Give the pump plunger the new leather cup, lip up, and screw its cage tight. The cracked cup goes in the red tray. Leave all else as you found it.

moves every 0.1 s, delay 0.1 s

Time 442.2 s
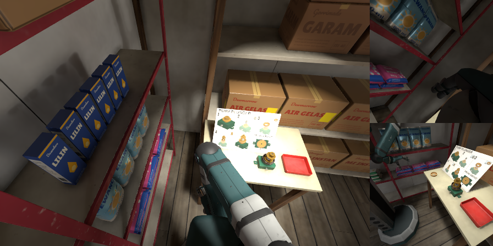C549 R524729319482588544474453584096t515488623i521606624m504606625e524633332

hold
B505500500
B518500500
B533500500
B545500500
B550500500
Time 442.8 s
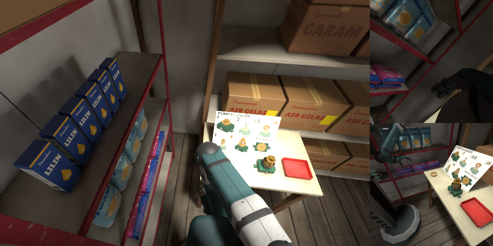C549 R524729319482588544474453584096t515488623i521606624m504606625e523633330

B549500500
B540500500
B526500500
hold
hold
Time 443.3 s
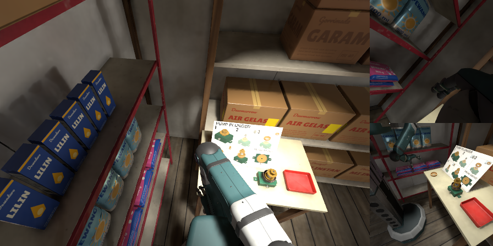C550 R523729318481588543474453584096t515488623i521606624m504606625e523633330

hold
hold
hold
R502492506498503501500t500508501i500493501m500492500
R504482511495506503500t500512501i500488501m500488500
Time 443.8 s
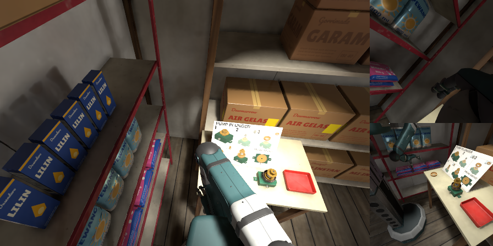C550 R524729319482588543474453584096t515488623i521605624m504606625e523633331

R509473522491511506500t500512501i500486501m500488500
R515468531487516508500t500510500i500490500m500489500
R522469537484520510500t500511501i500494501m500497500
R529473540483524512500t500504500i500498500m500496500
R536480540483526513500t500512500i500493500m500496500
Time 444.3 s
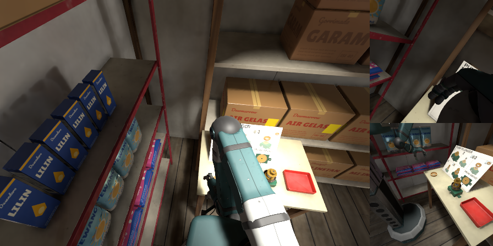C550 R531715333478593529505472596069t515506625i521589626m504591625e535603336

R541488540483527513500t501523498i500485499m500491499
R545493537484528513500t500503500i500499500m500498500
R549496533485528513500t500490500i500506500m500502500
R552497529485528512500
R555497525486528512500m500502500
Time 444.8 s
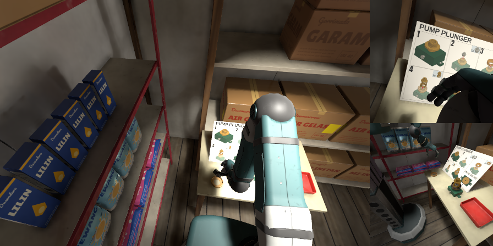C549 R553709353465592516556507582061t515511625i521586626m504588625e557574328

R557497521487528511500
R558497517488528511500
R558497512489527510500
R559497509490527510500
R560498505490527510500
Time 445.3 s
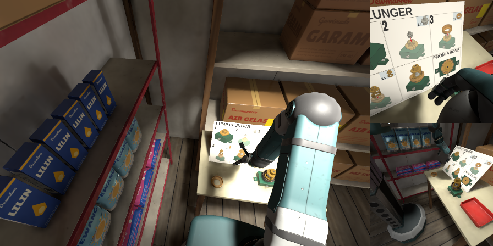C549 R581707363453587517584538539069t515505625i521588626m504589625e574567321

R560501501490527510500
R559505498491526509500
R558508495491525508500
R556513492491525508500
R553519490492524508500
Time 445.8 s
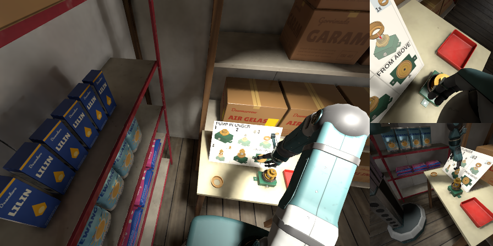C549 R612709364449582527582555487069t515505625i521588626m504589625e590571316

R547524489493521507500
R540525489494518505500
R529521491496514504500
R518515494498509502500
R508508497499504501500
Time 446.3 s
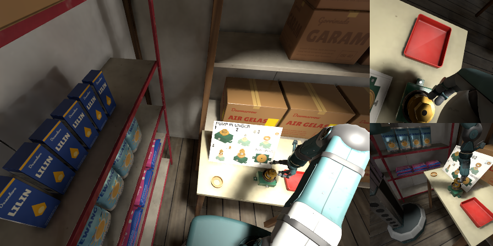C549 R633721359451580535566560455069t515505625i521588626m504589625e605587314

hold
hold
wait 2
R500503500
R499509500
R498516500
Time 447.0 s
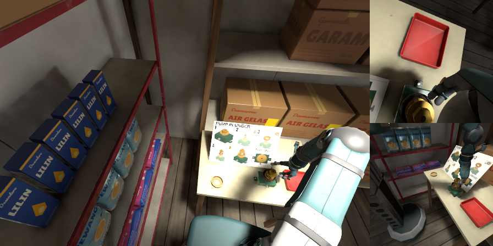C549 R635722358451580535565560453069t515505625i521588626m504589625e606590314

R499521500
R499519501
R497513502
R493506505
R490502507501499500500
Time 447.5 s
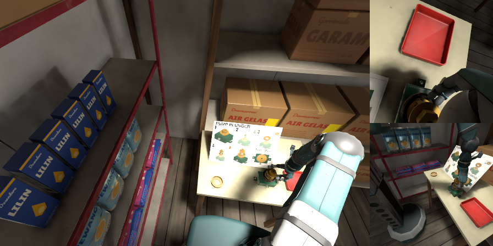C549 R633731359451580535565560453069t515505625i521588626m504589625e607597316

R492501505500492500500
R496500503500483500500
R499500502500471500500
R499500502500462500500
R499500502500454500500
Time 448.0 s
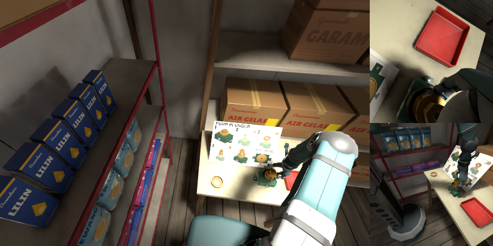C549 R630732361444580522574560471070t515505625i521590626m504589625e606598318

R499500501500448500500i501498500
R498500501500446500500
R498500501500446500500
R498499500500446500500
R498500500500446500500i501499499
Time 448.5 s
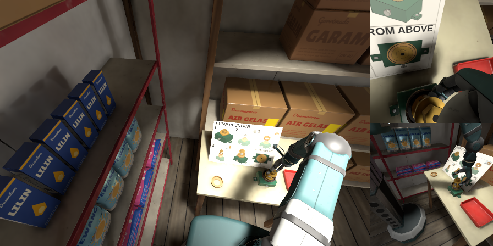C549 R630732359449580467567561543069t515505625i521589626m504589625e605602319

R498500499500446500500
R498500499500446500500
R499500499500446500500
R499500498500446500500i500498501
R499499498500445500500
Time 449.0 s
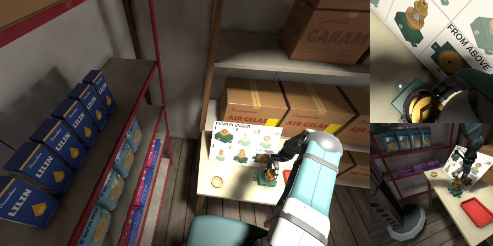C549 R631732358502580440498560580069t515505625i521589624m504589625e602604321

R499499497500445500500
R500500497499446500500
R501500498499447500500
R501500499500451500500
R501500498500457500500
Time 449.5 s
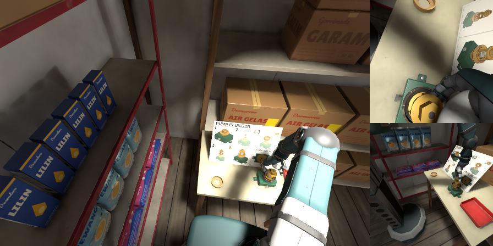C549 R633732358552580470431560540069t515505625i521589625m504589625e599600323

R501500498500467500500
R500500499500478500500
R495500501500496500500
R490500502500514500500i500497500
R490500505500529500500i500499500
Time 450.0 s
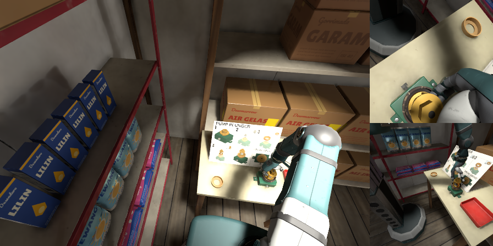C549 R632732359560580498420560503069t515505625i521588625m504589625e598598323

R493500507499540500500i500501500
R499500508499548500500i500502500
R504500509500553500500
R507500507500555500500
R508500506500556500500
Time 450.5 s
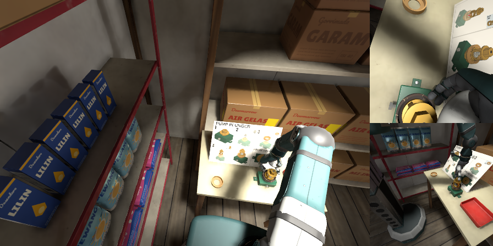C549 R629732361542580456444560557069t515505625i521588625m504589625e597602324

R509500504500556500500
R509500502500556500500
R509500500500556499500
R510500498500555499500
R509500496500555499500
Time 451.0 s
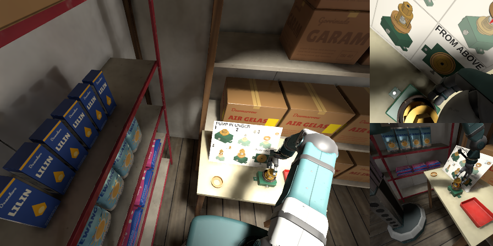C549 R632732362483579442522561576069t515505625i521588625m504589625e602607321

R507500494500556499500
R506499493500556499500
R505500492500556500500
R503500491500556500500
R501500491500556499500
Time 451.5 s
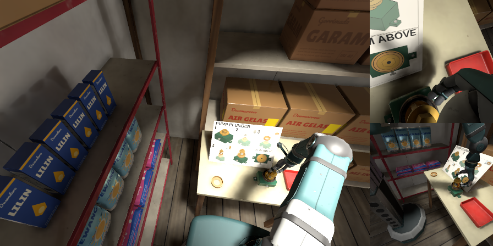C549 R634732361441580486577561518069t515505625i521588625m504589625e607603317

R499500491500555499500
R496500491500555500500
R495500493500551500500
R494500497500544500500
R493500504500534500500
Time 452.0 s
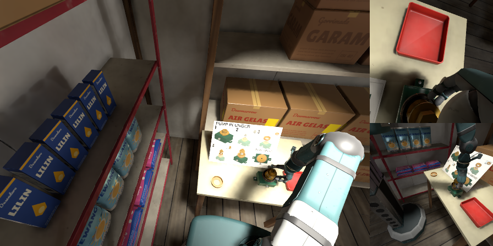C549 R634732358458580543556560443069t515505625i521588625m504589625e607596316

R492500509500524500500
R495500507500512500500
hold
R499500502500500500500i500496500
R500500501
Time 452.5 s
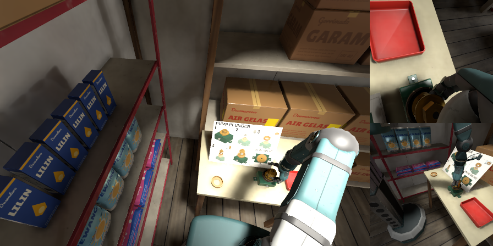C549 R632732361476580555532560427071t515505625i521591625m504589625e604595318

R500500501500499500500i500495501
R500500501500491500500
R500500501500481500500i500495501
R501501501500470500500i500495500
R500501502500461500500
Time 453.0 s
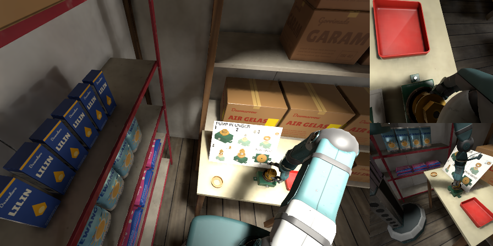C549 R631731361469580552541560432070t515505625i521590626m504589625e605596318

R500500502500453500500
R499499502500447500500
R499499502500444500500
R498500501500444500500
R498500501500444500500
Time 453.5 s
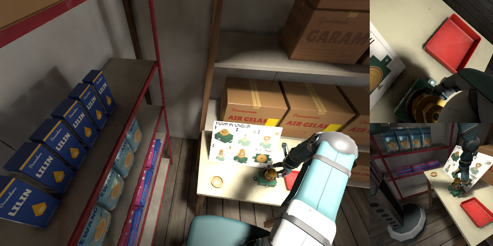C549 R630732360440580508579560489069t515505625i521588625m504589625e606599317

R498500501500444500500i501498500
R498500500500444500500
R498499500500444500500i501499500
R498499500500444500500
R498500499500444500500
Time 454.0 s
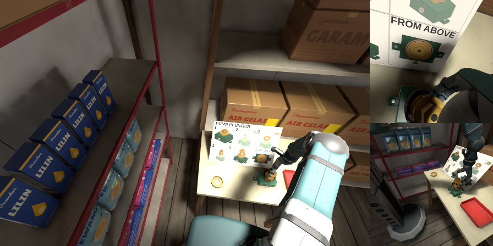C549 R630731358463580452548560563068t515505625i521587625m504589625e604603320

R498500498500444500500i501500500
R499500498500444500500
R499500498500444500500
R499500498500444500500
R500500497500444500500
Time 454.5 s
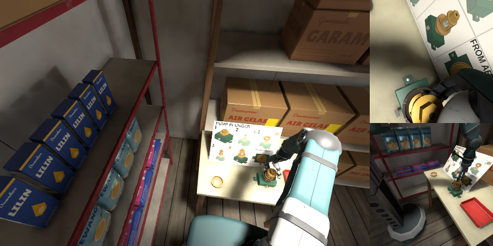C549 R632731357524580445469560574069t515505625i521588625m504589625e601602322

R501500497499445500500
R501500498499450500500
R501500499500456500500
R501500499500466500500i500498501
R500500499500478500500
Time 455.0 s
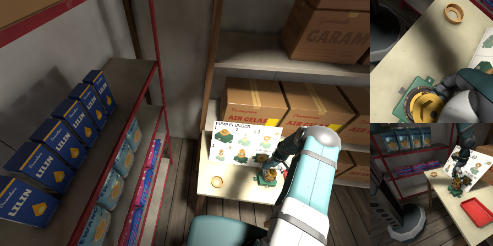C549 R633731358559580488422560516069t515505625i522589625m504589625e599598323

R495500501500496500500
R490500502500514500500i500498500
R490500505500529500500
R494500507500539500500i500501499
R499500508500547500500
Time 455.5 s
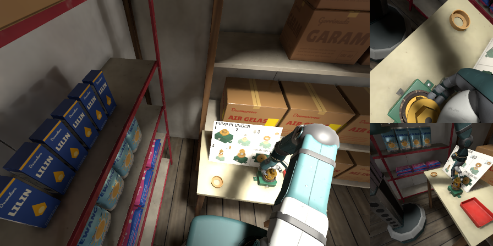C549 R630731359559580486423560520068t515505625i521587626m504589625e597598324

R504500508500553500500
R506500507500556500500
R507500506500556500500
R509500504500556500500
R510500502500556500500
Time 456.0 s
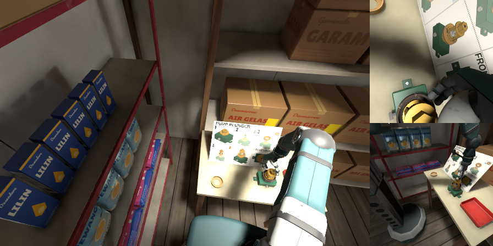C549 R630731361521580443473560575069t515505625i522588625m504589625e599604323

R510500500500555500500
R509500498500556500500
R508500496500556500500
R508500495500556499500
R507500493500555499500
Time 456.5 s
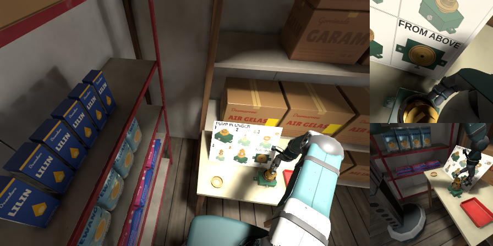C549 R633731361461579454552561560069t515505625i522588625m504589625e605606320

R505500492500555500500
R502499491500556500500
R500500490500556500500
R499500491500556499500
R497500492500555500500
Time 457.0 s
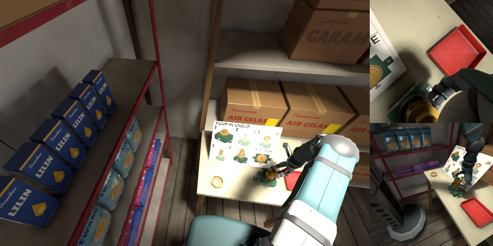C549 R634731359441580511578560485069t515505625i522588625m504589625e608600316

R496500494500551500500
R494500496500544500500
R492500503500534500500
R492500509500522500500
R495500508500504500500
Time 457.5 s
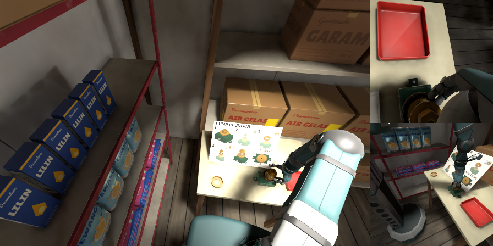C549 R633731359470580552540560431069t515505625i522588625m504589625e606595317

R498500505500486500500
R499500503500471500500
R500500503500460500500
R500500502500452500500i500497501
R499500502500447500500
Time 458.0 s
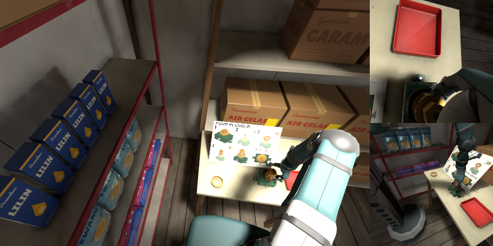C549 R631731361456580541559560446070t515505625i521590625m504589625e605596317

R499500502500445500500i500497501
R498500501500444500500
R498500501500444500500i500497500
R498500501500444500500
R498500500500444500500
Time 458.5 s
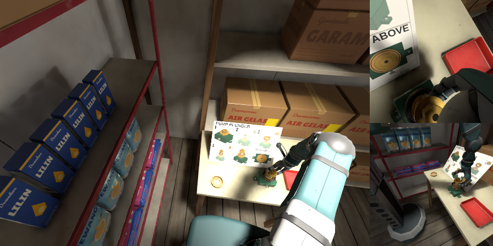C549 R630731359442580483577560522069t515505625i521589626m504589625e605601318

R498500499500444500500
R498500499500444500500
R498500499500444500500
R498500499500444500500
R499500498500444500500
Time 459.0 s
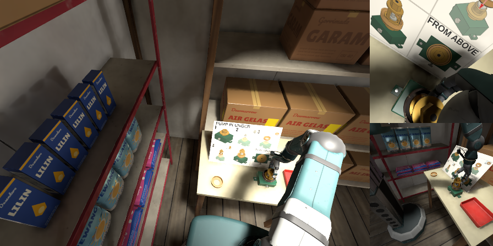C549 R631731357486580442518560578069t515505625i521588626m504589625e603603321

R499500498500444500500
R499500497499444500500i501499500
R500499497499444500500
R501499498500445500500
R501500498500449500500
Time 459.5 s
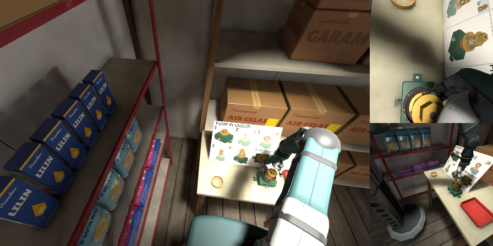C550 R633731357544580459442560555069t515505625i521589625m504589625e599600323

R501500498499456500500
R501500499500466500500i500497500
R501500500500476500500
R501500500500487500500
hold
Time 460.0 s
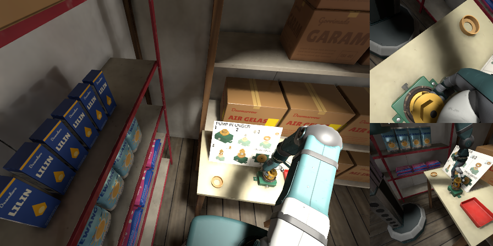C549 R634731358560580499420560501069t515505625i521589625m504589625e598597323

hold
hold
R495500500500509500500
R490500500500519500500
R490500504500530500500
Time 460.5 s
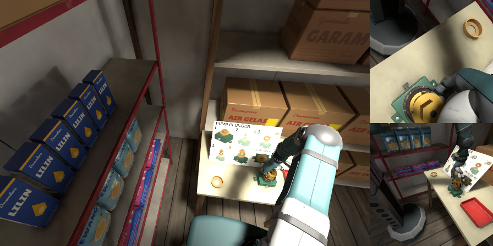C549 R633731358560580498420560503069t515505625i521588625m504589625e598597323

R493500507500539500500i500501500
R498500508499547500500i500502500
R503500508499553500500
R507500507500555500500
R508500506500556500500
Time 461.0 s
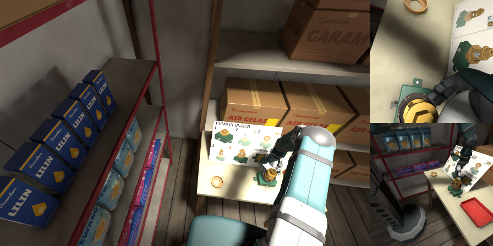C549 R630731360542580457444560557069t515505625i521588625m504589625e597601324

R509500504500556500500
R509500502500556500500
R510500500500556499500
R509500498500556499500
R508500496500556499500
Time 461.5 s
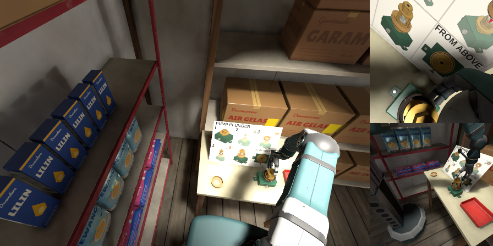C549 R632731361483579442522561576069t515505625i521589625m504589625e603606321

R508500494500555499500
R507500493500555499500
R505500492500556499500
R502500491500556500500
R500500491500556500500
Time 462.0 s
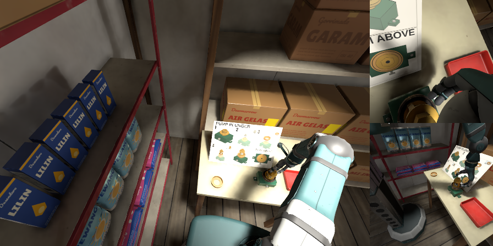C549 R634731360441580486578560518069t515505625i521589625m504589625e607603317

R499499491500555500500
R497500491500555500500
R496500493500551500500
R494500497500544500500
R492500504500533500500
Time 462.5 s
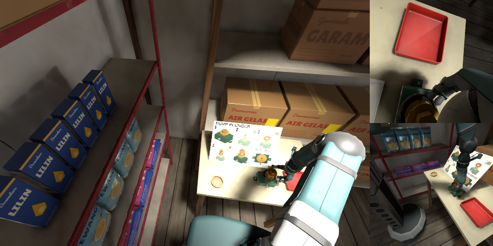C549 R634731357458580543556560443069t515505625i521589625m504589625e607596315

R492500509500522500500
R495500508500504500500
R498500505500486500500
R500500503500471500500
R500500502500461500500i500498500
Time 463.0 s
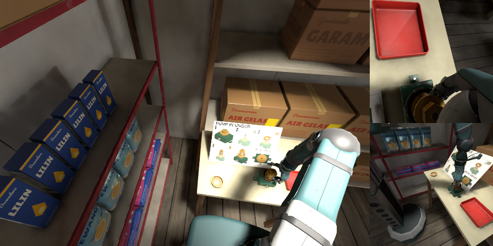C549 R632731360469580552541560431070t515505625i521590625m504589625e605595317

R499500502500452500500i500497500
R499500502500447500500
R499500502500445500500
R499500501500444500500i501497501
R498500501500444500500
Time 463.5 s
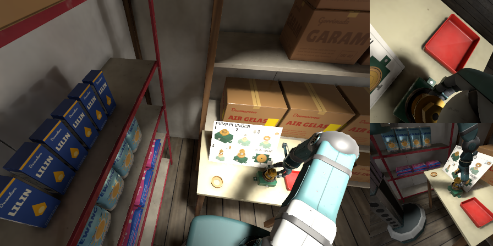C549 R630731360440580508579560489070t515505625i521590625m504589625e606598317

R498500501500443500500i501497501
R498500500500443500500
R498500500500444500500
R498500499500444500500
R498500498500444500500
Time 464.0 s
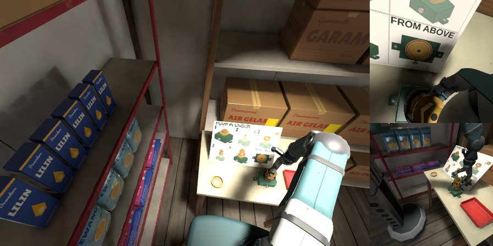C549 R630731358463580452549560563069t515505625i521588626m504589625e604602319

R498500498500444500500i500498500
R498500498500444500500
R499500498499444500500
R500500498499444500500
R500499498500444500500i500498499
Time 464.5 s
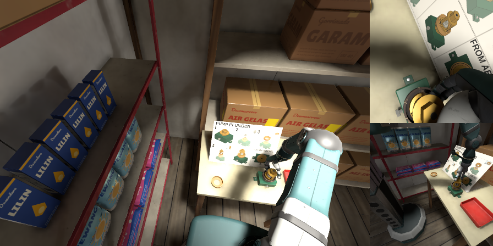C549 R632731357524580445469560574069t515505625i521589626m504589625e601602322

R500500497500445500500
R501500498499449500500
R501499499499456500500
R501499499500466500500i500497501
R500500499500478500500
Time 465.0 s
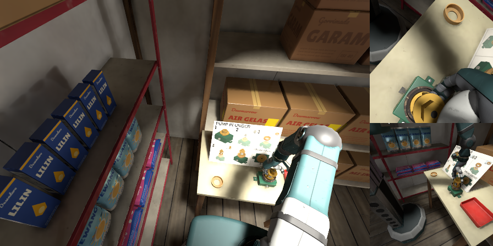C549 R634731358559580488422560516070t515505625i521589625m504589625e599598323

R495500500500496500500
R490500502500514500500i501497500
R491500505500529500500i501499500
R494500508500539500500i500502500
R498500508500547500500
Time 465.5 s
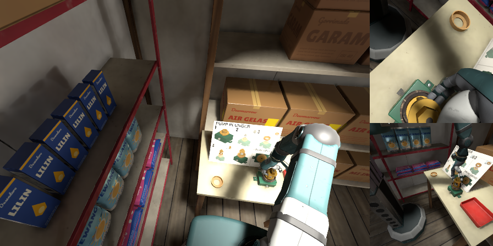C549 R630731359559580486423560519068t515505625i521586625m504589625e597597324

R503500508500553500500
R507500507500556500500
R508501505500556500500
R509500504500556500500
R509500502500555500500
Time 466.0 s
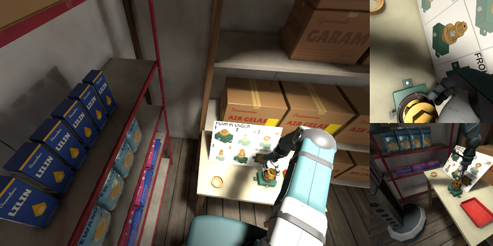C549 R631731361520580443473560575069t515505625i521588626m504589625e599604323

R510500500500556500500
R509500498500556500500
R508500496500556500500
R508500495500556500500
R506500493500556499500
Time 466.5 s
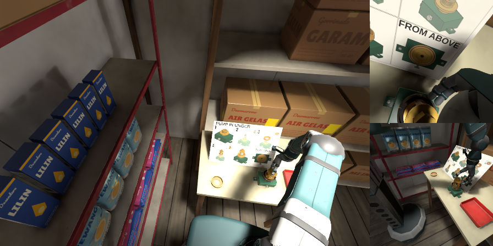C549 R633731361461579454552561560069t515505625i521588626m504589625e605606319

R505499492500555499500
R503499491500556500500
R501500490500556500500
R499500491500556499500
R497500491500555500500
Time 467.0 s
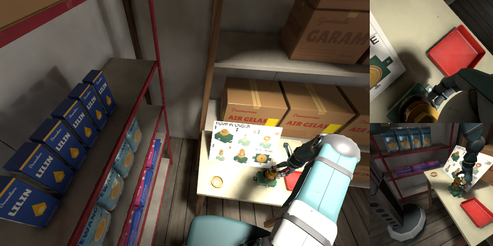C549 R635731359441580511578560485069t515505625i521588626m504589625e608599316

R495500493500550500500
R494500497500544500500
R492500504500534500500
R492500509500524500500
R495500507500512500500
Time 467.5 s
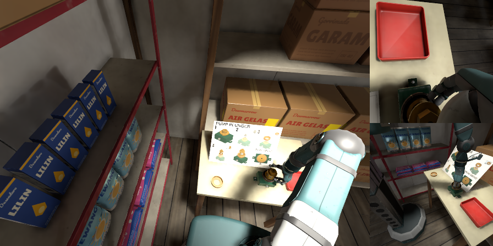C549 R633731358470580553540560431069t515505625i521588626m504589625e606594316

R498500503500504500500
hold
hold
R500500501500491500500
R499500502500481500500
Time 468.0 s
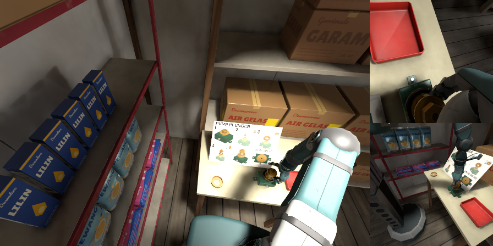C549 R632731360477580556531560427070t515505625i521589625m504589625e604594318

R500500503500471500500
R500500503500462500500i501498500
R500500502500453500500i501497500
R499500502500448500500
R499500501500446500500
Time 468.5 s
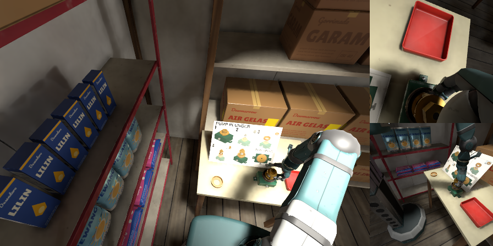C549 R631731360449580532567560457070t515505625i521590625m504589625e606596317

R499500501500446500500i501497500
R499500501500446500500
R498500501500445500500
R498500501500445500500i500498500
R497500500500445500500
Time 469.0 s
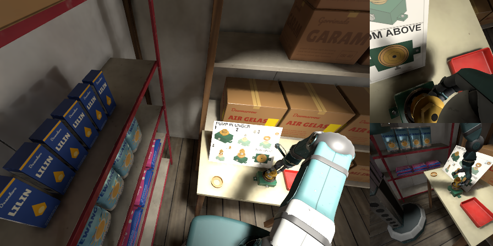C549 R630731358446580474572560535069t515505625i522588625m504589625e605601318

R498499499500446500500
R498499499500446500500
R498500499500445500500i500498501
R498500498500445500500
R499500498500445500500
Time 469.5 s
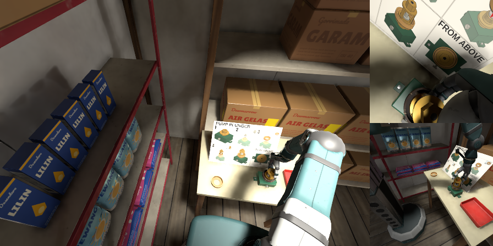C549 R631731357494580440507560580069t515505625i521589625m504589625e602602321

R499500497500447500500
R500500498500451500500
R501500498499457500500
R501500499499467500500
R500500500500477500500
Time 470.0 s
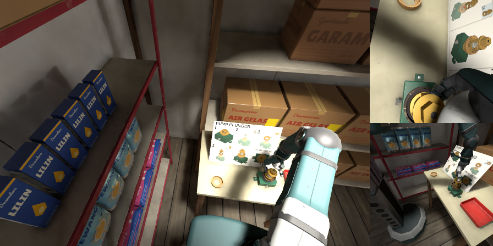C549 R633731357545580460440560553069t515505625i521588626m504589625e599600323

R496499502500491500500i500500499
R492500505500504500500
R492500507500511500500
R494500506500514500500i500501500
R498499505501518499500
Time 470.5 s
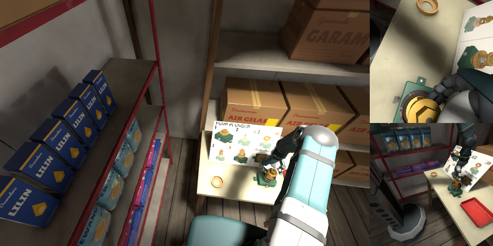C549 R630731359550580466434560545069t515505625i521587625m504589625e598600324

R501498504503523499500
R503497503506529498500
R504497502509534497500
R506496500513538496500
R506496499516541496500
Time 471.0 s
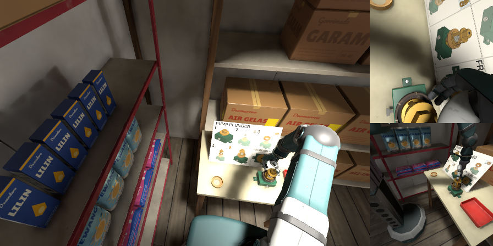C549 R630730361532582453466557575069t515505625i521588625m504589625e598598323

R505496498520542497500
R504497496522541498500
R503497495524538499500
R502497495524534500500
R501498495523528500500
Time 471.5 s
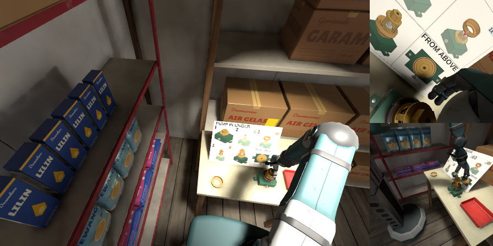C549 R632728360505596473535524591069t515505625i521588625m504589625e601590318

R500499495520522500500
R500500497512512500500
R500501499504504500500
hold
hold
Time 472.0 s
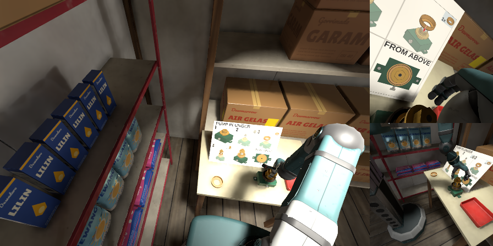C549 R632728359500600500563500578069t515505625i521588625m504589625e603590317

Rt500504500i500494500m500495500
hold
Rm500495500
Rt500504500i500495500m500495500
Ri500495500m500495500
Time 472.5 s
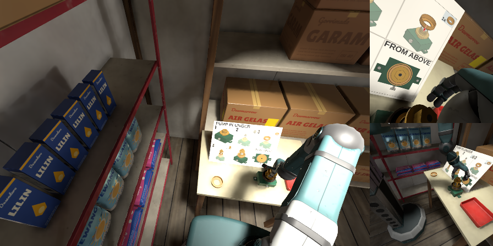C549 R632728359500600500563500578060t515508625i521582625m504584625e603590317

Rt500504500i500495500m500495500
Rt500504500i500495500m500495500
Rt500504500i500495500m500495500
Rt500504500i500495500m500495500
Rt500504500i500495500m500495500
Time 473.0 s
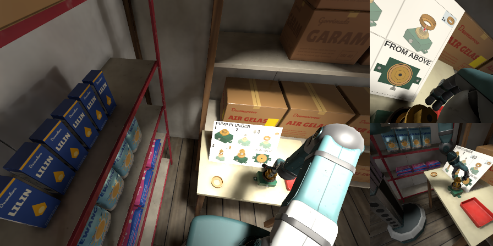C549 R632728359500600500563500578047t516514625i521575625m504576625e603590317

Rt500505500i500495500m500495500
Rt500505500i500495500m500495500
Rt500505500i500495500m500495500
Rt499505500i500495500m500495500
Rt499505500i500495500m500495500
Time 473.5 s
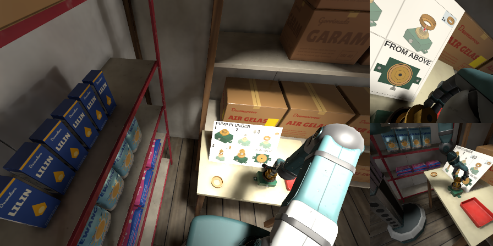C549 R632728359500600500563500578033t516520625i521567625m504568625e603590317

Rt500506500i500495500m500495500
Rt500501500i500501500m500495500
Ri500501500m500495500
Rt500506499i500496499m500499500
Rt501514497i500491498m500497498
Rt501518496i500489497m500496498
hold
R500499500i499490497m500495498
R501494500t501517496i499489497
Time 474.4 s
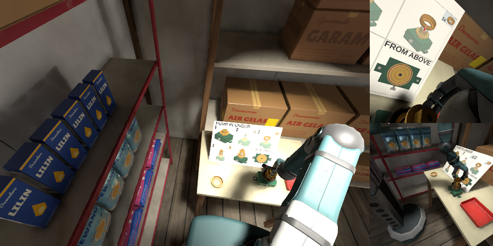C549 R632728359500600500563500578024t515524625i522564625m504563625e603590317

R501489500
R500484500t502519495i499488496m500494497
R497481499t502521494i499487496m500493497
R486478494500498500500t502522494i499486495
R473480488500497500500
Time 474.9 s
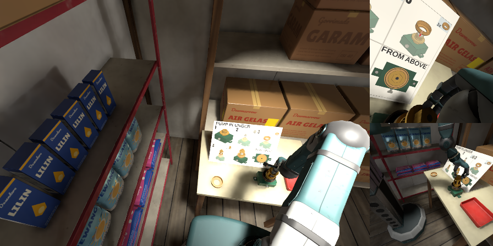C549 R631722359500600500563500578024t515525625i521564626m504563625e602585316

R462490484500495500500t502521494i499487496m501493497
R455504481500494500500
R456518482500494500500
R461529484499494501500
R469538488499495501500
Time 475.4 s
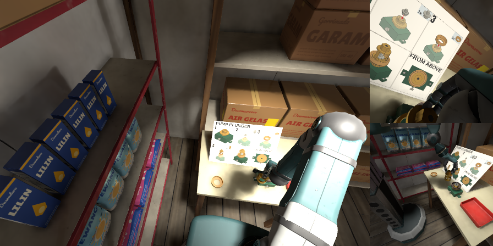C549 R612721350501600501555499583022t516526624i521562625m504563625e595581319

R477543491500496500500
R486540494
R493533498
R498523499
R499514500500500500500t500520494m501492497
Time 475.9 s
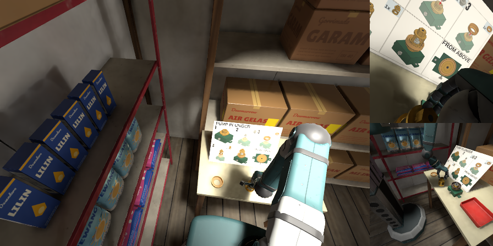C550 R601742346500600500550500586022t516526624i521562625m504563625e594602326

R500506500
hold
hold
hold
Rt500510498i500495499m500496499
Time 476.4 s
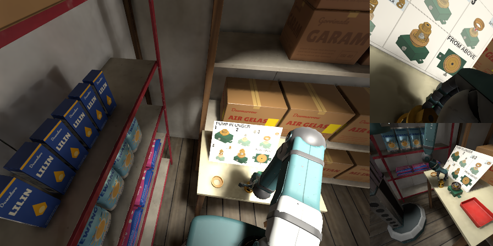C549 R601746346500600500550500586022t515525624i521561625m504563625e594605327

Rt500501500i500500501m500499500
R500500500t500498500i500502500m500502500
R500499500t500496500i500504500m500505500
R500495500t500491499i500514499m500513499
R501490500t500478499i500526499m500520500
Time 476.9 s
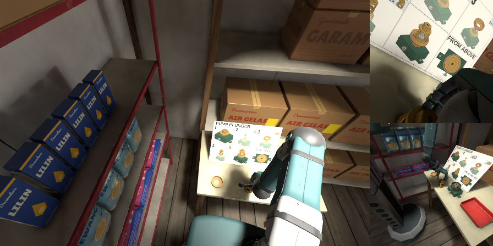C549 R601746346500600500550500586027t515522625i521563625m504565625e594605327

R501485500t500470499i500533500m500526501
R502482501t500479500m500526501
R508479504500501500500t500487500m500519500
R515479506500503500500i500506500
R521483508500504500500
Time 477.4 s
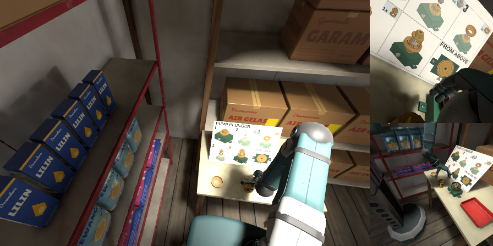C549 R603737347500600500551500586091t515493624i521599626m504598626e594597325

R525488510500504500500
R527493511500504500500
R528496512500504500500
R529499512500504500500
R529502511500504500500
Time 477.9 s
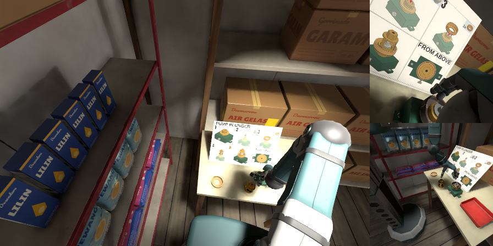C549 R616731352500600500557500582096t515491624i522602625m504602625e599591321

R528505510500503500500
R526508510500503500500
R521513508
R514518505500501500500
R507519502
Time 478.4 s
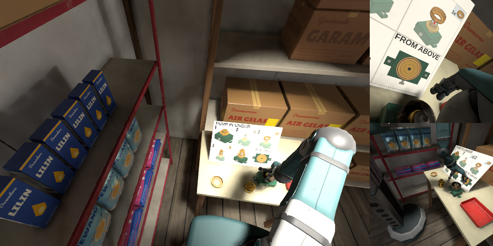C549 R630735358500600500562500578096t515491624i522602625m504602625e603596319

R502516500
R500512499
R500509499
hold
hold
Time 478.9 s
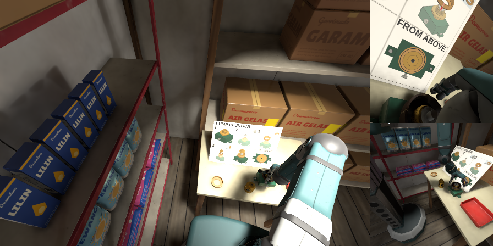C549 R631743359500600499562501578096t515491624i522602625m504602625e605604319

hold
R500500500
Rt500508501i500494500m500495500
Rt500514501i500488500m500489500
Ri500489500m500488500
Rt500510500i500490500m500488500
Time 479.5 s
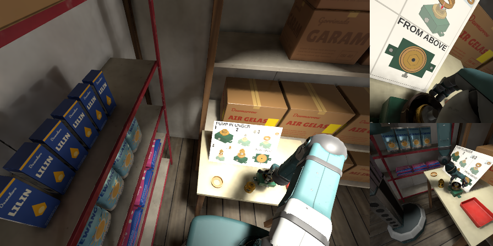C549 R631744359500600499563501578078t515501625i521593626m504595626e605605319

Rt500502500i500501500m500498500
Rt500502500i499498500m500501500
Rt500508500i499495500m500501499
Rt500512500i499492500m500498499
R500499500m500497500
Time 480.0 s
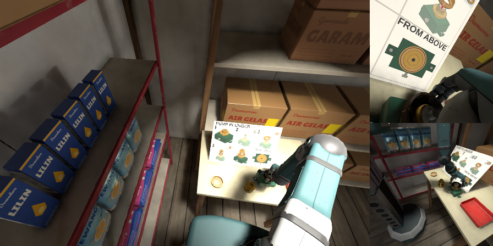C549 R631744359500600499563500578071t515504625i521590626m504591625e605605319

R500493500t500513500i500490500m500494500
R500487500
R500482500i500490500
R502478500500501500500t501513500
R514476499500503500500
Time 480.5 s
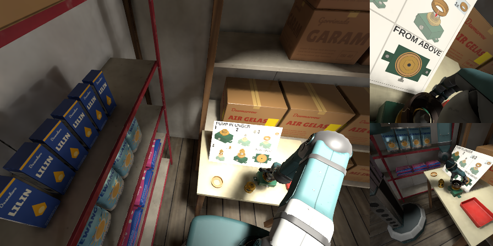C549 R631737359500600500563500578070t515505625i521589625m504589625e604600319

R528478498500505500500
R541488497500506500500
R549498496500508500500
R552505496500508500500
R552508496500507500500
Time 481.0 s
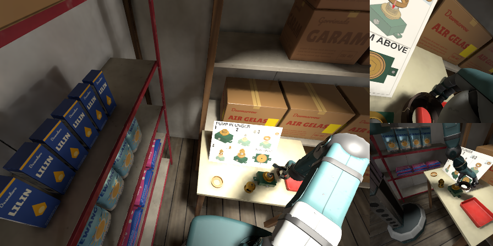C549 R650731358500600500571500570070t515505625i521589625m504589625e609595313

R551511495500507499500
R550515495500507499500
R546521495500506500500
R540524496500505499500
R525523497
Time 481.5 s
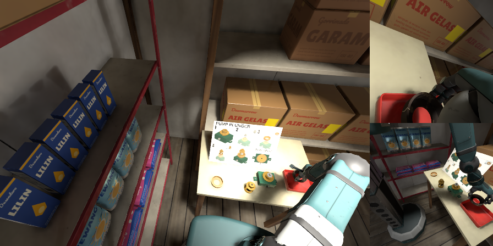C549 R676739356499600499579501561070t515505625i521589625m504589625e618610306

R511520498500501499500
R503512498
hold
hold
R500500500
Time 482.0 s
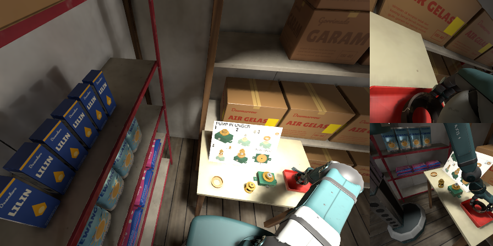C549 R681746355500600500580500560070t515505625i521589625m504589625e620622304

R500501500
R500507500
R500515500
R500521500
R499523500
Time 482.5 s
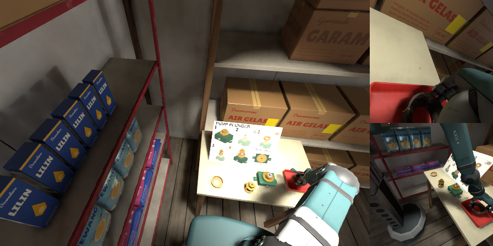C549 R681751355500600499580501560070t515505625i521589625m504589625e619625304

R499518500
R500512500
R500506500
hold
hold
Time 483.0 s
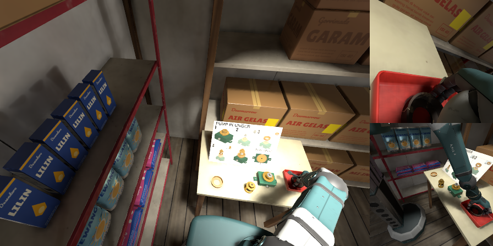C549 R681758355500600500580500560070t515505625i521589625m504589625e618635303

Rt500510500i500493500m500497500
R500499500t500503500i500498500m500499500
Rt500499500i500501500m500501500
R500498500t500497500i500503500m500503500
R500495500i500503500m500503500
R500492500
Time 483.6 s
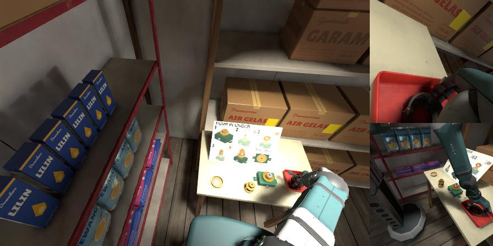C549 R681757355500600500580500560075t515502625i521592625m504591625e618634303

R500488500m500502500
R500485500t500499500i500501500
R500483500
R500485500
R500491500
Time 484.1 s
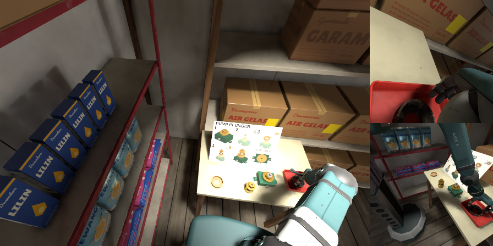C549 R681750355500600500580500560078t515500624i521593625m504593625e619627304

hold
hold
hold
R497489500t500489499i500508500m500511500
R492478500
R479471500500498500500
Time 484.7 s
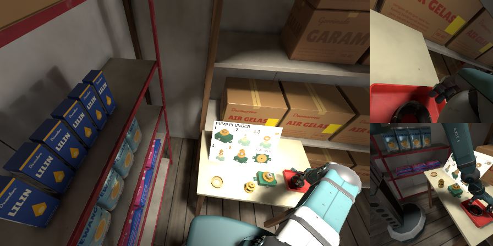C549 R681747355500600500580500560082t515498625i521595626m504595625e619622304

R465471500500496500500i500504500
R455476501500495500500
R448483501500494500500
R445488501499493501500
R445492502499492501500
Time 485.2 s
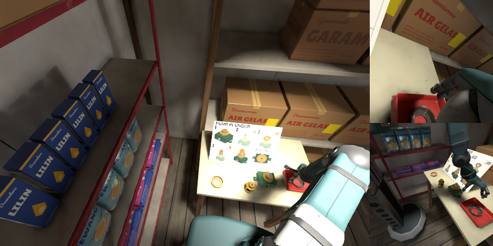C549 R662733355501600501575499566096t515489623i521603625m504604625e615601309

R444495502500492500500
R443498502500491500500
R443500502499491501500
R443501501499491501500
R443503501500490501500
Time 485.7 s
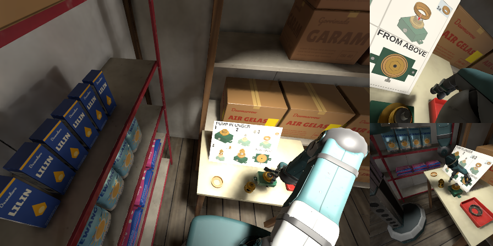C549 R632731355501600500564500577096t515489623i521603625m504604625e605592316

R443504502500489500500
R443505502500489500500
R444506502500489501500
R444508502500488501500
R443509502500487500500
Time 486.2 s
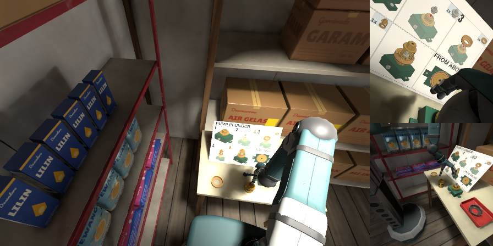C549 R602733355500600500547500588096t515489623i521603625m504604625e591592326

R443511501500487500500
R444512501500487501500
R445514501500486501500
R446516501500486500500
R448521501500486500500
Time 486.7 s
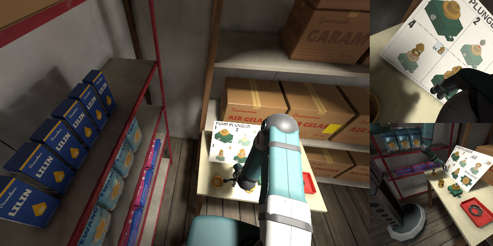C549 R573739356500600500524500597096t515489623i521603625m504604625e572599335

R454524500500488501500
R469523500500492501500
R484519500
R493511500
hold
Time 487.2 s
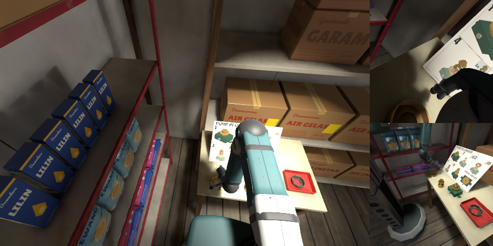C549 R555751356500600500506500600096t515489623i521603625m504604625e557610338

hold
R500500500
R500501500t500509501i500496500m500494500
R500506499500499500500t500515501i500490500m500488500
R499510498m500488500
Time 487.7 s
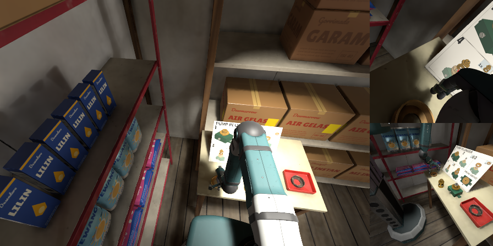C549 R554752356500600500506500600096t515491624i521601626m504603625e556612338

R499513498t500511500i500494499m500488500
R500515499t500509500i500493499m500489500
R500512500t500505500i500491500m500495500
R500509499i499500500m501500500
R500505499500500500500t500510500i500499500m501499500
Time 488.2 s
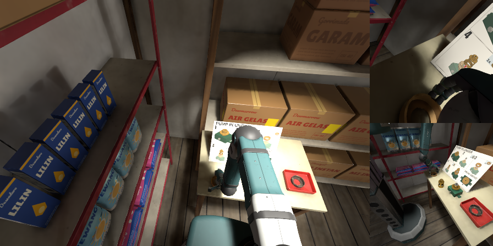C549 R553758355500600500505500600071t515504624i521590625m503589625e556618339

Rt501513500i500498501m500498500
Rt501513500i500495501m500496500
Ri500493501m500495500
R500501500t500513499i500492500m500494499
Rt501514499i500491500
hold
R501499500
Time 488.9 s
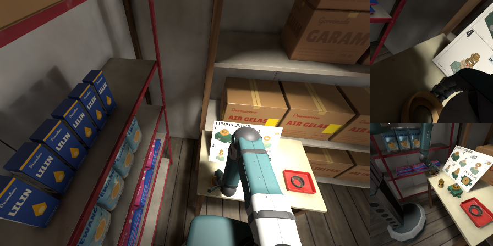C549 R553759355500600500505500600070t515506624i521591626m504590625e556619338

R502490500
R506479500500502500500
R520470502500506500500
R534467502500509500500
R544469502500512500500
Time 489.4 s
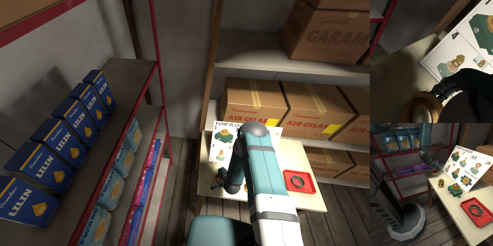C549 R559749355500600500511500599070t515506624i521591626m504590625e560611338

R550474502500513500500
R553478502500513500500
R554481502500513500500
R555483502500513500500
R557484502500513500500
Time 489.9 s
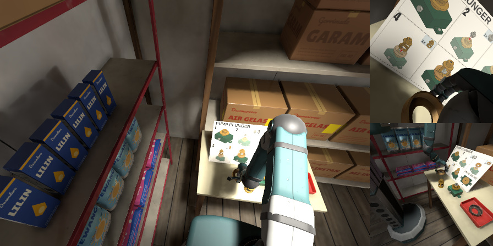C549 R586737357500600500535500594070t515506624i521591626m504590625e578597332

R557486502500512499500
R557488502500511499500
R557491501500511500500
R557494501500511500500
R554501501500509500500
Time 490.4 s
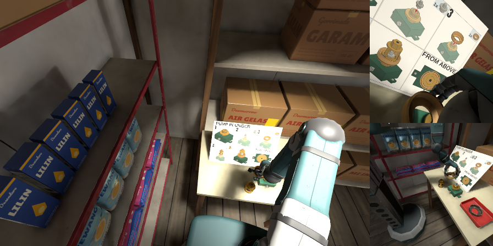C549 R615730358500600500555500583070t515506624i521591626m504590625e595590323

R547508501500508500500
R529513500
R511516499500501499500
R502511499
hold
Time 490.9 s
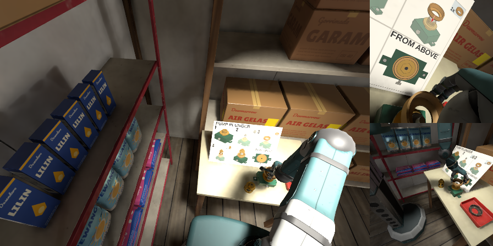C549 R631736359500600500563500578070t515506624i521591626m504590625e604597319

hold
R500502498501501501500
R500504497501502501500
R500506498
R500507500
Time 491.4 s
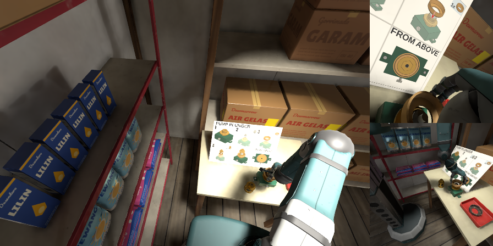C549 R631737358499600501564500577070t515506624i521591626m504590625e604598319

R500507500
R500508500
R500510499
R500510500
R500507500
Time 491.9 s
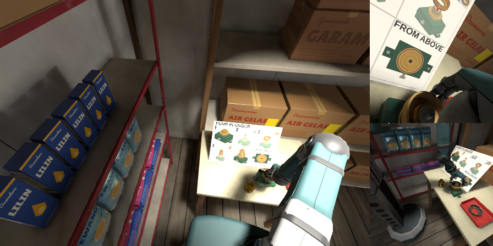C549 R631742358499600501564500577070t515506624i521591626m504590625e605603319

R500505500
hold
hold
Rt500511500i499494500m500496500
R500499500t500504500i500498500m500499500
Rt500499500i500501500m500501500
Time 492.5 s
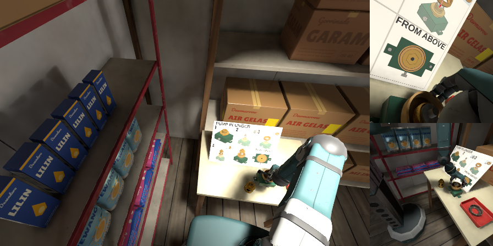C549 R631744358499600501564500577070t515506624i521591625m504590625e605605319

R500498500t500497500i500503500m500503500
R500495500t500495500i500505500m500505500
R500491500t500491500i500507500m500507500
R500486500t500494500i500503500m500503500
R499482499499499500500i500499500
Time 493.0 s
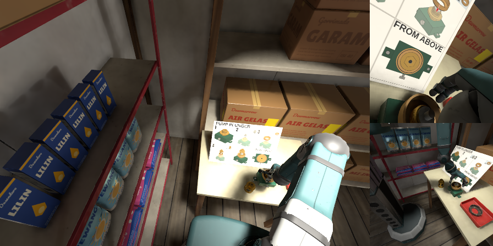C549 R631741358499600501564500577084t515498624i521598625m504597625e605603319

R500481500
R500484500t500501500
R500491500
hold
hold
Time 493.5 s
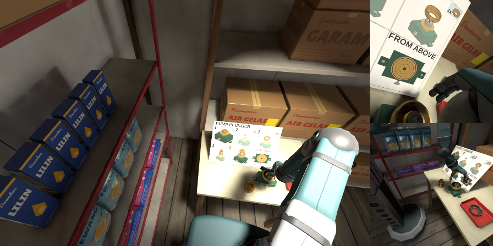C549 R631733358500600500563500577083t515498624i521596625m504596625e604595318

R495495498500499499500t500507500i500494500m500494500
R487491494500498499500t500513500i500488500m500488500
R475492489500497500500t500513500i500488500m500488500
R465497484500496500500t500511500i500489500m500488500
R459502482500495500500t500504500i500498500m500499500
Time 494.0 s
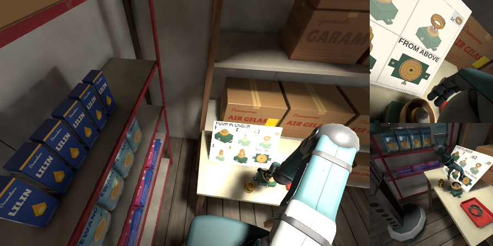C549 R624731355500600500560500580060t515510624i521584625m504585625e602591319

R457506482500494500500t500503500i500496500m500496500
R460511483500494500500m500499500
R465515485500495501500t500506500i500494500m500496500
R476517491500497501500t500501500i500499500m500499500
R488516496500498500500t500507500i500496500m500497500
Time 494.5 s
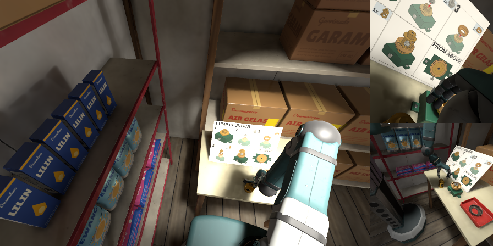C549 R604736345500600500552500585049t515515624i521578626m504580625e596594324

R496510499t500499500i500501500m500499500
hold
hold
hold
R500503500502507505500t500505500i500495500m500495500
R501508501505513508500t500505500
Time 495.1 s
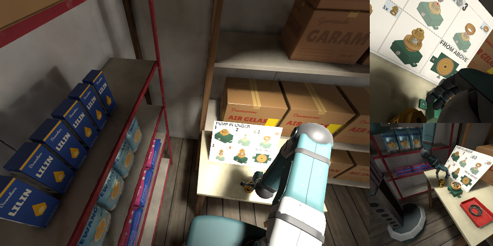C549 R602739345500600500551499586048t515515624i521578626m504579625e595599325

R501511501504510506500i500495500m500495500
R500512500t500504500i500494500m500495500
R500511500i500495500m500495500
R500509499t500504500i500494500m500495500
Rt500504500i500494500m500495500
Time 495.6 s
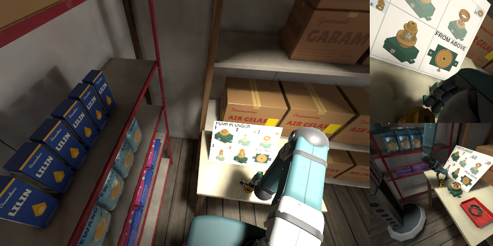C549 R602745345492600505562500578034t515521624i521570626m504571625e596605326

Rt500504500i500494500m500495500
R500501500t499499500i500494500m500495500
R500501500i500499500m500495500
Ri500500499m500495500
R500498499t500503500i500496499m501500500
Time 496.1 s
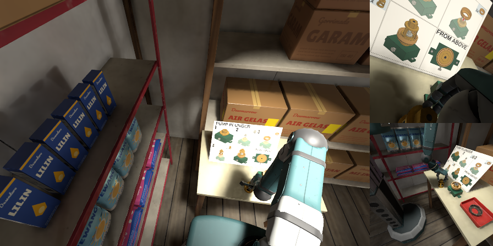C549 R602746346493600506562500578027t515522625i521565626m504564625e596606326

R500489499t501510498i499491498m500499499
R501477500t501517496i499487497m500497498
R507463503500501500500t501518495i499487496m500494497
R513454506500502500500t501511498i500493498m500495499
R523454510500504500500t500506499i500496499m500496499
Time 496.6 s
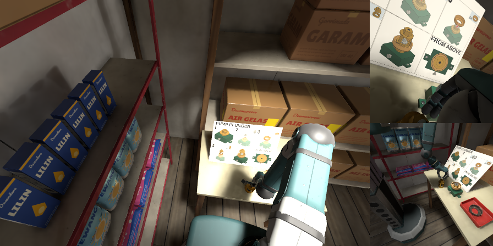C549 R603736346493600505562500578007t516535622i521554623m504561624e596596324

R532459514500505500500t499494504i501503503m500499502
R540468518500506500500t499495504m500498502
R538479518500505500500t499497503i500501503m500498502
R521492509t500503501i500497501m500496501
R506498502t500507500i500495500m500494500
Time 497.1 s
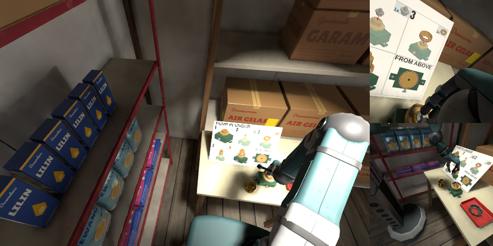C549 R620717354493600506569500572007t515534625i521555626m504557626e598578316

Ri500496499
R500500500t500506499
R498500499t500501500i500502500m500502500
R493499497t500490501i501515502m500514501
R487503494501500501500t500479500i501525501m500524501
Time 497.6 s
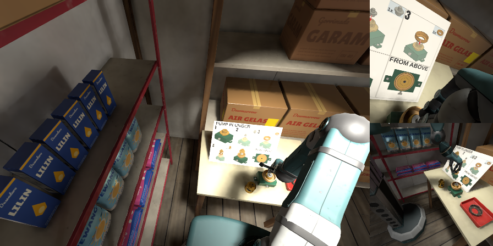C549 R621717354493600506569500572000t515539625i521549625m504551626e598578315

R482510492501499501500t500477499i500527500m500519499
R479518490m500516499
R477523489500498500500
R477526489500498500500i500504499
R478527490501498501500
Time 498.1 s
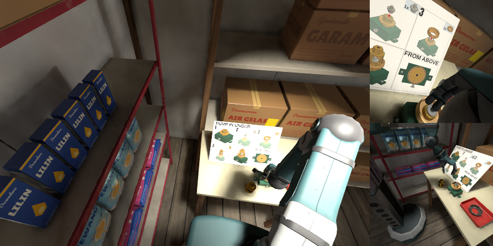C549 R611723349492599507568500574046t515516624i521577626m504577625e597583319

R481527492
R485525493501499501500
R491520496
R496514498
R499509499
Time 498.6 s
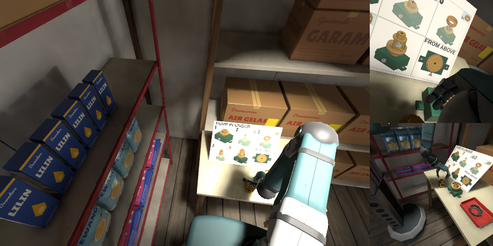C549 R602737345491599508566500575049t515515624i521579625m504579625e596597324

hold
hold
hold
hold
R500503501t500506500i500495500m500495500
R501508501
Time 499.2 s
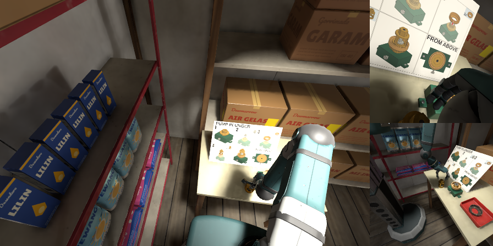C549 R602739345491599508566500575049t515515624i521579625m504579625e596600325

R501511500i500495500m500495500
R500513500t500504500i500495500m500495500
R500511500t500504500i500495500m500495500
R500509500i500495500m500495500
R500505500t500504500i500495500m500495500
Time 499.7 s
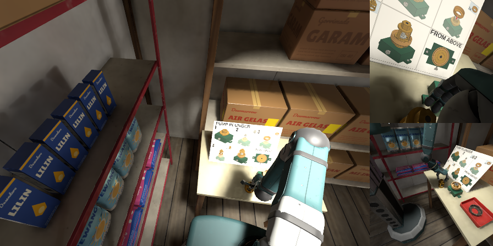C549 R602745345490599508566500575034t515522624i521571625m504571625e596605325

Rt500499500i500495500m500495500
Ri500495500m500495500
Ri500495500m500494500
Ri500495500m500494500
Rt500501500i500499500m500499500
Rt501509498i499495498m500498498
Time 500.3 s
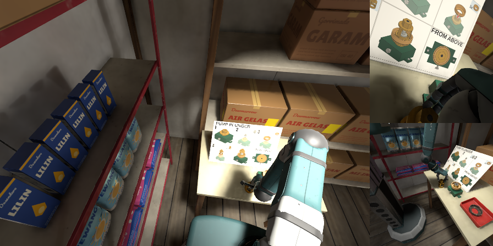C549 R602746345491599509566500575026t515522624i521563626m504563626e596606326

Rt502518496i499491496m500496497
Rt502522494i499487495m500493497
R500499500t501520495
R501494500m501492497
R501488500
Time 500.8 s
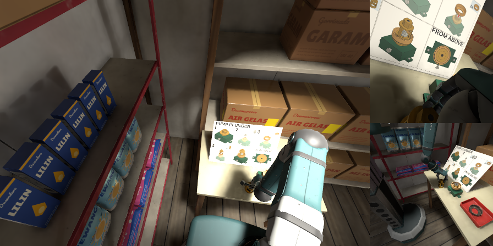C549 R602746345490599508566500575022t515526624i521562625m503563625e596606326

R501479501500501500500
R503470502
R509460504500502500500
R516454507500503500500
R525455512500504500500
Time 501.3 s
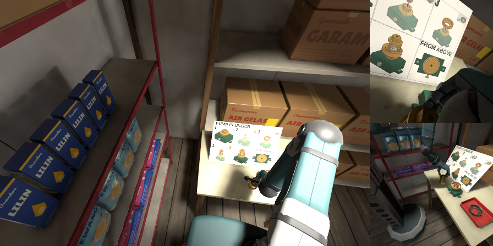C550 R605730346490599509568500574022t515526624i521562625m504563625e596593323

R533462516500504500500
R541473519500505500500
R545484521500506500500
R542499519500505500500
R534512514500503500500
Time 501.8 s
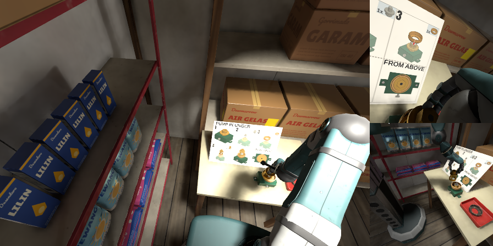C549 R625716356491599510574500567022t515526624i521562625m504563625e598578315

R519517507
R507515502
R501508499
hold
R500499499500500500500
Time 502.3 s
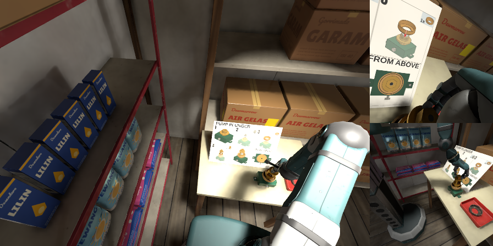C550 R632723359491599510576500565022t515526624i521562625m504563625e603586316

hold
hold
R499500500499497498500
R498502501497494497500
R499504501497495498500
R500505500
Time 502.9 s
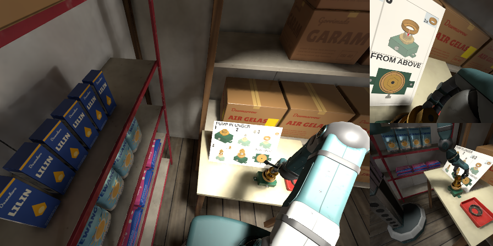C549 R631724359493600507573500569022t515526624i521562625m504563625e602587316

R500506500
R500506500
R500505500
R500503499
hold
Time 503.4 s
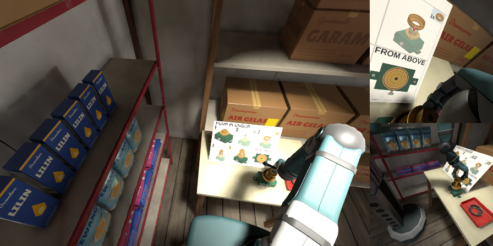C550 R631728359494600506571500570022t515526624i521562625m504563625e603590317

R500499500
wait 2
Rt500510498i500495499m500496499
Rt501500500i500499500m500499500
Rt500498500i500502500m500502500
R500498500t500496500i500504500m500504500
Rt500491500i500513500m500513500
R500499499t500477499i500526500m500523499
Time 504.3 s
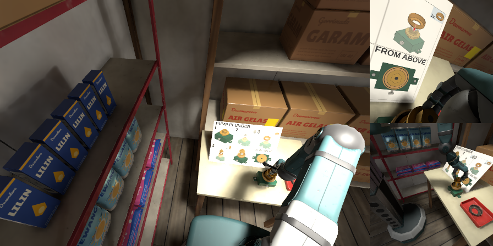C549 R631728360494600506571500570027t515523624i521563625m504565625e603590317

R500499499t500483500i500522501m500520500
Rt500490500i500514500
R499499500
R499499500498497499500
R500502502488485497500
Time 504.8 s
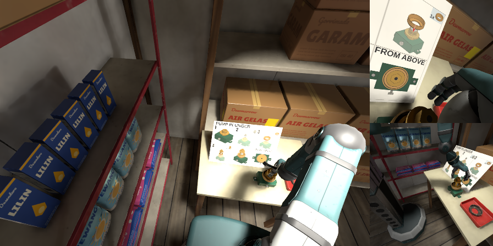C549 R631727359494600506571500570069t515504624i521588625m504588626e603589317

R501505504478472496500
R501504506473467499500
R499503506473467503500
R497503506474466505500
R496503505476464507500
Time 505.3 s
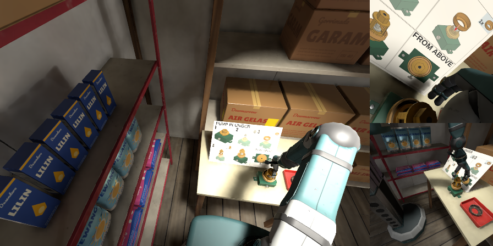C549 R632729360502595468533530590069t515505624i521589625m504588626e601591319

R495504504480464507500
R495504502485466506500
R496503500490471504500
R497502498494477503500
R501502492497487502500
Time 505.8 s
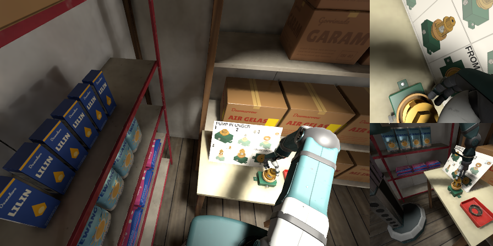C550 R630730360522581445473559576069t515505624i521589625m504588626e599601323

R506501487499497500500
R506500490500508500500
R503499496500518500500
R501500499500529500500
R501500501500539500500
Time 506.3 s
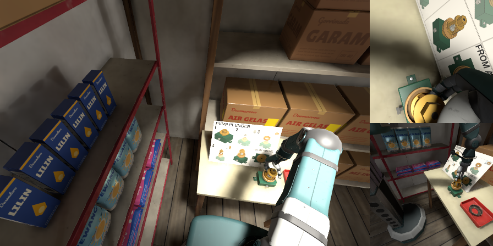C549 R632731357520580443473560575069t515505624i521589625m504589626e601602322

R502500501500547500500
R502501500500552500500
R502501500500555500500
R501500500500555500500
R501500500500555500500
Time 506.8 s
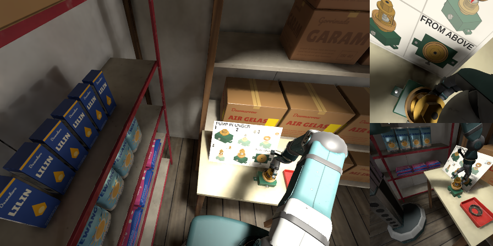C549 R630731357469580448541561568069t515505624i521589625m504589625e604602320

R501500499500555500500
R501500498500555500500m499498499
R501500499500555500500
R501500499500555500500
R500500498500555500500
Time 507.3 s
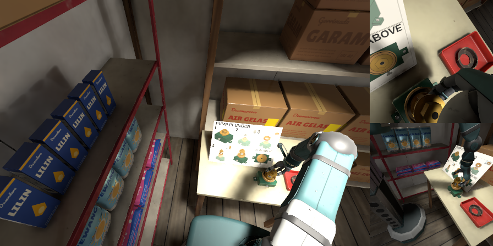C549 R630731359440580500580560500069t515505624i521589625m504590625e606599317

R500500498500555500500
R500500499500554500500m500498500
R499500499500550500500
R499500499500544500500m500497501
R499500500500534500500
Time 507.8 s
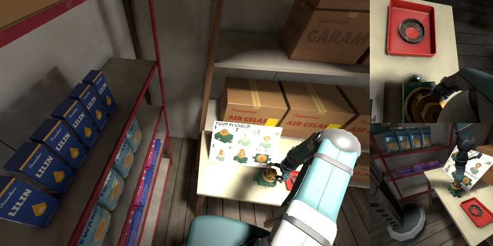C549 R631731360468580551543560433069t515505624i521589625m504590625e605595317

R500500499500522500500
R502500495500504500500
R505500492500486500500
R507500493500471500500m500500499
R508500496500461500500m500501500
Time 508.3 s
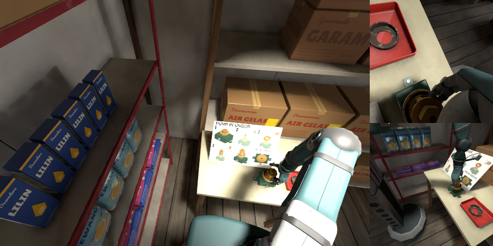C550 R633731358481580557526560424068t515505624i521589625m504587626e605594317

R507500502500452500500m500502500
R505500506500447500500
R503500509500445500500
R502500509500444500500
R500500509500444500500
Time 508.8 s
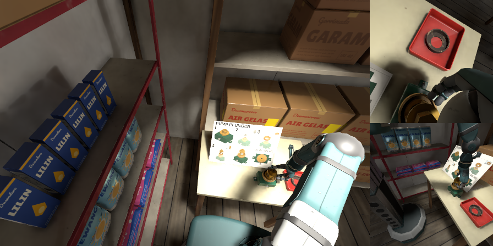C549 R634731358444580521575560472069t515505624i521589625m504588625e608598315

R498500509500444500500
R495500509500444500500
R494499508500444500500
R493500506500444500500
R491500504500444500500
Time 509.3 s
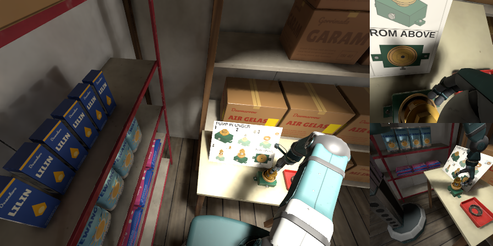C549 R633731361454580461561560552069t515505624i521589625m504589625e605605319

R491500502500444500500
R490500500500444500500
R491500498500445500500
R491500497500445500500
R492500495500444500500
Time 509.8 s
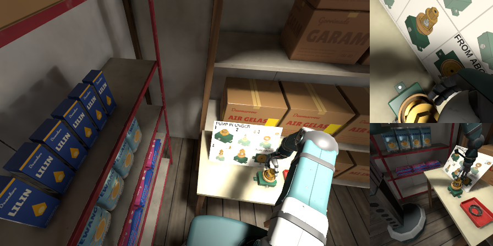C549 R631731361511580441485560579069t515505624i521589625m504589625e600604323

R493500493500445500500
R496499492500450500500
R500499492499456500500
R506500493499466500500
R511501494500476500500
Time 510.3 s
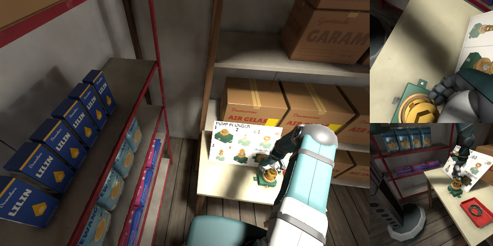C549 R630731359555580476427560533069t515505624i521589625m504589625e597598324

R509500497500488500500
R504499499500496500500
hold
hold
R500501500500509500500
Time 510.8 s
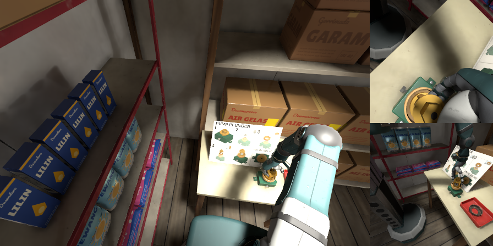C549 R633731358559580489422560515069t515505624i521589625m504589625e598597323

R501501500500519500500
R501500500500530500500
R501500501500540500500
R501501502500548500500
R501501502500553500500m500498500
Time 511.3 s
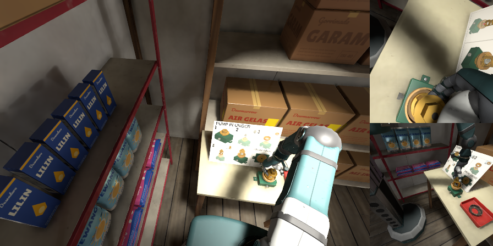C549 R633731357549580465435560546070t515505624i521589625m504590625e599599323

R501500501500555500500
R501500501500556500500
R502500501500556500500
R502500500500556500500m499498500
R502500500500556500500m499497500
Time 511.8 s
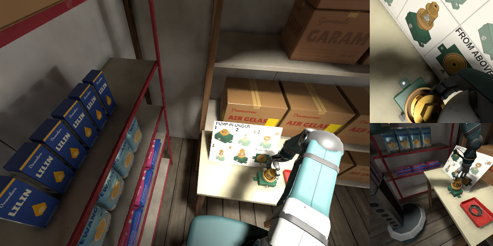C549 R631731357496580440505560579070t515505624i521589625m505590625e602603321

R501500500500556500500
R501500500500556499500
R501500499500557499500
R501500499500556500500
R501500498500556500500m499497499
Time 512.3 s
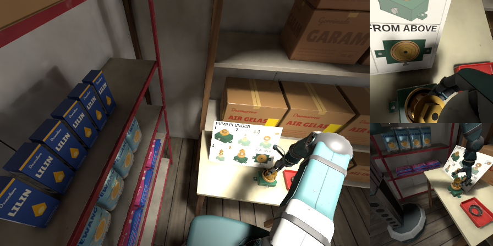C550 R630731358446580474572560534069t515505624i521589625m504589625e605601318

R500500498500556500500
R500500498500556500500
R500500499500556500500m500497500
R499500499500555500500
R499500499500551500500
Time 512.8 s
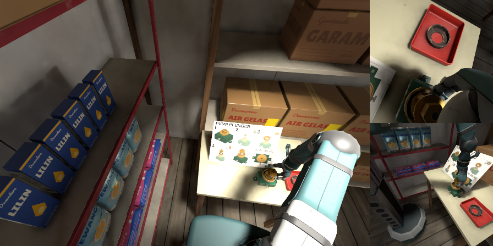C549 R631731360451580535566560454069t515505624i521589625m504589625e605596317

R499500499500544500500
R499500500500534500500
R500500500500522500500
R502500495500504500500
R504500491500487500500
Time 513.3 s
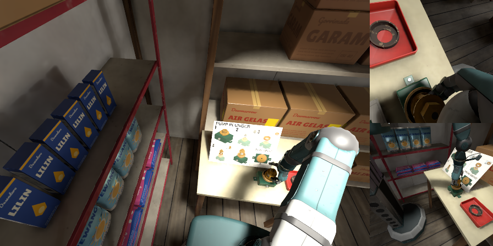C549 R632731360486580559519560423069t515505624i521589625m504589625e604594318

R507500492500471500500m500500501
R508500497499460500500m500502500
R507500502499453500500
R505500507500447500500
R503500509500444500500
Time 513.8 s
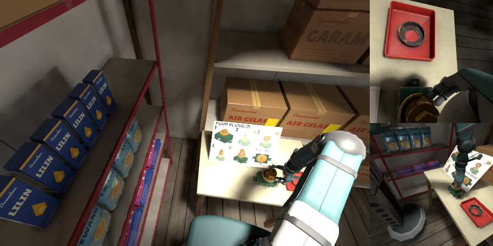C549 R634731357457580542557560444069t515505624i521589625m504588625e607596315

R502500509500444500500
R500500509500444500500
R498500509500444500500
R495500509500444500500
R494500507500445500500
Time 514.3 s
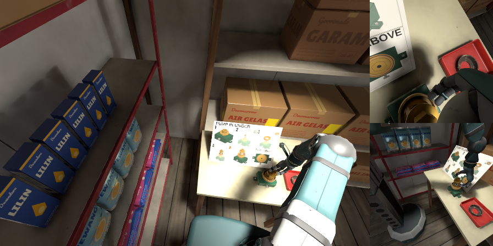C549 R634731360442580483576560522069t515505624i521589625m504588625e607603317

R493500506500445500500
R491500504500444500500
R491500502500444500500
R490500500500444500500
R491500498500444500500
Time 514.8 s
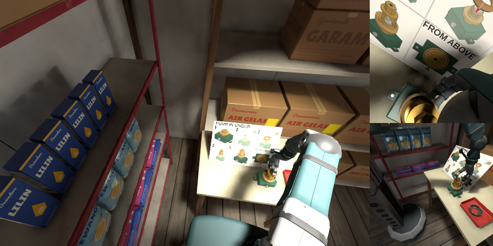C549 R632731361486580441519560578069t515505624i521589625m504588625e602606321

R491500497500444500500
R492499495500444500500
R493499494500445500500
R496500492500450500500
R500500492500456500500
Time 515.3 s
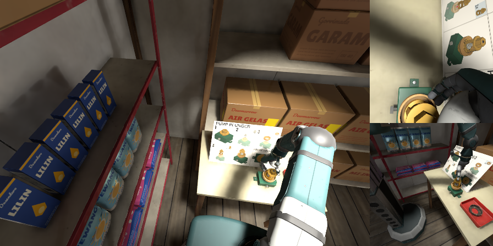C549 R629731360544580459442560555069t515505624i521589625m504588625e597601324

R506500493499466500500
R511500494499478500500
R510500496500496500500
R505500499500514500500
R501500501500529500500
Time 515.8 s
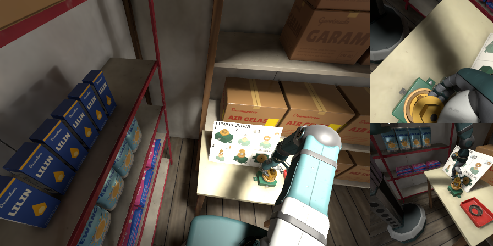C549 R633731357558580485423560520069t515505624i521589625m504588625e598598323

R501500502500539500500
R501500502500548500500
R501500501500554500500
R501500501500556500500
R501501501500556500500m500499501
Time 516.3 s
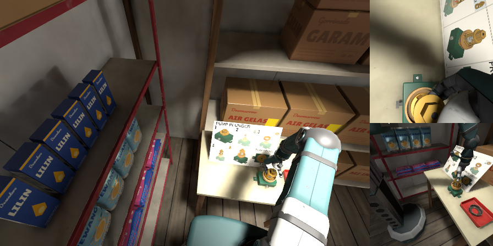C549 R632731357532580449458560568069t515505624i521589625m504589625e600601322

R501501501500556500500
R501500500500556500500
R502500500500556499500m500498500
R502501500500556499500
R501500500500556500500
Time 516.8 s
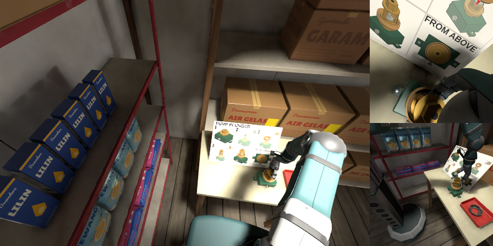C550 R630731357471580447538560570070t515505624i521589625m505590626e604603320

R501500499500556500500m499498500
R501500499500556500500m499497500
R500500498500556500500
R500500498500556500500
R500500499500557500500
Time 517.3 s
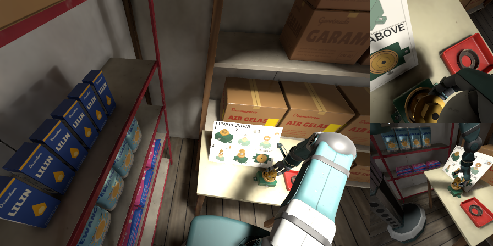C549 R630731359440580498580560502070t515505624i521589625m504590626e606599317

R500500499500556500500m499497499
R499500498500555500500m499496499
R499500499500550500500
R499500500500544500500
R499500500500535500500m500497500
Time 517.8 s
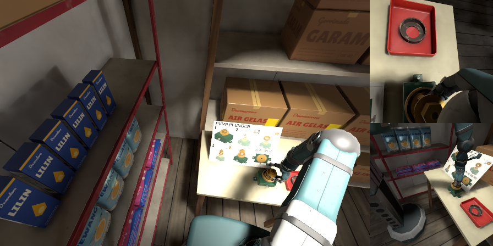C549 R631732360467580551544560433069t515505624i521589625m503589625e605595317

R499500500500524500500
R500500500500512500500
R500500501500504500500m501497500
hold
hold
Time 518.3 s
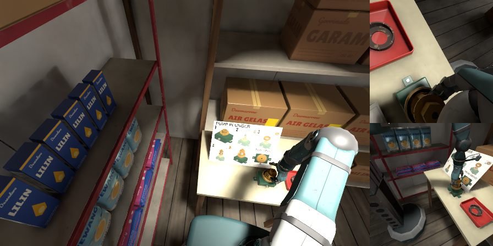C549 R632732360489580559515560422069t515505624i521589625m504588625e603595318

R502500495499491500500m500499500
R504500490499481500500
R507500491500471500500m500501500
R508500497500461500500m500502500
R507500503500452500500
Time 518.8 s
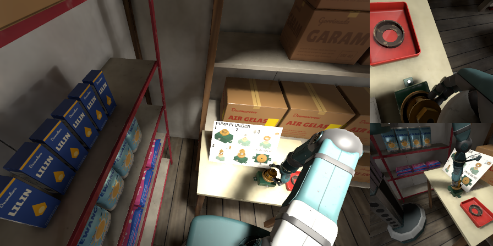C549 R633732357474580554535560428068t515505624i521589625m504586625e606595316

R505500506500447500500
R504500508500445500500
R502500509500444500500
R499500509500444500500
R498500510500444500500
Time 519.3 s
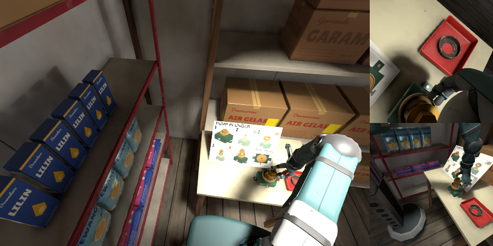C549 R634732359440580508579560489069t515505624i521589625m504588625e608600316

R496500509500444500500
R494500507500444500500
R493500506501444500500
R491500504501444500500
R490500502500444500500
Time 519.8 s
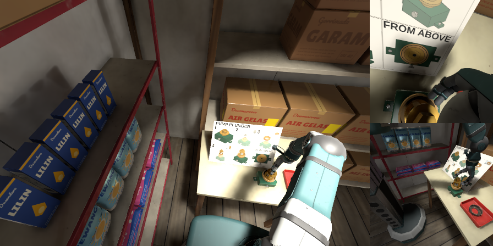C549 R633732361463580452549560563069t515505624i521589625m504588625e604606320

R490500501500444500500
R491500498500445500500
R491500496500444500500
R492499495500444500500
R494499494500445500500
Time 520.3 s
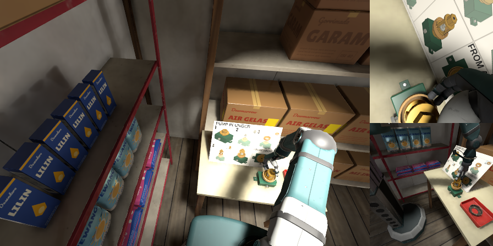C549 R630732360524580445469560574069t515505624i521589625m504588625e599604324

R497500492499450500500
R500500492499456500500
R506500493500466500500
R511500494500478500500
R509500496499496500500
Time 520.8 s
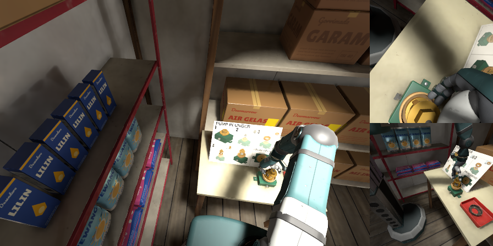C549 R631732358558580482424560524069t515505624i521589625m504588625e597598324

R505500499500514500500
R501500501500529500500
R500500501500539500500
R501500502500548500500
R501500502500554500500m499500500
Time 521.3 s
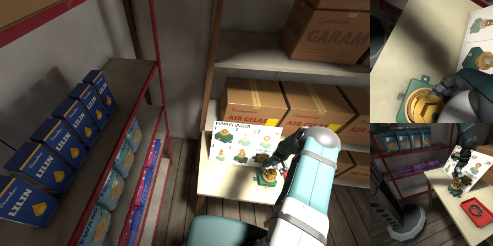C549 R633732357549580465435560546069t515505624i521589625m505589625e599600323

R501500502500556500500
R501500501500556500500
R501500501500556500500m499499500
R501501501500556500500
R502501500501556499500m499498501
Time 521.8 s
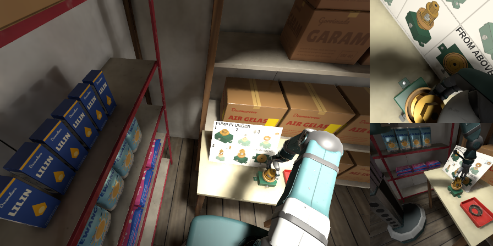C549 R631732357495580440505561579070t515505624i521589625m504590625e602603321

R502500499501556499500
R501500499500556500500
R501500499500556500500m499498500
R501500499500556500500
R501500499500556500500
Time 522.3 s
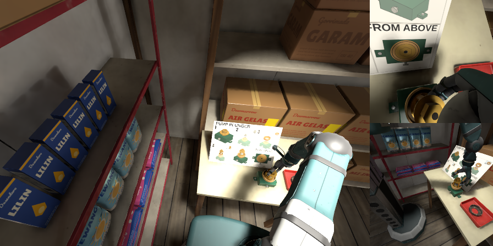C549 R630732358446580474572560535069t515505624i521589625m504590626e605601318

R500501499500556500500
R500500499500556500500
R500500498500556501500m500497499
R499500498500555501500
R499500499500550500500
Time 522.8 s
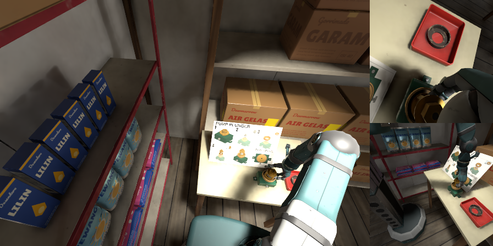C549 R631732360451580535566560454069t515505624i521589625m503589626e606597317

R499500500500544500500
R499500500499534501500m500497500
R500500499499523500500
R502500495500504500500
R504500491500486500500
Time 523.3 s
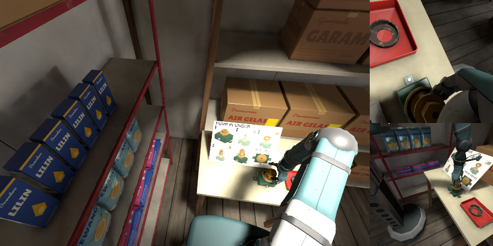C549 R632732360486580558519560422069t515505624i521589625m504589625e604595318

R507500492500471500500m501500500
R508500497500461500500m500502500
R507500502500453500500
R505500506500447500500
R504500509500444500500m500501500
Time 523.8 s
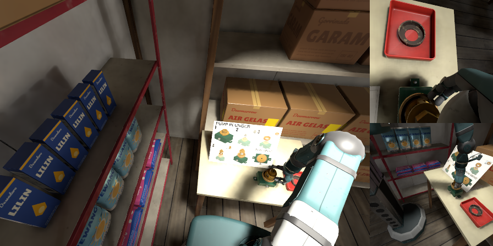C549 R634732357457580542557560444069t515505624i521589625m504588625e607596315

R502500510500444500500
R499500509500444500500
R497500509500444500500
R496499509500444500500
R494500507500444500500
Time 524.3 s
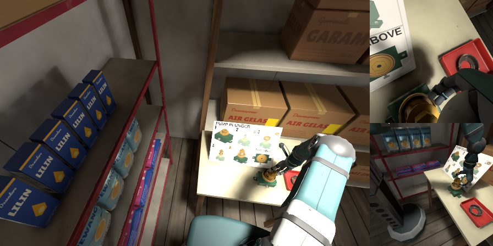C549 R634732360442580483577560522069t515505624i521589625m504589625e607603317

R493500506501444500500
R492500504500444500500
R491500502500444500500
R490500501500444500500
R491500499500444500500
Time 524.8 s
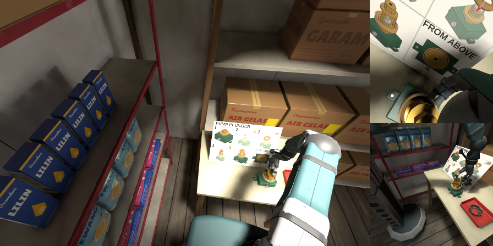C549 R631732361486580441519560578069t515505624i521589625m504589625e602606321

R491500496500444500500
R492499494500444500500
R493499494500445500500
R496500493500450500500
R500500493500456500500
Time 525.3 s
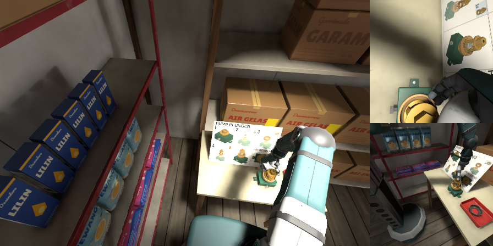C549 R629732360544580459442560555069t515505624i521589625m504589625e597601324

R506500492499466500500
R511500494499476500500
R509500496500487500500
hold
hold
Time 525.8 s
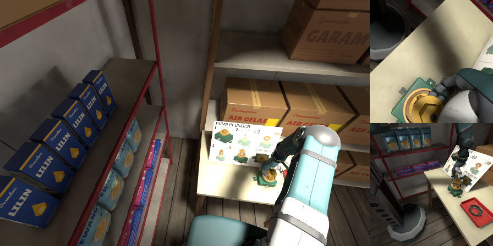C549 R633732358559580489422560515069t515505624i521589625m504589625e598598323

hold
R502500500500517500500
R504500499500534500500
R503501499500545500500
R501501501500551500500
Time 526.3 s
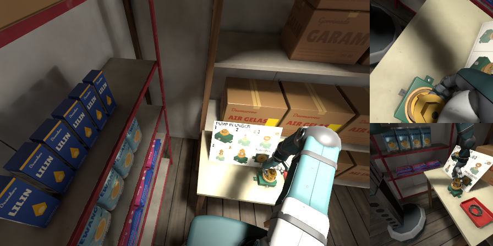C549 R633732357555580475428560534070t515505624i521589625m504590625e599599323

R500501501500555500500m500498500
R500500500500557500500m500497501
R500500500500558500500
R500500500500559500500
R500500501500559500500
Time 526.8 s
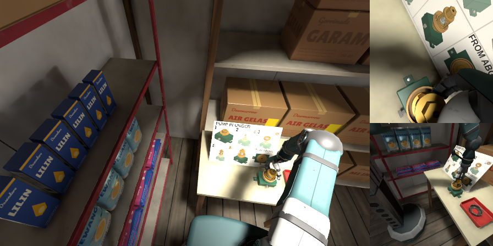C549 R631732356507580440491560579070t515505624i521589625m505590626e602603321

R500501500500559500500m499497500
R500501500500559500500
R500500500500559500500m499497499
R501500500500559500500
R500500500500558500500m500497499
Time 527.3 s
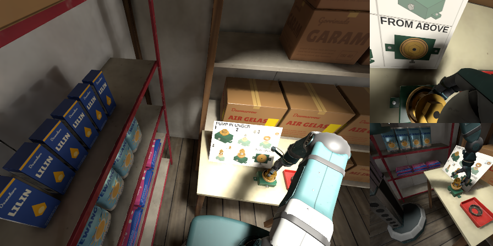C549 R629732358449580467567560544069t515505624i521589625m504589626e605602319

R500500500500556500500
R500500500500553500500
R501499500500548500500
R500500500500542500500
R499500499500539500500m499498500
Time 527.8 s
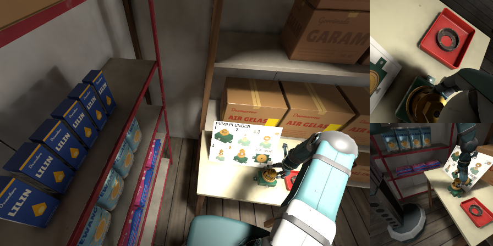C549 R630732360445580525572560466069t515505624i521589625m505588625e605598317

R499500499500538500500
R498500499499535501500m498497501
R497501498499533501500
R496501498499531501500
R495501498499527501500m496495500
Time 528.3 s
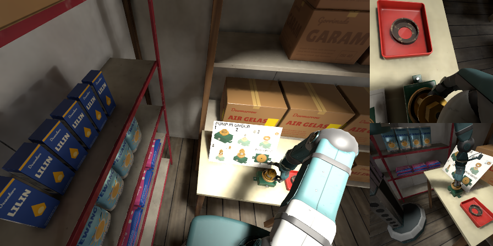C549 R632732361474580555536561429070t515505624i521589625m507591625e604596318

R494502498499517501500m495494500
R493502498499507501500
R492502499m493493500
hold
R492502499498498501500m492492500
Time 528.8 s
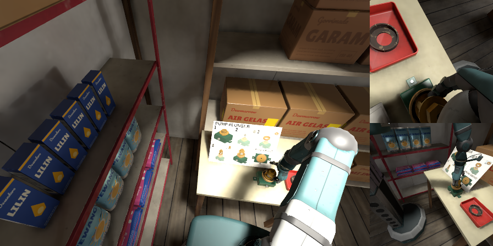C549 R633732362489579560517561423070t515505624i522589625m509591625e603595318

R492502499498482501500
R493502499498466501500m491491499
R494501498498458501500
R496500497499457501500m492493499
R502499494499468501500
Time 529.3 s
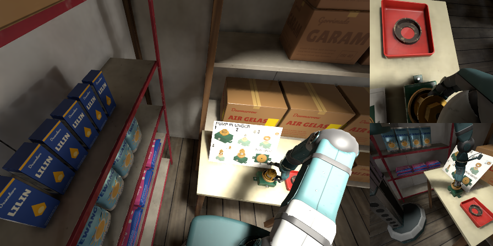C550 R631732361465580549548560436068t515505624i522589625m503587625e604596317

R508496491499481501500
R509490491499491500500m498499499
R506481495500497500500m501504500
R500470496m505506501
R496462494m506506501
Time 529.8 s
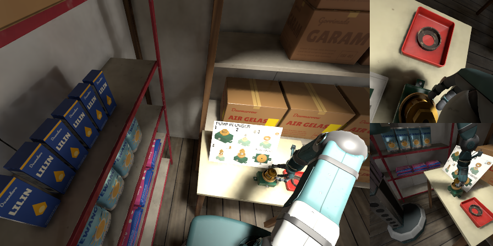C549 R634728358450580534566560456066t515505624i521589625m498583624e607594315

R490460487
R484463480
R479469473
R476477468
R475484467
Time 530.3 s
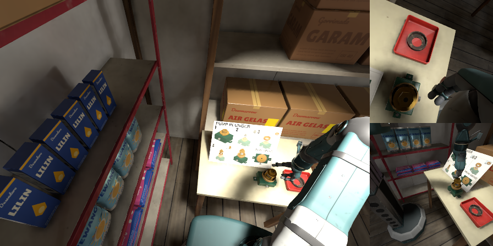C549 R627708349451580534566560456069t515505624i521589625m504589625e602572308

R476490468
R481494475
R487497484
R494499492
hold
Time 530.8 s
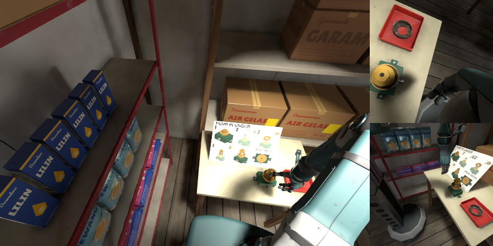C549 R616703334450580534566560456069t515505624i521589625m504589625e598562302

hold
hold
hold
hold
hold
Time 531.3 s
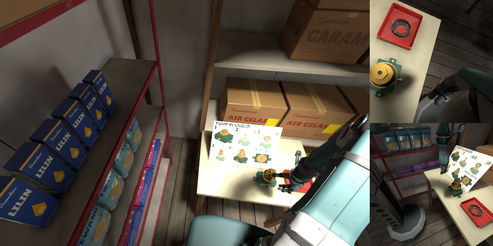C549 R616703334450580534566560455069t515505624i521589625m504589625e598562302

hold
hold
hold
hold
hold
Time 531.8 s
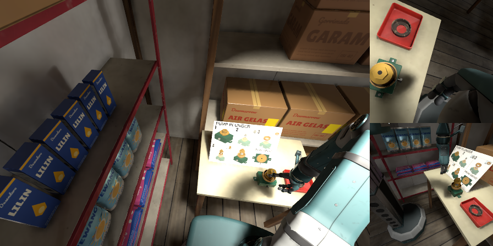C549 R616703334450580534566560455069t515505624i521589625m504589625e598562302

done
